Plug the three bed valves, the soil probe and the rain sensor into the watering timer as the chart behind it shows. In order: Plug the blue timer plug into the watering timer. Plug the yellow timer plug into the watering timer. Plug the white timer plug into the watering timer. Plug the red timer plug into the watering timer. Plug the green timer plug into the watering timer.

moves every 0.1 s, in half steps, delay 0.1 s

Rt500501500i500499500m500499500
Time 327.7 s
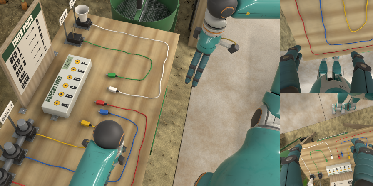C555 R560674398499600500454500411126t500425646i512574647m488574647e632635411 L494719328501600500546500589126t500575645i512426647m488426647e475673257

R494500503t500509500i500491500m500491500
R486500508t500512500i500488500m500488500
R486500508t500511500i500489500m500489500
Rt500508499i500490499m500490499
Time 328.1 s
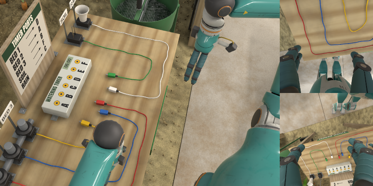C555 R558674399499600500454500411109t500436646i512562647m488562647e630634410 L494719328501600500546500589126t500575645i512426647m488426647e475673257

Rt500507500i500489500m500489500
Rt500506500i500489500m500489500
Rt500506500i500488500m500488500
Rt500507500i500489500m500489500
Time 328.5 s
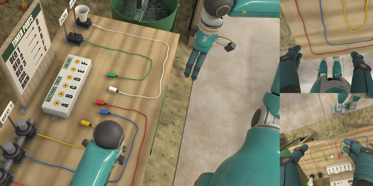C555 R558674399499600500454500411086t500445646i512548647m488548647e630634410 L494719328501600500546500589126t500575645i512426647m488426647e475673257

Rt500507500i500489500m500489500
Rt500508500i500488500m500488500
Rt500509500i500488500m500488500
Rt500509500i500488500m500488500 B503498505
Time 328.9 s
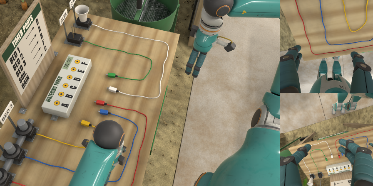C555 R558674399499600500454500411064t500454646i512535647m488535647e630634410 L494719328501600500546500589126t500575645i512426647m488426647e475673257

Rt500509500i500488500m500488500 B513491518
Rt500509500i500495500m500495500 B527483535
Rt500512500i500494500m500494500 B538477548
Rt500512500 B542475553
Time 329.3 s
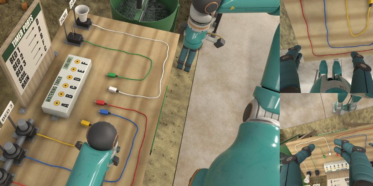C555 R539675407499600500464500407043t500466646i512526647m488526647e613634422 L484719329501600500535500594126t500575645i512426647m488426647e473673256

R496502501i500499500m500499500 B539477550
Rt500510497i500490497m500490497 B530482540
Rt500504500i500499500m500499500 B517490523
Rt500509497i500493498m500493498
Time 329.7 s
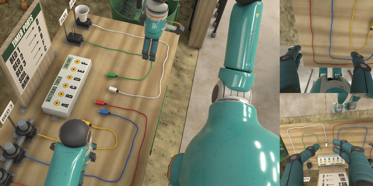C555 R520675411499600500474500404028t500475645i512521646m488521646e589634436 L473720328501600500526500597126t500575645i512426647m488426647e470673254

Rt500500501i500503501m500503501
hold
Ri500504501m500504501
hold
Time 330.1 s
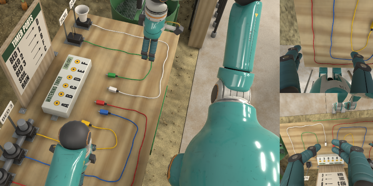C555 R522675410499600500473500404030t500476645i512523646m488523646e590634436 L474719328501600500526500597126t500575645i512426647m488426647e470673254

hold
hold
hold
hold
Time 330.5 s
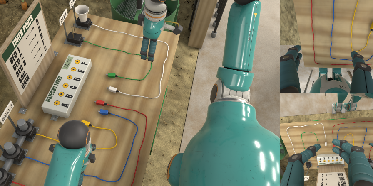C555 R522674410499600500473500404031t500475645i512524646m488524646e590634436 L474719328501600500526500597126t500575645i512426647m488426647e470673254

hold
hold
R499502496496498501500
R496504493491494503500e503506506
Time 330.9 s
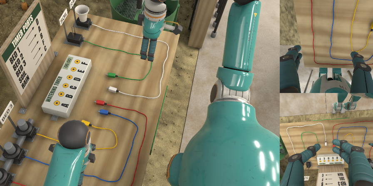C555 R521675410498600498475498403031t500475645i512524646m488524646e590634436 L474719328501600500526500597126t500575645i512426647m488426647e470673254

R493508487484490504500e507508507
R491510481477488508500e508512512
R486512474471484511500e510518516
R482510470466480516500e511522520
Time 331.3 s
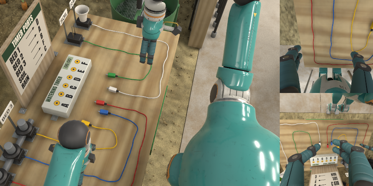C555 R519677406494598483484482403031t500475645i512524646m488524646e591636439 L474719328501600500526500597126t500575645i512426647m488426647e470673254

R477508464460478519500e509528524
R474502458454478524500e509532527
R469496455451480530500e508538528
R462486454448482536500e506542530
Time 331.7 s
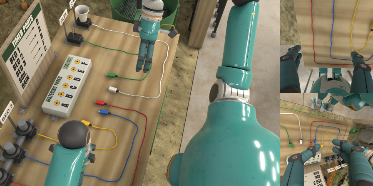C555 R512676395481582446509447416031t500475645i512524646m488524646e593643444 L474720328501600500526500597126t500575645i512426647m488426647e470673254

R456478456444484540500e502546531
R447468462442488544500e498550532
R441462470442496547500e492554532
R434462480445506547500e488558531
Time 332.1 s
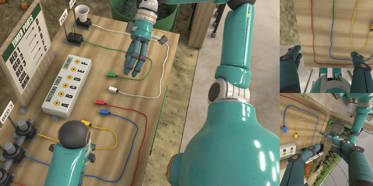C555 R500668386465543417536424445031t500475645i512524646m488524646e593653451 L474719328501600500526500597126t500575645i512426647m488426647e470673254

R427462493448514544500
R418472504452522540500
R411488513457530533500e468556525
R408512519464538523500e463550519
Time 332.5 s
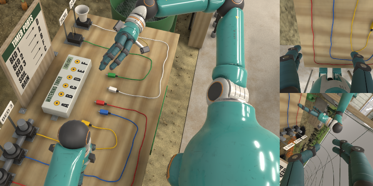C555 R484663387446505416549421464031t500475645i512524646m488524646e587666457 L474719328501600500526500597126t500575645i512426647m488426647e470673254

R406536517476542512500e456548514
R406570512487542498500e447550511
R415598501498538486500e443546507
R431622486510532476500e439538503 Le500498497
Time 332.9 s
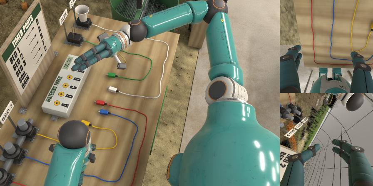C555 R464676390424496435538416461031t500475645i512524646m488524646e576677459 L474720328501600500526500597126t500575645i512426647m488426647e470673254

R450634476522526468500e439528497
R468632475529520461500e445516494
R482608487533516463500e449502490
R496590496536512463500e456492489
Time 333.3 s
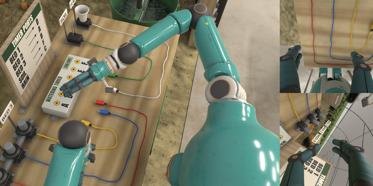C555 R455703385418527450510420441031t500475645i512524646m488524646e564681458 L474719328501600500526500597126t500575645i512426647m488426647e470672254

R508578506536510460500
R518554513538506461500
R528558515536504460500
R536548515535500461500
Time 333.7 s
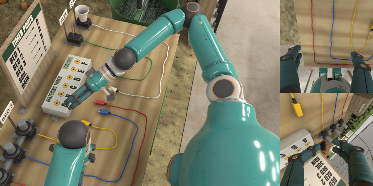C555 R459719388428561466486440421031t500475645i512524646m488524646e557677456 L474719328501600500526500597126t500575645i512426647m488426647e470672254

R545540512533496463500e475476488
R549532514532492464500e478474488
R552524514529490464500e480474491
R552520514526490467500e483482491
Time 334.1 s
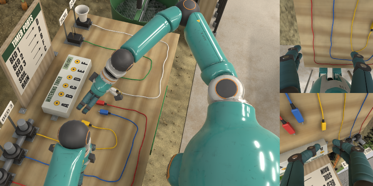C555 R471727391452586483477469408031t500475645i512524646m488524646e553672454 L474719328501600500526500597126t500575645i512426647m488426647e470672254

R549514511523490469500e486482491 Le500500500
R546510511519488474500e490484493
R541504511516490476500e489486491
R537500509515492481500e492482491
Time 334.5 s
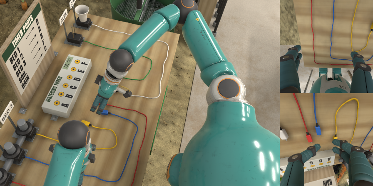C555 R481729394470595492480486403031t500475645i512524646m488524646e551669452 L474719328501600500526500597126t500575645i512426647m488426647e470672254

R528502506512492483500
R521500505507494487500
R513498505504496493500
hold
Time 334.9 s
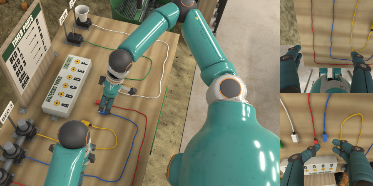C555 R485730395478597496483492402031t500475645i512524646m488524646e550667451 L474720328501600500526500597126t500575645i512426647m488426647e470672254

R500500500501500499500
hold
R500500500
hold
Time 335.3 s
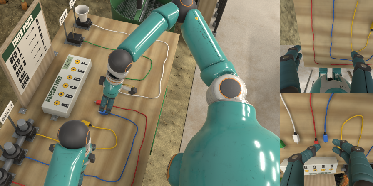C555 R486730395479598497483493402031t500475645i512524646m488524646e549667451 L474719328501600500526500597126t500575645i512426647m488426647e470672254

R500504500
R497512500
R497526500500502500500
R496538501
R496544501
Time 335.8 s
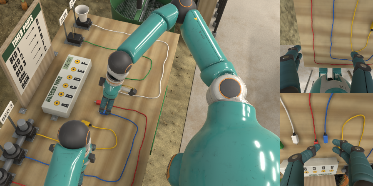C555 R485735395478598497482493402031t500475645i512524646m488524646e548669451 L474719328501600500526500597126t500575645i512426647m488426647e470672254

R496542501
R497538500
R497530500
R497522500
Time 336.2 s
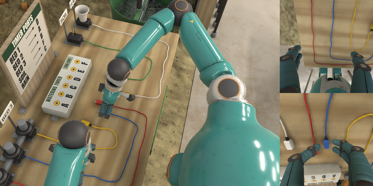C555 R484743395479598497482493402031t500475645i512524646m488524646e547673451 L474719328501600500526500597126t500575645i512426647m488426647e470672254

R497514500
R500508500
hold
R500500500
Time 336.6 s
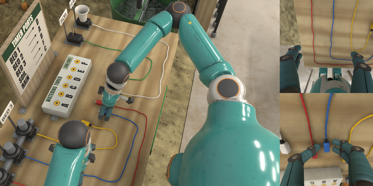C555 R484745395478598497482493402031t500475645i512524646m488524646e546674451 L474719328501600500526500597126t500575645i512426647m488426647e470672254

Rt500505500i500495500m500495500
hold
Rt500505500
Rt500505500i500495500m500495500
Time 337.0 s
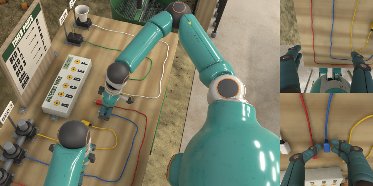C555 R484745395478598497482493402022t500480645i512519646m488519646e546674451 L474719328501600500526500597126t500575645i512426647m488426647e470672254

Rt500505500i500495500m500495500
Rt500505500i500495500m500495500
Rt500505500i500495500m500495500
Rt500499500i500495500m500495500
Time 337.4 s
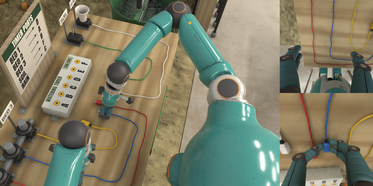C555 R484745395478598497482493402013t500484646i512515647m488515647e546674451 L474719328501600500526500597126t500575645i512426647m488426647e470672254

Rt500503499i500498499m500498499
Rt500507497i500496498m500496498
R500502500500502500500t500512495i500494497m500494497
Rt500512495i500493497m500493497
R500500500i500492497m500492497
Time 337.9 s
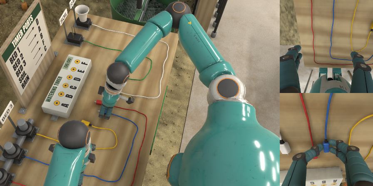C555 R484745395478598497481493402011t500486645i512514646m488514646e546674451 L474719328501600500526500597126t500575645i512426647m488426647e470672254

hold
hold
R500492500t500514494i500489496m500489496
R499482501497502500500t500526486i500479491m500480491
R496466501492508497500t500537474i500469483m500469483
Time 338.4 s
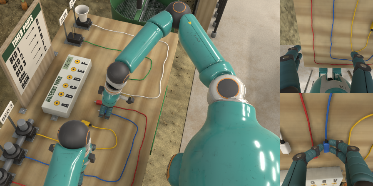C555 R484742396479598496480492402010t500487645i512514646m488513646e547673451 L474719328501600500526500597126t500575645i512426647m488426647e470672254

R491452503483514494500t500538473e513478502
R484440504473522489500t500537474i500469482
R477434505466530485500t500536475i500468482m500469482
R470434506459536483500
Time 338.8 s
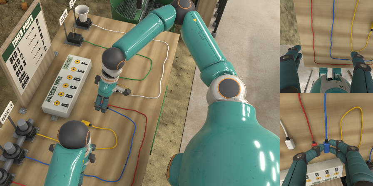C555 R480729396485596479461474411009t500488644i512514646m488513646e549669452 L474719328501600500526500597126t500575645i512426647m488426647e470672254

R466440508457540483500
R459446509455542482500
R455450507455540482500
R450458509455540482500
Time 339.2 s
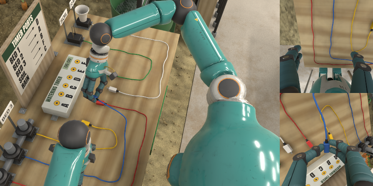C555 R472718397487588455436457436009t500488644i512514646m488513646e549670452 L474719328501600500526500597126t500575645i512426647m488426647e470672254

R449464510455542482500
R447470509455542482500e486514497
R446476507455540482500e485514495
R446484507455540482500
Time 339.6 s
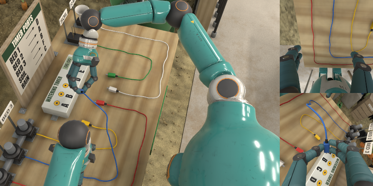C555 R461711398481571432416452474009t500488644i512514646m488513646e546674451 L474719328501600500526500597126t500575645i512426647m488426647e470672254

R447492509455542482500
R452502507455542482500e497556506
R453508506455542482500e501572507
R459518506455542482500e507576507
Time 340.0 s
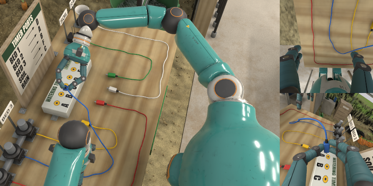C555 R448710400464546419408466522009t500488644i512514646m488513646e544685452 L474720328501600500526500597126t500575645i512426647m488426647e470672254

R463524505457540483500e513580505
R472536502457540483500e521582505
R476546501459538483500e525584501
R482548501466532488500e523576498
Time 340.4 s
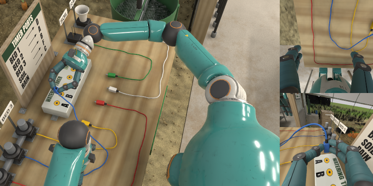C555 R442717400447528420415487551009t500488644i512514646m488513646e548702452 L474720328501600500526500597126t500575645i512426647m488426647e470672254

R489544503475524491500e520562495
R494536500485514495500e514546495
R499522499493506498500e506530494
R500512497497502500500
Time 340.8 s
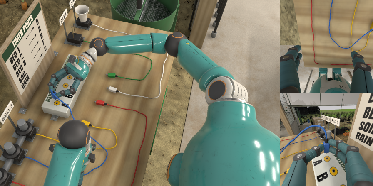C555 R440724401439520423422498562009t500488644i512514646m488513646e551712451 L474720328501600500526500597126t500575645i512426647m488426647e470672254

hold
hold
R499504501
R499508501
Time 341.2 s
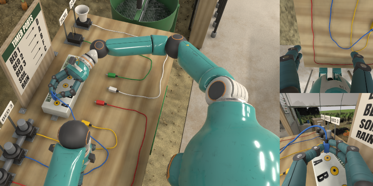C555 R440725401439520424422499562009t500488644i512514646m488513646e551713451 L474719328501600500526500597126t500575645i512426647m488426647e470672254

R499514501e499518493
R499518501e499524490
R500520500e499518493
R500516500t500535476i500468481m500468482e499512496
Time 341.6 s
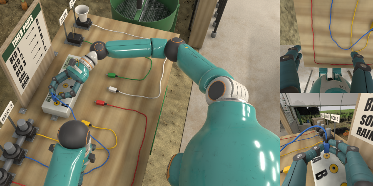C555 R440729401439520424422499562009t500488644i512514646m488513646e551717449 L474720328501600500526500597126t500575645i512426647m488426647e470672254

R500518500
R500520500
R500524500
R500532500
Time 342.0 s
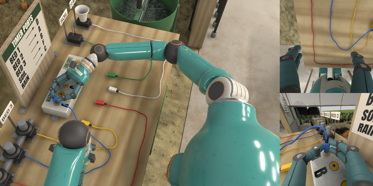C555 R440731401438519424422498563009t500487644i512514646m488513646e551719448 L474719328501600500526500597126t500575645i512426647m488426647e470672254

R500536500
R499538499t500537474i500469483m500469483
hold
hold
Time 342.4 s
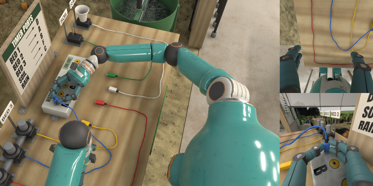C555 R440733401438518423422498562009t500488644i512514646m488513646e551721448 L475719328501600500526500597126t500575645i512426647m488426647e470672254

hold
R500520500
R500510500
R500502500
R500496500
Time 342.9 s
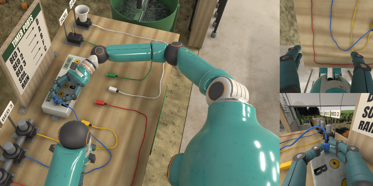C555 R440732401439520424422498562009t500488644i512513646m488513646e551720448 L474720328501600500526500597126t500575645i512426647m488426647e470672254

R500494500
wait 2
R500498500t500520490i500483493m500483493
R500500500t500499500i500499500m500499500
Rt500499500i500501500m500501500
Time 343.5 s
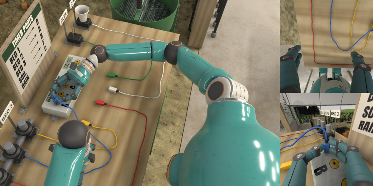C555 R440732401438520424422498562011t500486645i512514647m488514647e551720448 L474719328501600500526500597126t500575645i512426647m488426647e470672254

Rt500498500i500503500m500503500
Rt500498500i500504500m500504500
Rt500492500i500508500m500508500
Rt500490500
Rt500493501
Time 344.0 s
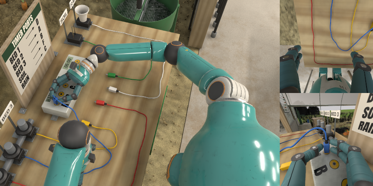C555 R440732401439520424422498562022t500481645i512520647m488520647e551720448 L474719328501600500526500597126t500575645i512426647m488426647e470672254

R500504500
R500504500
hold
hold
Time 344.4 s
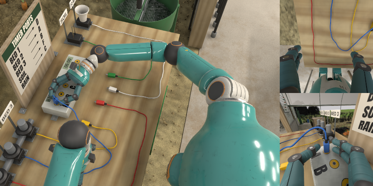C555 R440733401439520424422498562031t500475646i512523647m488523647e551720448 L474719328501600500526500597126t500575645i512426647m488426647e470672254

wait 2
R504500504
R508498512
R515494519
R521490525503498500500e518500508
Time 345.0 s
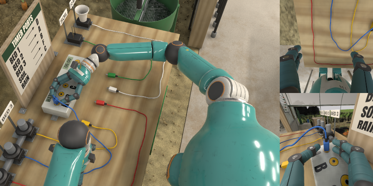C555 R442732404439520424422498562031t500475646i512523647m488523647e553720449 L474719328501600500526500597126t500575645i512426647m488426647e470672254

R522482526508494503500
R521472525515488505500
R517458515524478508500
R513448505534470509500
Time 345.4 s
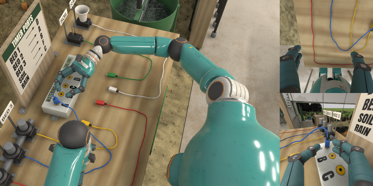C555 R447725408447528420415486551031t500475646i512523647m488523647e554715451 L474719328501600500526500597126t500575645i512426647m488426647e470672254

R511448495542466512500
R512448489545464515500
R515452483545462515500
R520460481546462514500
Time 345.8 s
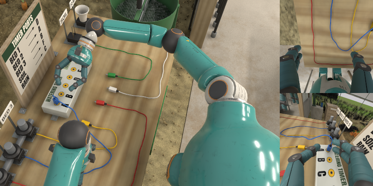C555 R450715406462548421409467523031t500475646i512523647m488523647e545703451 L474719328501600500526500597126t500575645i512426647m488426647e470672254

R523468478546462514500
R523474475546460514500
R526482472546460514500e478452491
R528490471545462515500
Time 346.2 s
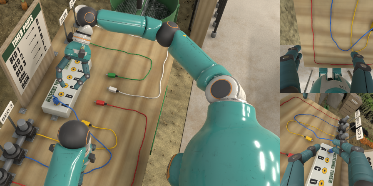C555 R456710400479573435413455478031t500475646i512523647m488523647e539693449 L474719328501600500526500597126t500575645i512426647m488426647e470672254

R530498471544462514500
R532508470545462512500
R529516470546462514500
R528522471545462515500
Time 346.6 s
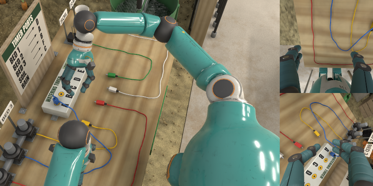C555 R463713394485590459430461440031t500475646i512523647m488523647e536687447 L474719328501600500526500597126t500575645i512426647m488426647e470672254

R526530472545462515500e490478493
R525538474546462514500
R525548477544462514500
R523558478539464512500
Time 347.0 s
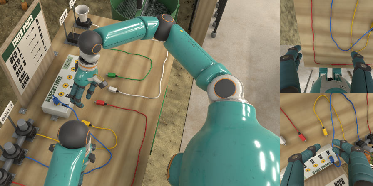C555 R468722389482597486454479413031t500475646i512523647m488523647e534684445 L474719328501600500526500597126t500575645i512426647m488426647e470672254

R519562482534472509500
R513560488527480508500
R509548492515488505500
R506534494506494503500
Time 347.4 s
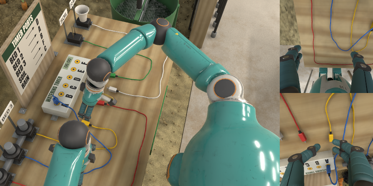C555 R471733387478598500467493406031t500475646i512523647m488523647e531688444 L474719328501600500526500597126t500575645i512426647m488426647e470672254

R503518497
R500506500
hold
hold
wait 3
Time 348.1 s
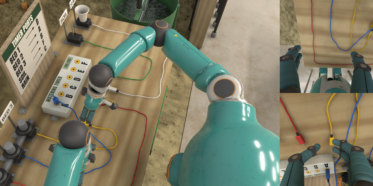C555 R471735387478597500467493406031t500475646i512523647m488523647e531689444 L474719328501600500526500597126t500575645i512426647m488426647e470672254

R500498500
hold
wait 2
R495504491
R492510483
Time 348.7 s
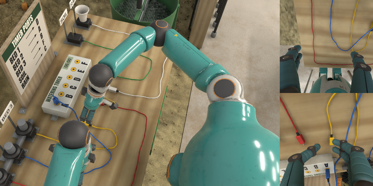C555 R470735386478597500467493406031t500475646i512523647m488523647e531689443 L474719328501600500526500597126t500575645i512426647m488426647e470672254

R488522478
R488532481
R490534490
R494530497
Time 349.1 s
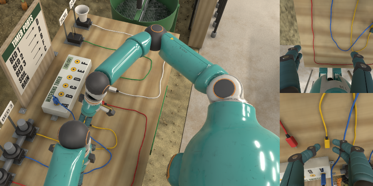C555 R468742383478597500467493406031t500475646i512523647m488523647e528693441 L474719328501600500526500597126t500575645i512426647m488426647e470672254

R497522500
R499514501
hold
R500502500
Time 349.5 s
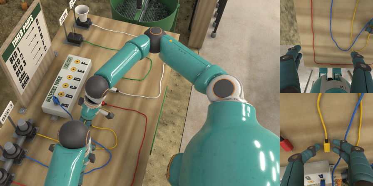C555 R467745383478597500467493406031t500475646i512523647m488523647e528695440 L474719328501600500526500597126t500575645i512426647m488426647e470672254

Rt500504500i500496500m500495500
Rt500505500i500495500
Rt500505500i500495500m500495500
Rt500505500i500495500m500495500
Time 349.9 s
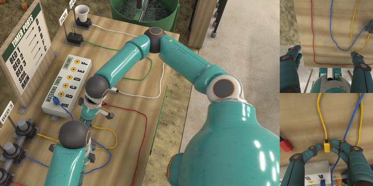C555 R467745383478597500467493406021t500480646i512519647m488519647e528695440 L474719328501600500526500597126t500575645i512426647m488426647e470672254

Rt500505500i500495500m500495500
Rt500505500i500495500m500495500
Rt500505500i500495500m500494500
Rt500501500i500495500m500494500
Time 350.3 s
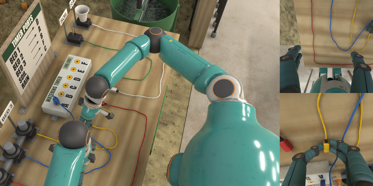C555 R467745383478597500467493406013t500484646i512514647m488514648e528695440 L474719328501600500526500597126t500575645i512426647m488426647e470672254

Rt500504499i500497499m500497499
Rt500509497i500494498m500493497
R500502500t500513495i500491496m500491496
Rt500513494m500490496
Rt500513495
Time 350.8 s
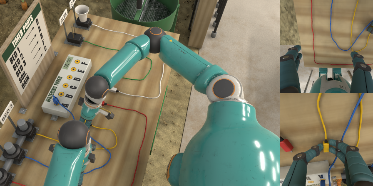C555 R467745383478597500467493406011t500485646i512514647m488513647e528695440 L474719328501600500526500597126t500575645i512426647m488426647e470672254

Ri500491497
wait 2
R500494500t500522489i500483493m500483493
R499484501499502499500t500534479i500473486m500473486
R497466503492508497500t500540471i500467481m500467481e501478504
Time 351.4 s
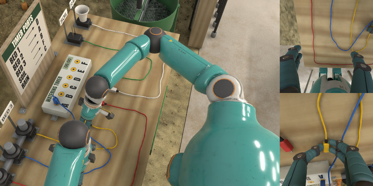C555 R468744383478598500467493406010t500486646i512513647m488513647e528694440 L474719328501600500526500597126t500575645i512426647m488426647e470672254

R494450506485512495500t500537474i500469483m500469482
R491438511476520492500t500532480i500473486m500473486
R488430517468528489500t500528483i500476488m500476488
R484434521461534488500
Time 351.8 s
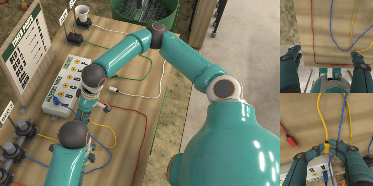C555 R466730384483597486453479414009t500488645i512514647m488513647e530689443 L474719328501600500526500597126t500575645i512426647m488426647e470672254

R480440525456536486500
R477446531454538486500
R474450533454538486500
R472458535454538486500
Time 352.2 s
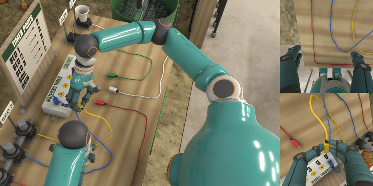C555 R462719389485591461432462437009t500487645i512514647m488513647e534689446 L474719328501600500526500597126t500575645i512426647m488426647e470672254

R471462536455538488500
R471470539455538488500
R471478539454538486500
R471488539455538485500
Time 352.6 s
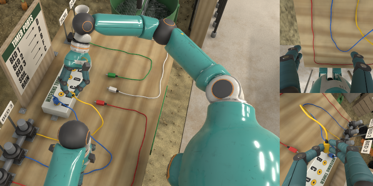C555 R455711398477572435413454480009t500487645i512514647m488513647e538693448 L474719328501600500526500597126t500575645i512426647m488426647e470672254

R471496536455538485500e520522509
R472504535455538488500
R474512533455540488500
R478522529454540486500
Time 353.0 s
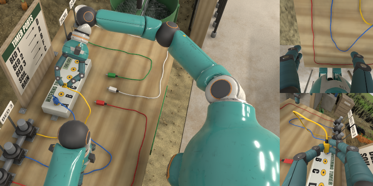C555 R448711405463550422409464520009t500487645i512514647m488513647e543699450 L474719328501600500526500597126t500575645i512426647m488426647e470672254

R481528526454538486500
R484540521456536486500
R487548515461534488500
R491550511466528491500
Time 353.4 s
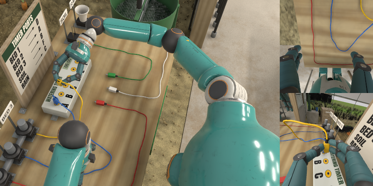C555 R444718410446529421416485552009t500487645i512514647m488513647e550710452 L474719328501600500526500597126t500575645i512426647m488426647e470672254

R496546507475520494500
R497536503486512497500
R500524500493506498500
R500512500e506502500
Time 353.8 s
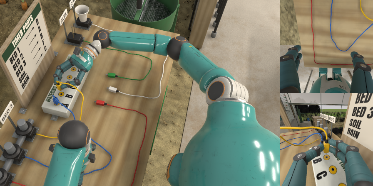C555 R443725411439521424422495562009t500487645i512514647m488513647e554717451 L474719328501600500526500597126t500575645i512426647m488426647e470672254

R500504500
hold
hold
hold
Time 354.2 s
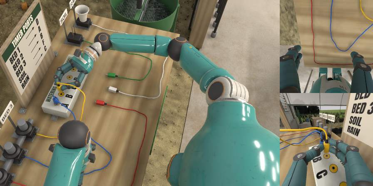C555 R443726411438521424422496562009t500487645i512514647m488513647e554717451 L474719328501600500526500597126t500575645i512426647m488426647e470672254

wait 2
R500502500501500501500
R499504499
R499508499501500504500
R499510499503500506500
R499512499
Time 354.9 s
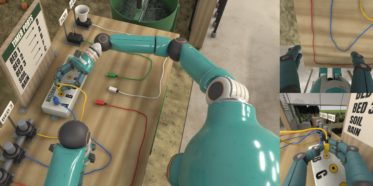C555 R443728411438520424422493562009t500487645i512514647m488513647e554718450 L474719328501600500526500597126t500575645i512426647m488426647e470672254

R499514499
R500518500
R500522500
R501526501
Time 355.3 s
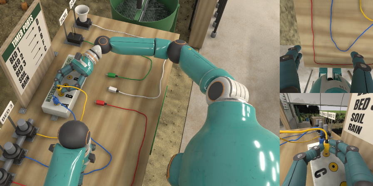C555 R443730411438520424422492562009t500487645i512514647m488513647e554720450 L474719328501600500526500597126t500575645i512426647m488426647e470672254

R501534501t500532480i500472486m500473486
R500536500t500535476i500469483m500470483
R499536499t500538473i500467481m500467481
R499536499
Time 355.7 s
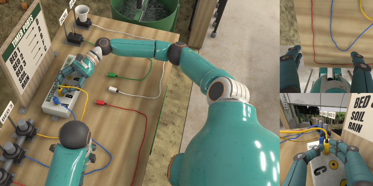C555 R443733411437518424422492562008t500488644i512514647m488513647e554722449 L475719327501600500526500597126t500575645i512426647m488426647e470672254

hold
hold
hold
hold
R499520499
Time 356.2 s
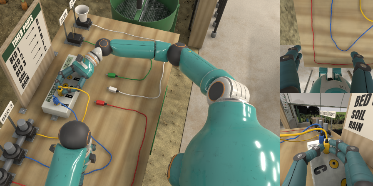C555 R443733411437518424422491562008t500488644i512514647m488513647e554722449 L475719327501600500526500597126t500575645i512426647m488426647e470672254

R499512499
R499502499
R499496499
R499496499
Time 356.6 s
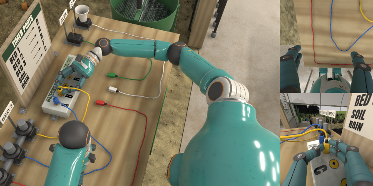C555 R443732411438520424422492562008t500488644i512514646m488513647e554721449 L474720328501600500526500597126t500575645i512426647m488426647e470672254

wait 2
R500496500
Rt500530482i500475488m500474487
R499498499t500511495i500491497m500491497
R499500499t500499500i500501500m500501500
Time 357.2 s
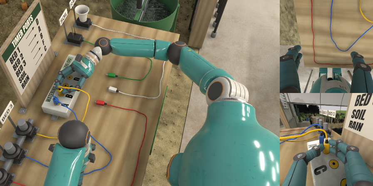C555 R443732411438520424422492562009t500487645i512514647m488513647e554721449 L474719328501600500526500597126t500575645i512426647m488426647e470672254

Rt500498500i500502500m500502500
R500502497t500497500i500503500m500503500
Rt500497500i500504500m500504500
R500504500t500490500i500508500m500510499
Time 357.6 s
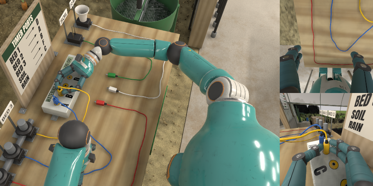C555 R443732411438520424422492562016t500484645i512517647m488517647e554721449 L474719328501600500526500597126t500575645i512426647m488426647e470672254

Rt500492501m500508500
Rm500505500
hold
Rt500499500
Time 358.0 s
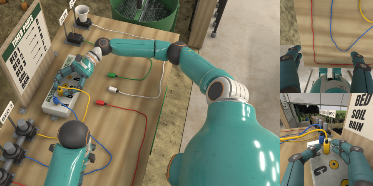C555 R443732411438520424422492562031t500476646i512524647m488524647e554721449 L474719328501600500526500597126t500575645i512426647m488426647e470672254

hold
R501500501
R504500504
R508498509
R515494519
R519490526501500501500e518486513
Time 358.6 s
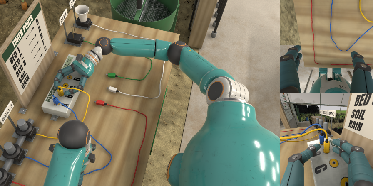C555 R444732412438520424422492562031t500475646i512524647m488524647e556720450 L474719328501600500526500597126t500575645i512426647m488426647e470672254

R523484527508494503500
R523474525515488505500
R519458520524480508500
R518450513534472509500
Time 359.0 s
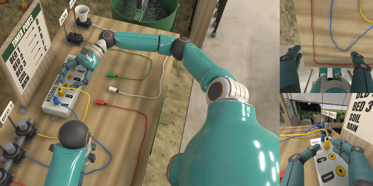C555 R449727418442525423419485556031t500475646i512524647m488524647e557714453 L474719328501600500526500597126t500575645i512426647m488426647e470672254

R520446506541466511500
R525448503544464511500
R532454502545464512500
R537460501546462514500
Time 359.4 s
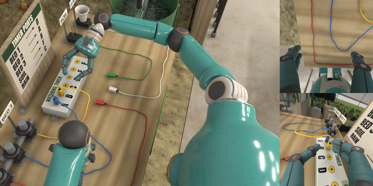C555 R456715419460548421410462523031t500475646i512524647m488524647e552702454 L474719328501600500526500597126t500575645i512426647m488426647e470672254

R541466502546462514500
R545474501545462512500e501450504
R550484500546462511500
R552490500545462512500
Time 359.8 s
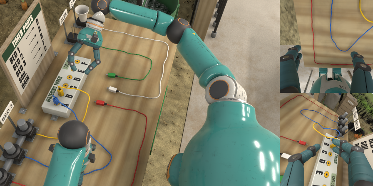C555 R464710420474568431413453487031t500475646i512524647m488524647e552692455 L474719328501600500526500597126t500575645i512426647m488426647e470672254

R554500501545462512500
R554506501545464512500
R552514500545464512500
R551522498545462512500
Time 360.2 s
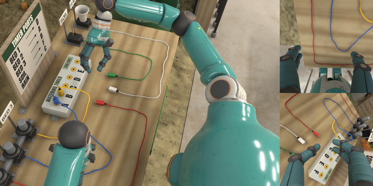C555 R478712420483588455429458444031t500475646i512524647m488524647e557686457 L474719328501600500526500597126t500575645i512426647m488426647e470672254

R548530498546462514500
R547538500545462512500
R542548498544464511500
R538558497541466511500
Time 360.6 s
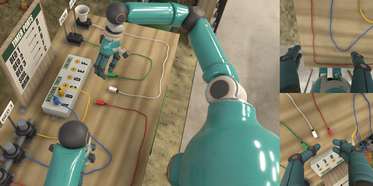C555 R487720421482597483452476416031t500475646i512524647m488524647e565683458 L474719328501600500526500597126t500575645i512426647m488426647e470672254

R531562498534472509500
R524560499525480506500
R514548500514488503500e513498502
R508534500506494503500e513498502
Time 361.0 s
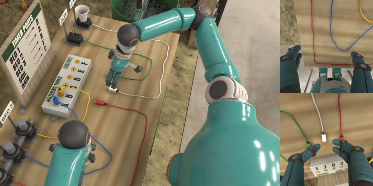C555 R492732421479598499466492406031t500475646i512524647m488524647e569683459 L474719328501600500526500597126t500575645i512426647m488426647e470672254

R503516500e506500500
R501506499500500500500
hold
hold
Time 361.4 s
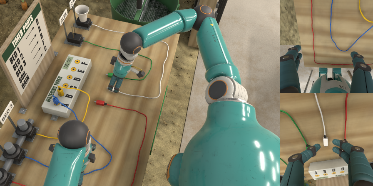C555 R493735421478597500468493405031t500475646i512524647m488524647e570683459 L474719328501600500526500597126t500575645i512426647m488426647e470672254

R497506503
R496516504
R493528504
R491534505
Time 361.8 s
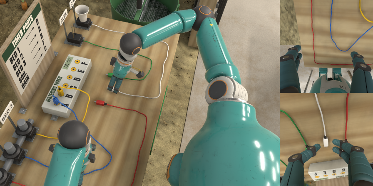C555 R492738422478597500468493406031t500475646i512524647m488524647e570685459 L474719328501600500526500597126t500575645i512426647m488426647e470672254

R493532504
R496526501
R497518500
R499512501
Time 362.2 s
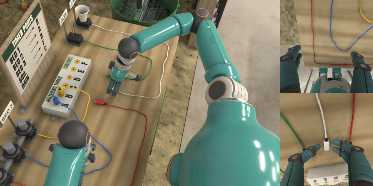C555 R491744422478598500468493406031t500475646i512524647m488524647e569688459 L474719328501600500526500597126t500575645i512426647m488426647e470672254

hold
hold
Rt500504500i500495500m500495500
Rt500505500m500494500
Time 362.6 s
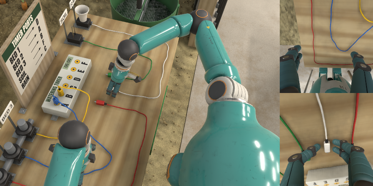C555 R491745422478597500468493406030t500476645i512523647m488523647e569688459 L474719328501600500526500597126t500575645i512426647m488426647e470672254

Rt500505500i500494500
Rt500505500i500494500m500494500
Rt500505500i500494500m500494500
Rt500505500i500494500m500494500
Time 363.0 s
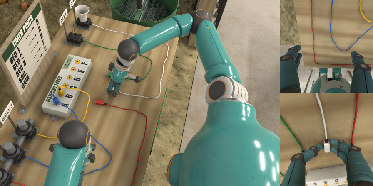C555 R491745422478597500468493406016t500482645i512516647m488516647e569688459 L474719328501600500526500597126t500575645i512426647m488426647e470672254

Rt500505500i500494500m500494500
Rt500501500i500499500m500498500
Rt500504498i500496498m500496498
Rt500509496i500493497m500493497
Rt500512495i500491496m500491496
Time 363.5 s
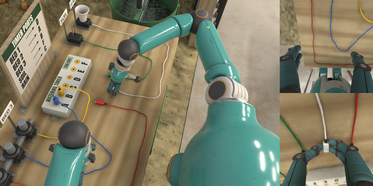C555 R491745422478597500468493406012t500484646i512514647m488513647e569688459 L474719328501600500526500597126t500575645i512426647m488426647e470672254

Ri500492497
hold
Ri500492497
hold
Rt500515493i500489495m500488495
R499492499t500527485i500479490m500479490
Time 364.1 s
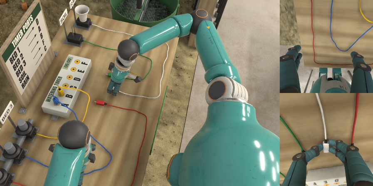C555 R491745422478598500468493406010t500485645i512513646m488513647e569688459 L474719328501600500526500597126t500575645i512426647m488426647e470672254

R499482499499502499500t500538474i500469483m500469482
R497466500492508497500t500538473i500468482m500468481
R493452501485514495500t500537474
R484440504476520492500
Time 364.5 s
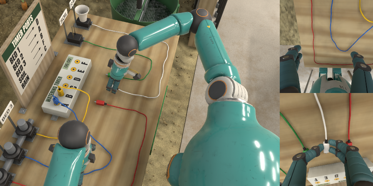C555 R490736422480598494461486409009t500487644i512513646m488512646e568686459 L474719328501600500526500597126t500575645i512426647m488426647e470672254

R477432502468526489500t500536475
R469434502461534488500
R463438502456538486500
R459446503455538485500
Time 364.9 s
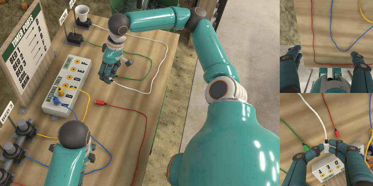C555 R484724422484595472441468426009t500487644i512513646m488512646e563686458 L474719328501600500526500597126t500575645i512426647m488426647e470672254

R453450503454538486500
R448458503454538486500
R445464503456538486500
R443470501456538486500
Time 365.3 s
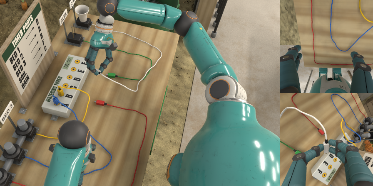C555 R472713422482580443418455464009t500487644i512513646m488512646e555690456 L474719328501600500526500597126t500575645i512426647m488426647e470672254

R443478501454540486500
R445486500454540486500e478518491
R445494500455538488500
R448502500456538486500
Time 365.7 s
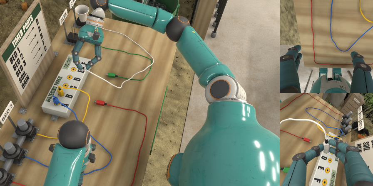C555 R459710422470559425409459505009t500487644i512513646m488512646e549694454 L474719328501600500526500597126t500575645i512426647m488426647e470672254

R450514500455540485500
R456522500454540486500
R462530500455538488500
R468542498458536488500
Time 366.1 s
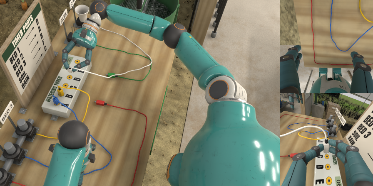C555 R450714422453536420412478542009t500487644i512513646m488512646e549703453 L474719328501600500526500597126t500575645i512426647m488426647e470672254

R475550497461536488500
R484550498466530491500
R492546500475520494500
R493536498485512495500
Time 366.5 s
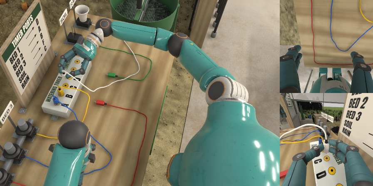C555 R446725421440522423421495561009t500487644i512513646m488512646e555714452 L474719328501600500526500597126t500575645i512426647m488426647e470672254

R496524498493506498500
Re502516496
R500504500
hold
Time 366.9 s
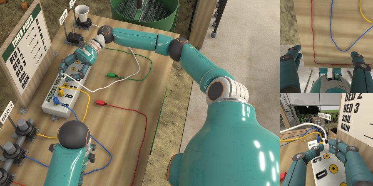C555 R446727421439521424422497562009t500487644i512513646m488512646e555718451 L474720328501600500526500597126t500575645i512426647m488426647e470672254

hold
R500502500
R499504499
R497508500
R497510500
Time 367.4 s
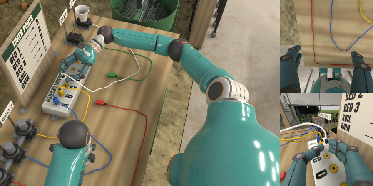C555 R445728421439521424422496562009t500487644i512513646m488512646e555718451 L474719328501600500526500597126t500575645i512426647m488426647e470672254

R499512499t500536476i500467481m500467481
R499514499
R500518500
R500520500
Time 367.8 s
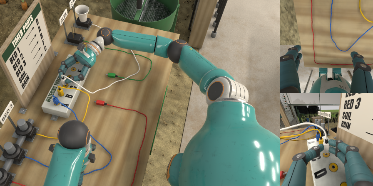C555 R445730421439521424422496562009t500487644i512513646m488512646e554720450 L474719328501600500526500597126t500575645i512426647m488426647e470672254

R500524500
R500532500500500497500
R500536500
R500538500t500537475i500468482m500468482
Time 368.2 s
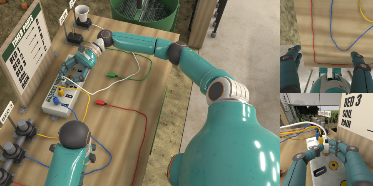C555 R445732421438519424422496562009t500487644i512513646m488512646e554721449 L475719327501600500526500597126t500575645i512426647m488426647e470672254

hold
hold
hold
R500520500
R500512500
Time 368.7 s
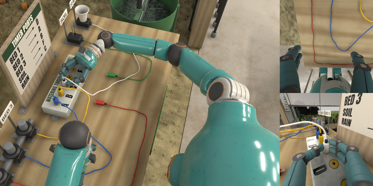C555 R445733421438519424422496562009t500487644i512513646m488512646e554722449 L475719327501600500526500597126t500575645i512426647m488426647e470672254

R500502500
R500496500
R500494500
hold
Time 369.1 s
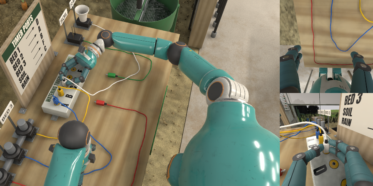C555 R445732421439521424422497562009t500487644i512513646m488513646e554721449 L474720328501600500526500597126t500575645i512426647m488426647e470672254

hold
R500498500t500521490i500483493m500482493
R500500500t500499500i500499500m500499500
Rt500499500i500501500m500501500
Rt500498500i500503500m500503500
Rt500498499i500503499m500503499
Rt500492500i500509500m500510500
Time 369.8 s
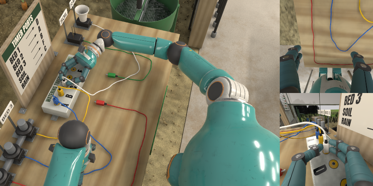C555 R445732421439521424422497562015t500484644i512516646m488516647e554721449 L474719328501600500526500597126t500575645i512426647m488426647e470672254

Rt500490501m500509500
Rt500493501m500507500
R501504501
hold
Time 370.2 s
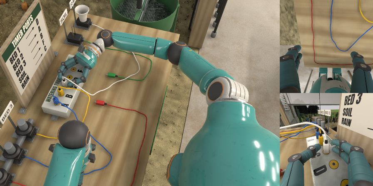C555 R445732421439521424422497562031t500475645i512523647m488524647e554721449 L474719328501600500526500597126t500575645i512426647m488426647e470672254

hold
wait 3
R504500504
R507498510
R515494519
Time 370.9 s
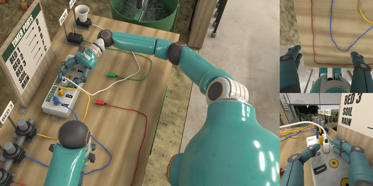C555 R446733422439521424422497562032t500475645i512524647m488524647e555721450 L474719328501600500526500597126t500575645i512426647m488426647e470672254

R521490525501500501500
R523480527508494503500
R522470523517486506500e497464511
R518458513527476511500e481452509
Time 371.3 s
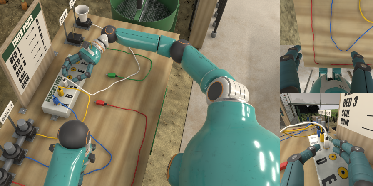C555 R451728428442524422419491558032t500475645i512524647m488524647e557717452 L474719328501600500526500597126t500575645i512426647m488426647e470672254

R517450503534468512500
R519448493539464515500
R520446486543460517500
R526454481546458517500
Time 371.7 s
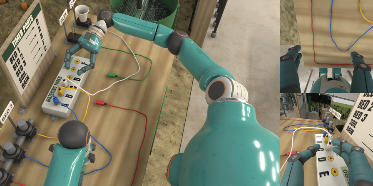C555 R455718427459542419410469529032t500475645i512524647m488524647e550706453 L474719328501600500526500597126t500575645i512426647m488426647e470672254

R529460478546460517500
R536468474545460518500
R539474471545458518500
R542484468543458517500
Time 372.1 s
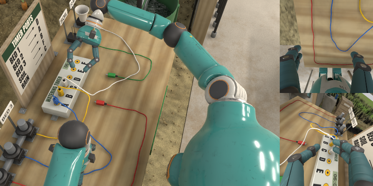C555 R462711422474562426411454494032t500475645i512524647m488524647e548697453 L474719328501600500526500597126t500575645i512426647m488426647e470672254

R542492468543460517500
R543500467545460515500e511472506
R546506467546460517500e515472507
R546516467545460518500e515480507
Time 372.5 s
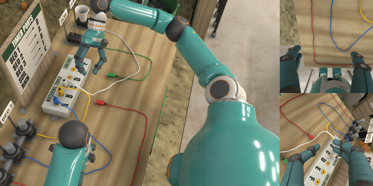C555 R473711415485584448428454447032t500475645i512524647m488524647e551691454 L474719328501600500526500597126t500575645i512426647m488426647e470672254

R543524467543458517500e514488506
R540532470543458517500
R539538471543460517500
R536550474542462515500
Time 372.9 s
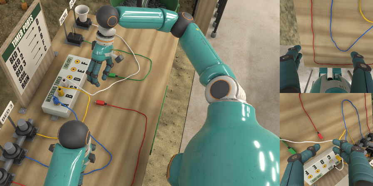C555 R481717409485595471451467419032t500475645i512524647m488524647e554689456 L474719328501600500526500597126t500575645i512426647m488426647e470672254

R532558475539464515500
R526562481532470514500
R520560486525476509500
R513550490515486505500
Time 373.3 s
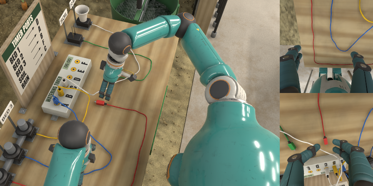C555 R488731405479598495478490403032t500475645i512524647m488524647e555691456 L474719328501600500526500597126t500575645i512426647m488426647e470672254

R507536493506494503500
R503518497
hold
hold
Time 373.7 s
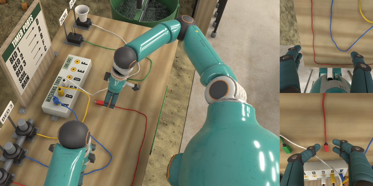C555 R488736404478597497480493402032t500475645i512524647m488524647e555693456 L474719328501600500526500597126t500575645i512426647m488426647e470672254

hold
hold
hold
R499498501
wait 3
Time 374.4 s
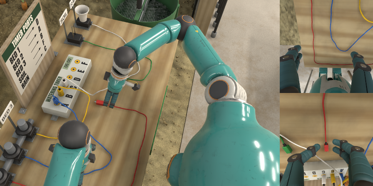C555 R488736404478597497480493402032t500475645i512524647m488524647e555693456 L474719328501600500526500597126t500575645i512426647m488426647e470672254

R496508501
R489518503
R476522504
R466520505
R464516506
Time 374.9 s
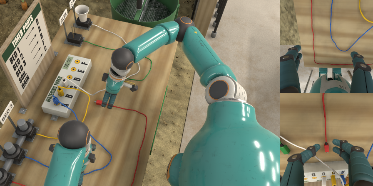C555 R485739405478597497480493402032t500475645i512524647m488524647e553696455 L474719328501600500526500597126t500575645i512426647m488426647e470672254

R470514506
R482518504
R494522500
R500520500
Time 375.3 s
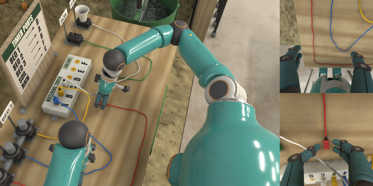C555 R479744406478597497480493402032t500475645i512524647m488524647e550699454 L474719328501600500526500597126t500575645i512426647m488426647e470672254

R501514501
hold
hold
Rt500503501i500495500m500495500
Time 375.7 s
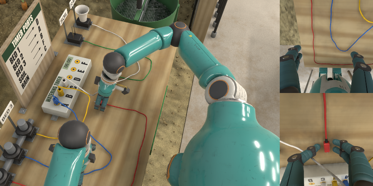C555 R479745406478597497480493402031t500476645i512524647m488524647e551700454 L474719328501600500526500597126t500575645i512426647m488426647e470672254

Rt500504501
Ri500495500m500495500
Rt500505500i500495500m500495500
Rt500506500i500495500m500495500
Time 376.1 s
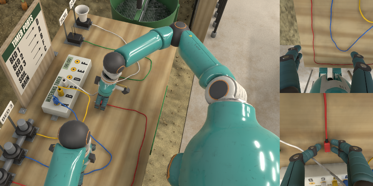C555 R479745406478597498480493402021t500479646i512518647m488518647e551699454 L474719328501600500526500597126t500575645i512426647m488426647e470672254

Rt500506500i500495500m500495500
Rt500506500i500494500m500495500
Rt500506500i500494500m500495500
Rt500501500i500494500m500494500
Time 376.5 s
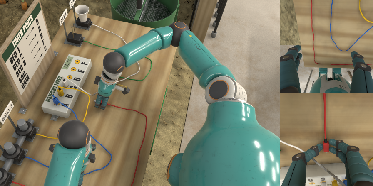C555 R479745406477597498480493402013t500484646i512514647m488514647e551699454 L474719328501600500526500597126t500575645i512426647m488426647e470672254

Rt500504499i500497499m500497499
Rt500508496i500495497m500495497
R500506500t500513494i500492496m500493496
hold
Rm500492497
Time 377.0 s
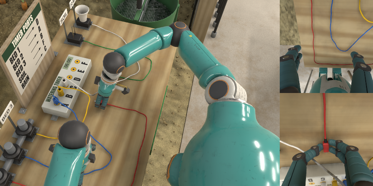C555 R479745406478597497480493402011t500485645i512513646m488513646e550700454 L474719328501600500526500597126t500575645i512426647m488426647e470672254

Rt500511496
Ri500492497m500491497
hold
Rt500515494i500489496m500488496
R501496501t500527485i500479490m500479490
R503488503499502499500t500539474i500469483m500469483
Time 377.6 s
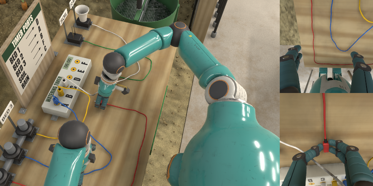C555 R479744406478597497480493402010t500486645i512513646m488513646e551699454 L474720328501600500526500597126t500575645i512426647m488426647e470672254

R505472511494506497500t500537475i500470483m500470483
R511456523489510494500t500531481i500474487m500474487
R515444536480518491500t500528484i500476488m500477488
R516438546473526489500
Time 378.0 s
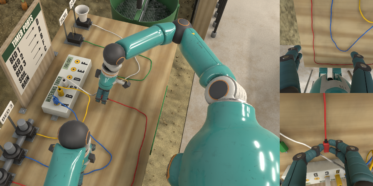C555 R482734412482598488469483406009t500486645i512513646m488513646e554695456 L474719328501600500526500597126t500575645i512426647m488426647e470672254

R511438553465532486500m500476488
R507440557459536483500
R501444557458538482500
R496450554461538482500
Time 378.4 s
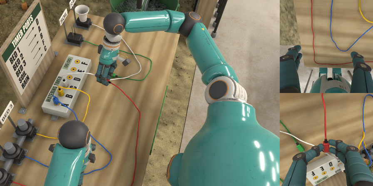C555 R484723422487593467446465423009t500486645i512513646m488513646e561690458 L474719328501600500526500597126t500575645i512426647m488426647e470672254

R489456552459538483500e500490500
R482460550459538483500
R475466546458538482500
R469474537458538482500
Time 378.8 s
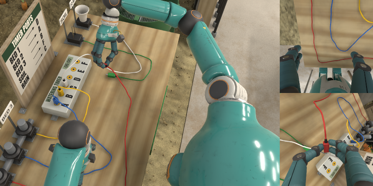C555 R480714432485581443423454455009t500486645i512513646m488513646e560689457 L474719328501600500526500597126t500575645i512426647m488426647e470672254

R462478530459538483500
R456486520459538483500t500530482i500475488m500475488
R447494509459538483500
R442500500459540483500t500534478i500472485m500472485
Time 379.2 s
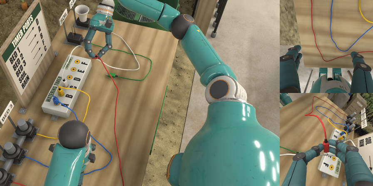C555 R469710436474559424409458498009t500486645i512513646m488513646e553693455 L474719328501600500526500597126t500575645i512426647m488426647e470672254

R439508491458540482500t500536475i500469483m500470483
R441516487458538482500t500538474i500468482m500468482
R445524486459538483500t500536475i500470483m500470483
R451530486459540483500t500531481i500474487m500474487
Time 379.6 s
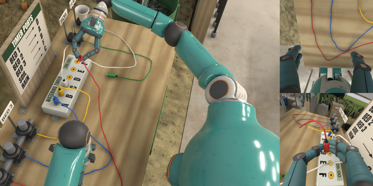C555 R457712434460541418409473531009t500487644i512513646m488513646e549701453 L474719328501600500526500597126t500575645i512426647m488426647e470672254

R461540488461538485500t500530483i500475488m500475488e524544502
R469548491464534485500
R478550494471528487500
R485546495478522491500t500528484i500476489m500477489e517552492
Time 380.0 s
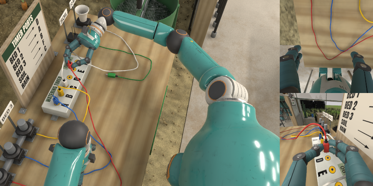C555 R450721432443525421418496557009t500486645i512513646m488513646e553711453 L474719328501600500526500597126t500575645i512426647m488426647e470672254

R493534496487512495500
R497524497493506498500
hold
hold
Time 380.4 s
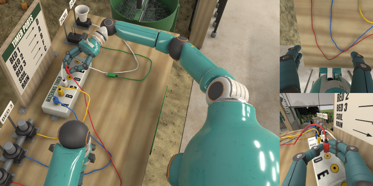C555 R448727431439521424422502563009t500486645i512513647m488513646e555716451 L474719328501600500526500597126t500575645i512426647m488426647e470672254

R500500500
hold
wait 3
R500502500
R499504499501500501500
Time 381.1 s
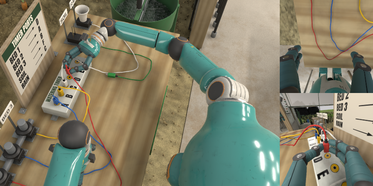C555 R448727431439521424422501563009t500486645i512513647m488513646e555716451 L474719328501600500526500597126t500575645i512426647m488426647e470672254

R497508500
R497512500501500501500
R499514499501500501500
R499514499
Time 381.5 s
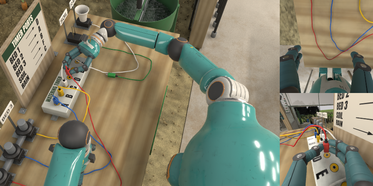C555 R448729431439521424422500562009t500486645i512513647m488513646e554718451 L474719328501600500526500597126t500575645i512426647m488426647e470672254

R500516500
R500522500
R500526500
R500534500t500532480i500473486m500474486
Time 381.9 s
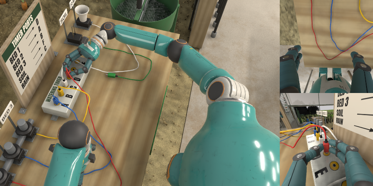C555 R448731431439520424422499563009t500486645i512513647m488513646e554719450 L474719328501600500526500597126t500575645i512426647m488426647e470672254

R500534500501500499500t500535477i500470484m500471484
R501536499t500538474i500468482m500468482
R499530499
hold
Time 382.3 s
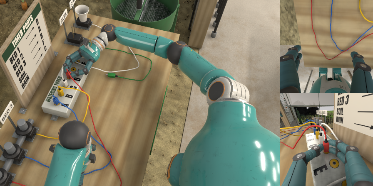C555 R448733431438519424422498563009t500487644i512513646m488513646e554721449 L474719327501600500526500597126t500575645i512426647m488426647e470672254

hold
hold
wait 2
R500520500
R500512500
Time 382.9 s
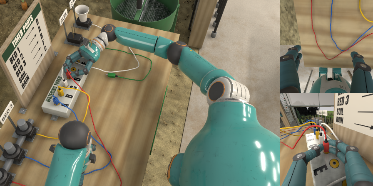C555 R448733431438519424422498563009t500487644i512513646m488513646e554720449 L475719327501600500526500597126t500575645i512426647m488426647e470672254

R500504500
R500496500
R500494500
hold
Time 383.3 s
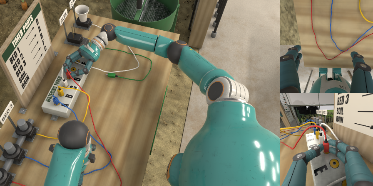C555 R448733431439521424422499563009t500487644i512513646m488513646e554720450 L474719328501600500526500597126t500575645i512426647m488426647e470672254

hold
R500498500t500534477i500471484m500472484
R500500500t500518490i500486493m500486493
Rt500497499i500504499m500504499
Rt500489501i500511500m500511500
Rt500487501i500512500m500512500
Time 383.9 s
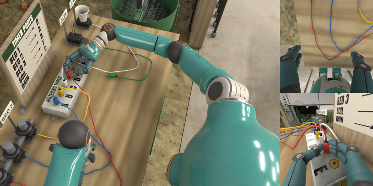C555 R448733431439521424422499563015t500483644i512516646m488516646e554720450 L474719328501600500526500597126t500575645i512426647m488426647e470672254

Rt500488502i500511501m500510501
Rt500496501i500504501m500504501
hold
R500506500t500502500i500499500m500499500
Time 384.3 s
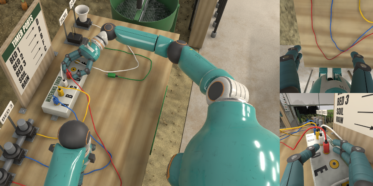C555 R448733431439521424422499563034t500474646i512525647m488525647e554720450 L474719328501600500526500597126t500575645i512426647m488426647e470672254

R500506500
hold
hold
hold
R501502501
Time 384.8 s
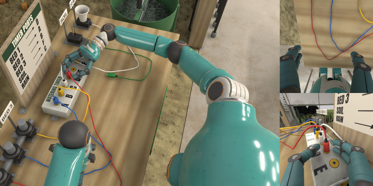C555 R448733431439521424422499563032t500475646i512524647m488524647e554720450 L474719328501600500526500597126t500575645i512426647m488426647e470672254

R504500504
R508498512
R515494519
R519490526501498501500
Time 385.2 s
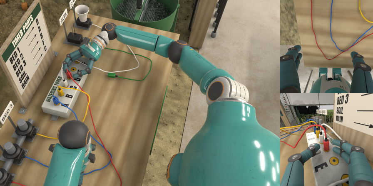C555 R450733434439521424422499563032t500475646i512524647m488524647e555719450 L474719328501600500526500597126t500575645i512426647m488426647e470672254

R523478527508492503500
R522468526517484506500
R518456519527476511500
R517450512534468515500
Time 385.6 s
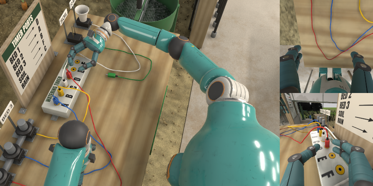C555 R454726439446528420416488553032t500475646i512524646m488524647e553713452 L474719328501600500526500597126t500575645i512426647m488426647e470672254

R517444506539462518500
R518446502545460518500
R525452501545458518500e470436498
R531460501545458518500e482442501
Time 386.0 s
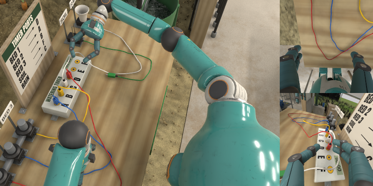C555 R460715440467550420409462514032t500475646i512524646m488524647e545700451 L474720328501600500526500597126t500575645i512426647m488426647e470672254

R534468501545458518500e493452501
R537476498545458518500
R540484498545458518500
R542492498545458518500
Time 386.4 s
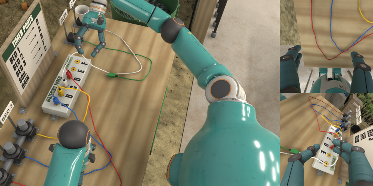C555 R469710440482572433417452471032t500475646i512524646m488524647e546692452 L474719328501600500526500597126t500575645i512426647m488426647e470672254

R544498500543458519500
R545508498543458519500
R544516497545458518500
R541524497545460518500
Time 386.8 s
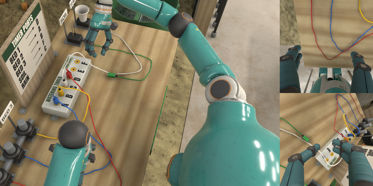C555 R479713440487589457439458432032t500475646i512524646m488524647e554688456 L474719328501600500526500597126t500575645i512426647m488426647e470672254

R541532497545460518500
R538540497542458518500
R535550497542460518500e558482511
R531560498541462517500
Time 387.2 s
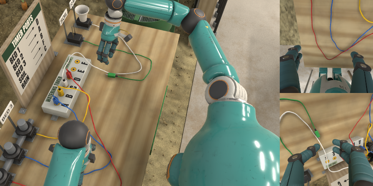C555 R487723440483597484468479408032t500475646i512524646m488524647e567686459 L474719328501600500526500597126t500575645i512426647m488426647e470672254

R526564498532468514500
R520564498522476509500
R513548499514486506500
R507534499506494503500
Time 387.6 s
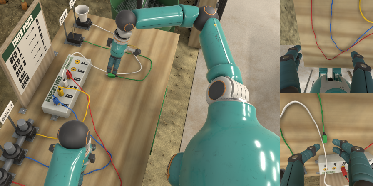C555 R490734440479598496484492402032t500475646i512524646m488524647e575684460 L474720328501600500526500597126t500575645i512426647m488426647e470672254

R503518500501498501500
R500506500
hold
hold
hold
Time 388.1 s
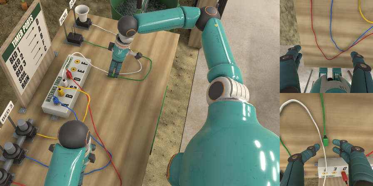C555 R490736440478598497484493401032t500475646i512524646m488524647e576685460 L474719328501600500526500597126t500575645i512426647m488426647e470672254

hold
R500498500
R500496500
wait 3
R492502494
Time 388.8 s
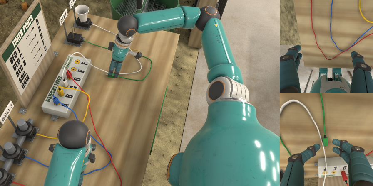C555 R490736440478598497484493401032t500475646i512524646m488524647e576685460 L474719328501600500526500597126t500575645i512426647m488426647e470672254

R481504485
R468510475
R460514469
R457522475
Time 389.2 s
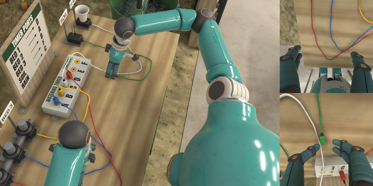C555 R484738435478598496484493401032t500475646i512524646m488524647e568691459 L474719328501600500526500597126t500575645i512426647m488426647e470672254

R459526483
R469526499
R481524515
R495516527
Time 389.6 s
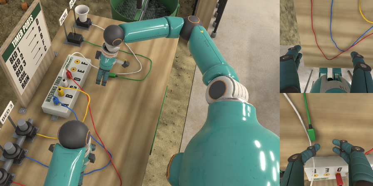C555 R477743435478598496484493401032t500475646i512524646m488524647e561696458 L474719328501600500526500597126t500575645i512426647m488426647e470672254

R505510534
R513504534
R521502527
R529500513
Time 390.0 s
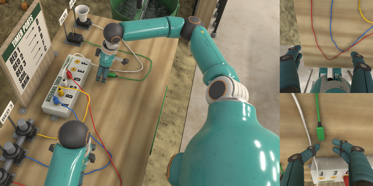C555 R479745441478598496484493401032t500475646i512524646m488524647e566695459 L474719328501600500526500597126t500575645i512426647m488426647e470672254

R535500502
R535500497
R533502494
R521504493
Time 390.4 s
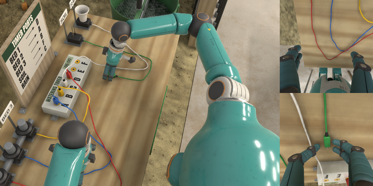C555 R487745441478597497484493401032t500475646i512524646m488524647e573691460 L474719328501600500526500597126t500575645i512426647m488426647e470672254

R511504495
R506504497
hold
hold
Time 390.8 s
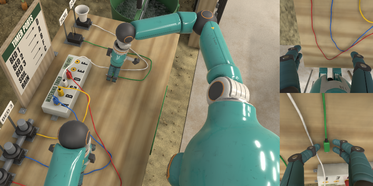C555 R488745441478597497485493401031t500475646i512524646m488524647e574690460 L474719328501600500526500597126t500575645i512426647m488426647e470672254

hold
Rt500505500i500495500m500495500
hold
Rt500505500m500495500
Rt500505500i500495500m500495500
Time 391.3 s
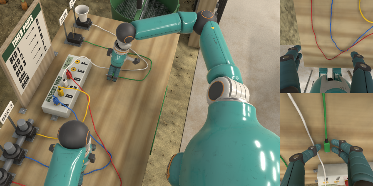C555 R489745441478597497484493401023t500479646i512520646m488520647e574690460 L474719328501600500526500597126t500575645i512426647m488426647e470672254

Rt500505500i500495500m500495500
Rt500505500i500495500m500495500
Rt500505500i500495500m500495500
Rt500505500i500495500m500495500
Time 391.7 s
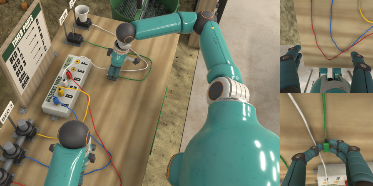C555 R489745441478597497484493401014t500484646i512515647m488515647e574690460 L474719328501600500526500597126t500575645i512426647m488426647e470672254

Rt500501500i500499500m500499500
Rt500506498i500495499m500495499
Rt500511496i500492497m500492497
Rt500513495i500490496m500490496
hold
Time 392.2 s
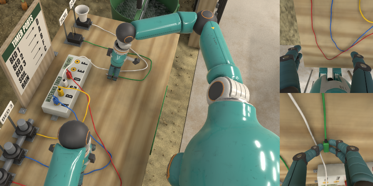C555 R489745441478597497484493401011t500485646i512514647m488514647e574690460 L474719328501600500526500597126t500575645i512426647m488426647e470672254

hold
R500496500t500522490i500483493m500483493
R501486501497502500500t500534479i500473486m500473486
R500472506492508497500t500537474i500469483m500469483e500480500
R501460510483516494500t500532480i500473487m500473487e500482500
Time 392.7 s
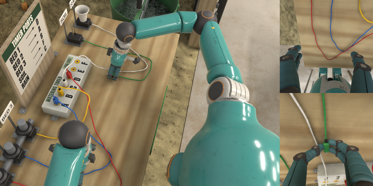C555 R489743441478598495483492402009t500487645i512513647m488513647e574688460 L474719328501600500526500597126t500575645i512426647m488426647e470672254

R502452514475524491500t500529483i500476488m500476488
R501450518466532488500
R497452523461536485500
R492458524458538485500
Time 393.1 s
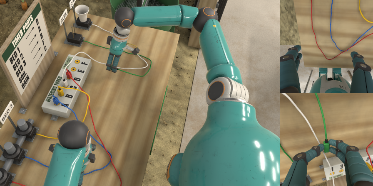C555 R489733444483596478463473411009t500487645i512514647m488513647e573687460 L474719328501600500526500597126t500575645i512426647m488426647e470672254

R487462524458540485500
R482466525459540483500
R480468525458540485500
R477470525458540485500
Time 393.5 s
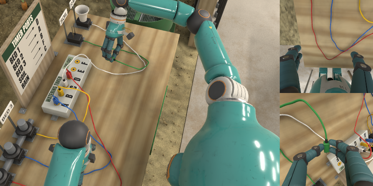C555 R486723449483585450433453442009t500487645i512514647m488513647e566690459 L474719328501600500526500597126t500575645i512426647m488426647e470672254

R472474526458540485500
R470480523458540485500
R467484520458540485500
R463486519458540485500
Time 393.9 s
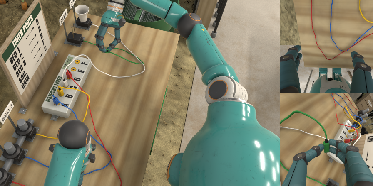C555 R480718453476570433417449476009t500487645i512514647m488513647e558693457 L474719328501600500526500597126t500575645i512426647m488426647e470672254

R460492516458540485500
R460498513458540485500
R460504510458540485500
R463508510458540485500t500530482i500474487m500474487
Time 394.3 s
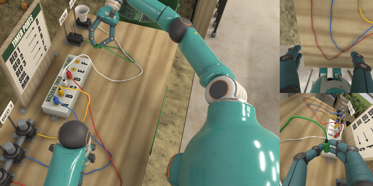C555 R471716456461550423411458518009t500487645i512514647m488513647e551698454 L474719328501600500526500597126t500575645i512426647m488426647e470672254

R466514508458540485500t500529483i500475488m500475488
R470518506458540485500
R474526502461538485500
R476530498465534486500
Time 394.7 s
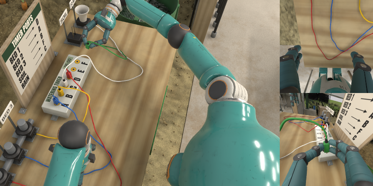C555 R464719458443531424418480553009t500487645i512514647m488513647e556706455 L474719328501600500526500597126t500575645i512426647m488426647e470672254

R473532489472526491500e528548495
R472530482480520494500e514548492
R472522477487512495500
R475514474
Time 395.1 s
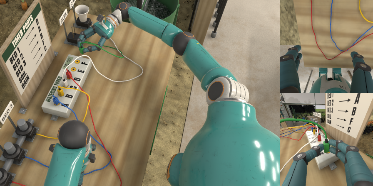C555 R457726455431521430429499570009t500487645i512514647m488513647e559715453 L474719328501600500526500597126t500575645i512426647m488426647e470672254

R479508478
R486504486
hold
R499502499
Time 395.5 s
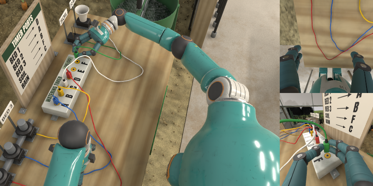C555 R454727451431521430429499570009t500487645i512514647m488513647e558716452 L474719328501600500526500597126t500575645i512426647m488426647e470672254

hold
hold
R500502500
R499504501
R499508501
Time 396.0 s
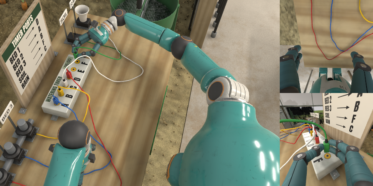C555 R454727451431521430429499570009t500487645i512514647m488513647e558716452 L474719328501600500526500597126t500575645i512426647m488426647e470672254

R499510501
R499512501
R499514501
R500516500
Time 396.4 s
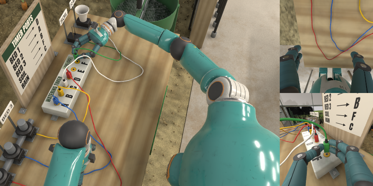C555 R453730452431521430429499570009t500487645i512514647m488513647e557717451 L474719328501600500526500597126t500575645i512426647m488426647e470672254

R500520500
R500524500
R500530500t500532480i500472486m500473486
R500534500t500535476i500470483m500470483
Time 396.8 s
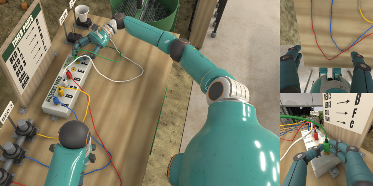C555 R453733452431520430429498570009t500487645i512514647m488513647e556719451 L474719327501600500526500597126t500575645i512426647m488426647e470672254

R500532500t500538473i500467481m500467481
hold
hold
hold
R500520500
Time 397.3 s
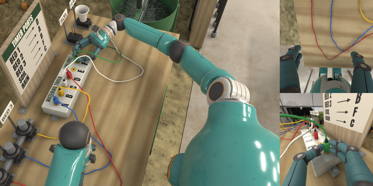C555 R453733452431519430429497570009t500487645i512513646m488513647e555719450 L475720327501600500526500597126t500575645i512426647m488426647e470672254

R500512500
R500504500
R500496500
hold
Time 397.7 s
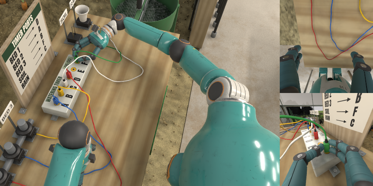C555 R453733452431520430429498570009t500487645i512513646m488513647e556719451 L474720328501600500526500597126t500575645i512426647m488426647e470672254

R500496500
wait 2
R500500500t500521489i500482492m500482492
Rt500501500i500499500m500499500
R500502500t500499500i500501500m500501500
Rt500498500i500503500m500503500
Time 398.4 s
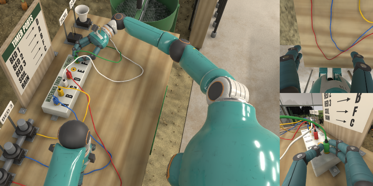C555 R453733452431520430429498570014t500485645i512516647m488516647e556719451 L474719328501600500526500597126t500575645i512426647m488426647e470672254

Rt500497499i500503499m500503499
Rt500492500i500508500m500508500
Rt500490500i500508500m500508500
Rt500493500i500506500
Rt500497500m500503500
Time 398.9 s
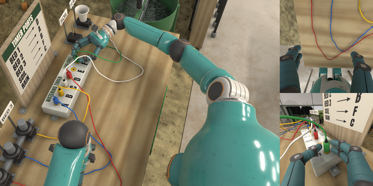C555 R453733452431521430429499570028t500477645i512522647m488522647e556719451 L474719328501600500526500597126t500575645i512426647m488426647e470672254

R500502500
hold
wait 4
R504500504
R511498509
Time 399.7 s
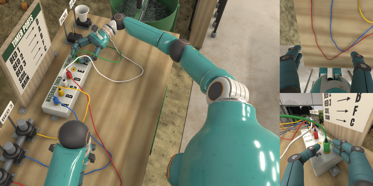C555 R454733452431521430429499570031t500475645i512524646m488524647e556719451 L474719328501600500526500597126t500575645i512426647m488426647e470672254

R518496516
R524492522501500501500t500498500i500502500m500501499
R526488525506494503500
R531484523511488506500t500497500i500503500m500502500
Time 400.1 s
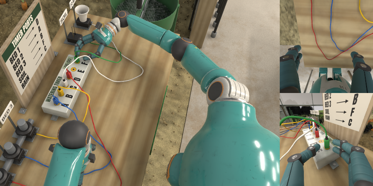C555 R459731457433522429427495568034t500474645i512525646m488524646e558717452 L474719328501600500526500597126t500575645i512426647m488426647e470672254

R532480516521478510500
R534476509528470515500t500498500i500502500m500503500
R532470505532466516500
R531470501536462518500t500498500i500502500m500503500
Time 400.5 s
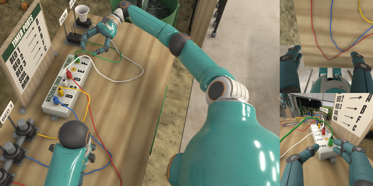C555 R466727459444529422417477551038t500472645i512527647m488527646e553710453 L474719328501600500526500597126t500575645i512426647m488426647e470672254

R531470498539458518500
R531468498539458518500t500497500i500503500m500503500
R533466499538460519500
R533468499539460521500t500497500i500503500m500503500
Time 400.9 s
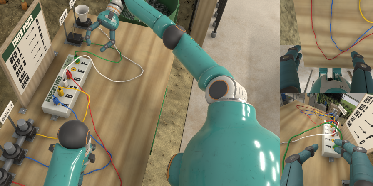C555 R474719458465548420412453510043t500469645i512530647m488530646e547700452 L474719328501600500526500597126t500575645i512426647m488426647e470672254

R533470497539460521500
R531468495538460519500t500498500i500502500m500502500e515464510
R531470495539458518500i500502500m500502500
R533468497538458519500t500497500i500503500m500503500
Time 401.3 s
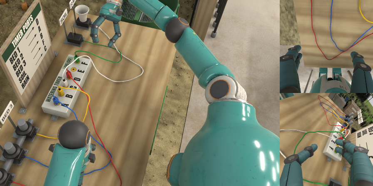C555 R482713458480567429424444468047t500467645i512532647m488532646e550692454 L474719328501600500526500597126t500575645i512426647m488426647e470672254

R533468497538460519500t500498500i500502500m500502500e532464514
R533468497538462519500e542456515
R531472495532464516500e538460511
R526478495527470513500e532464508
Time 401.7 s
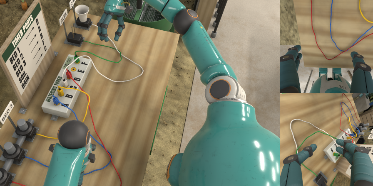C555 R488708457487581443443447438050t500466645i512533647m488533646e558684457 L474719328501600500526500597126t500575645i512426647m488426647e470672254

R517486498521478510500
R511490500513486507500
R506496500506494503500
hold
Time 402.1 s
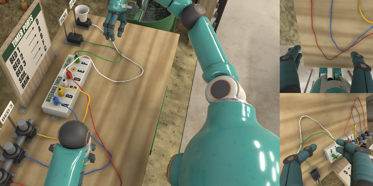C555 R491705457489586451453452426050t500466645i512533647m488533646e562681458 L474719328501600500526500597126t500575645i512426647m488426647e470672254

hold
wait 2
R500498500
hold
hold
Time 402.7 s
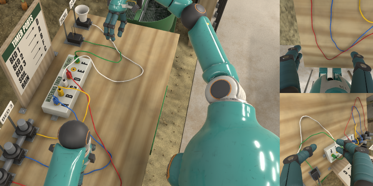C555 R491705457489586451453452426050t500466645i512533647m488533646e562681458 L474719328501600500526500597126t500575645i512426647m488426647e470672254

R499500499
hold
hold
hold
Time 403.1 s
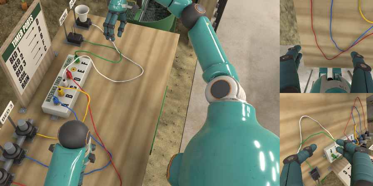C555 R491705457489586451453452426050t500466645i512533647m488533646e562681458 L474719328501600500526500597126t500575645i512426647m488426647e470672254

hold
hold
hold
hold
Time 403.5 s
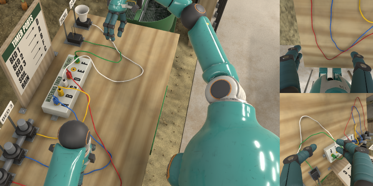C555 R491705457489586451453451426050t500466645i512533647m488533646e562681458 L474719328501600500526500597126t500575645i512426647m488426647e470672254

done
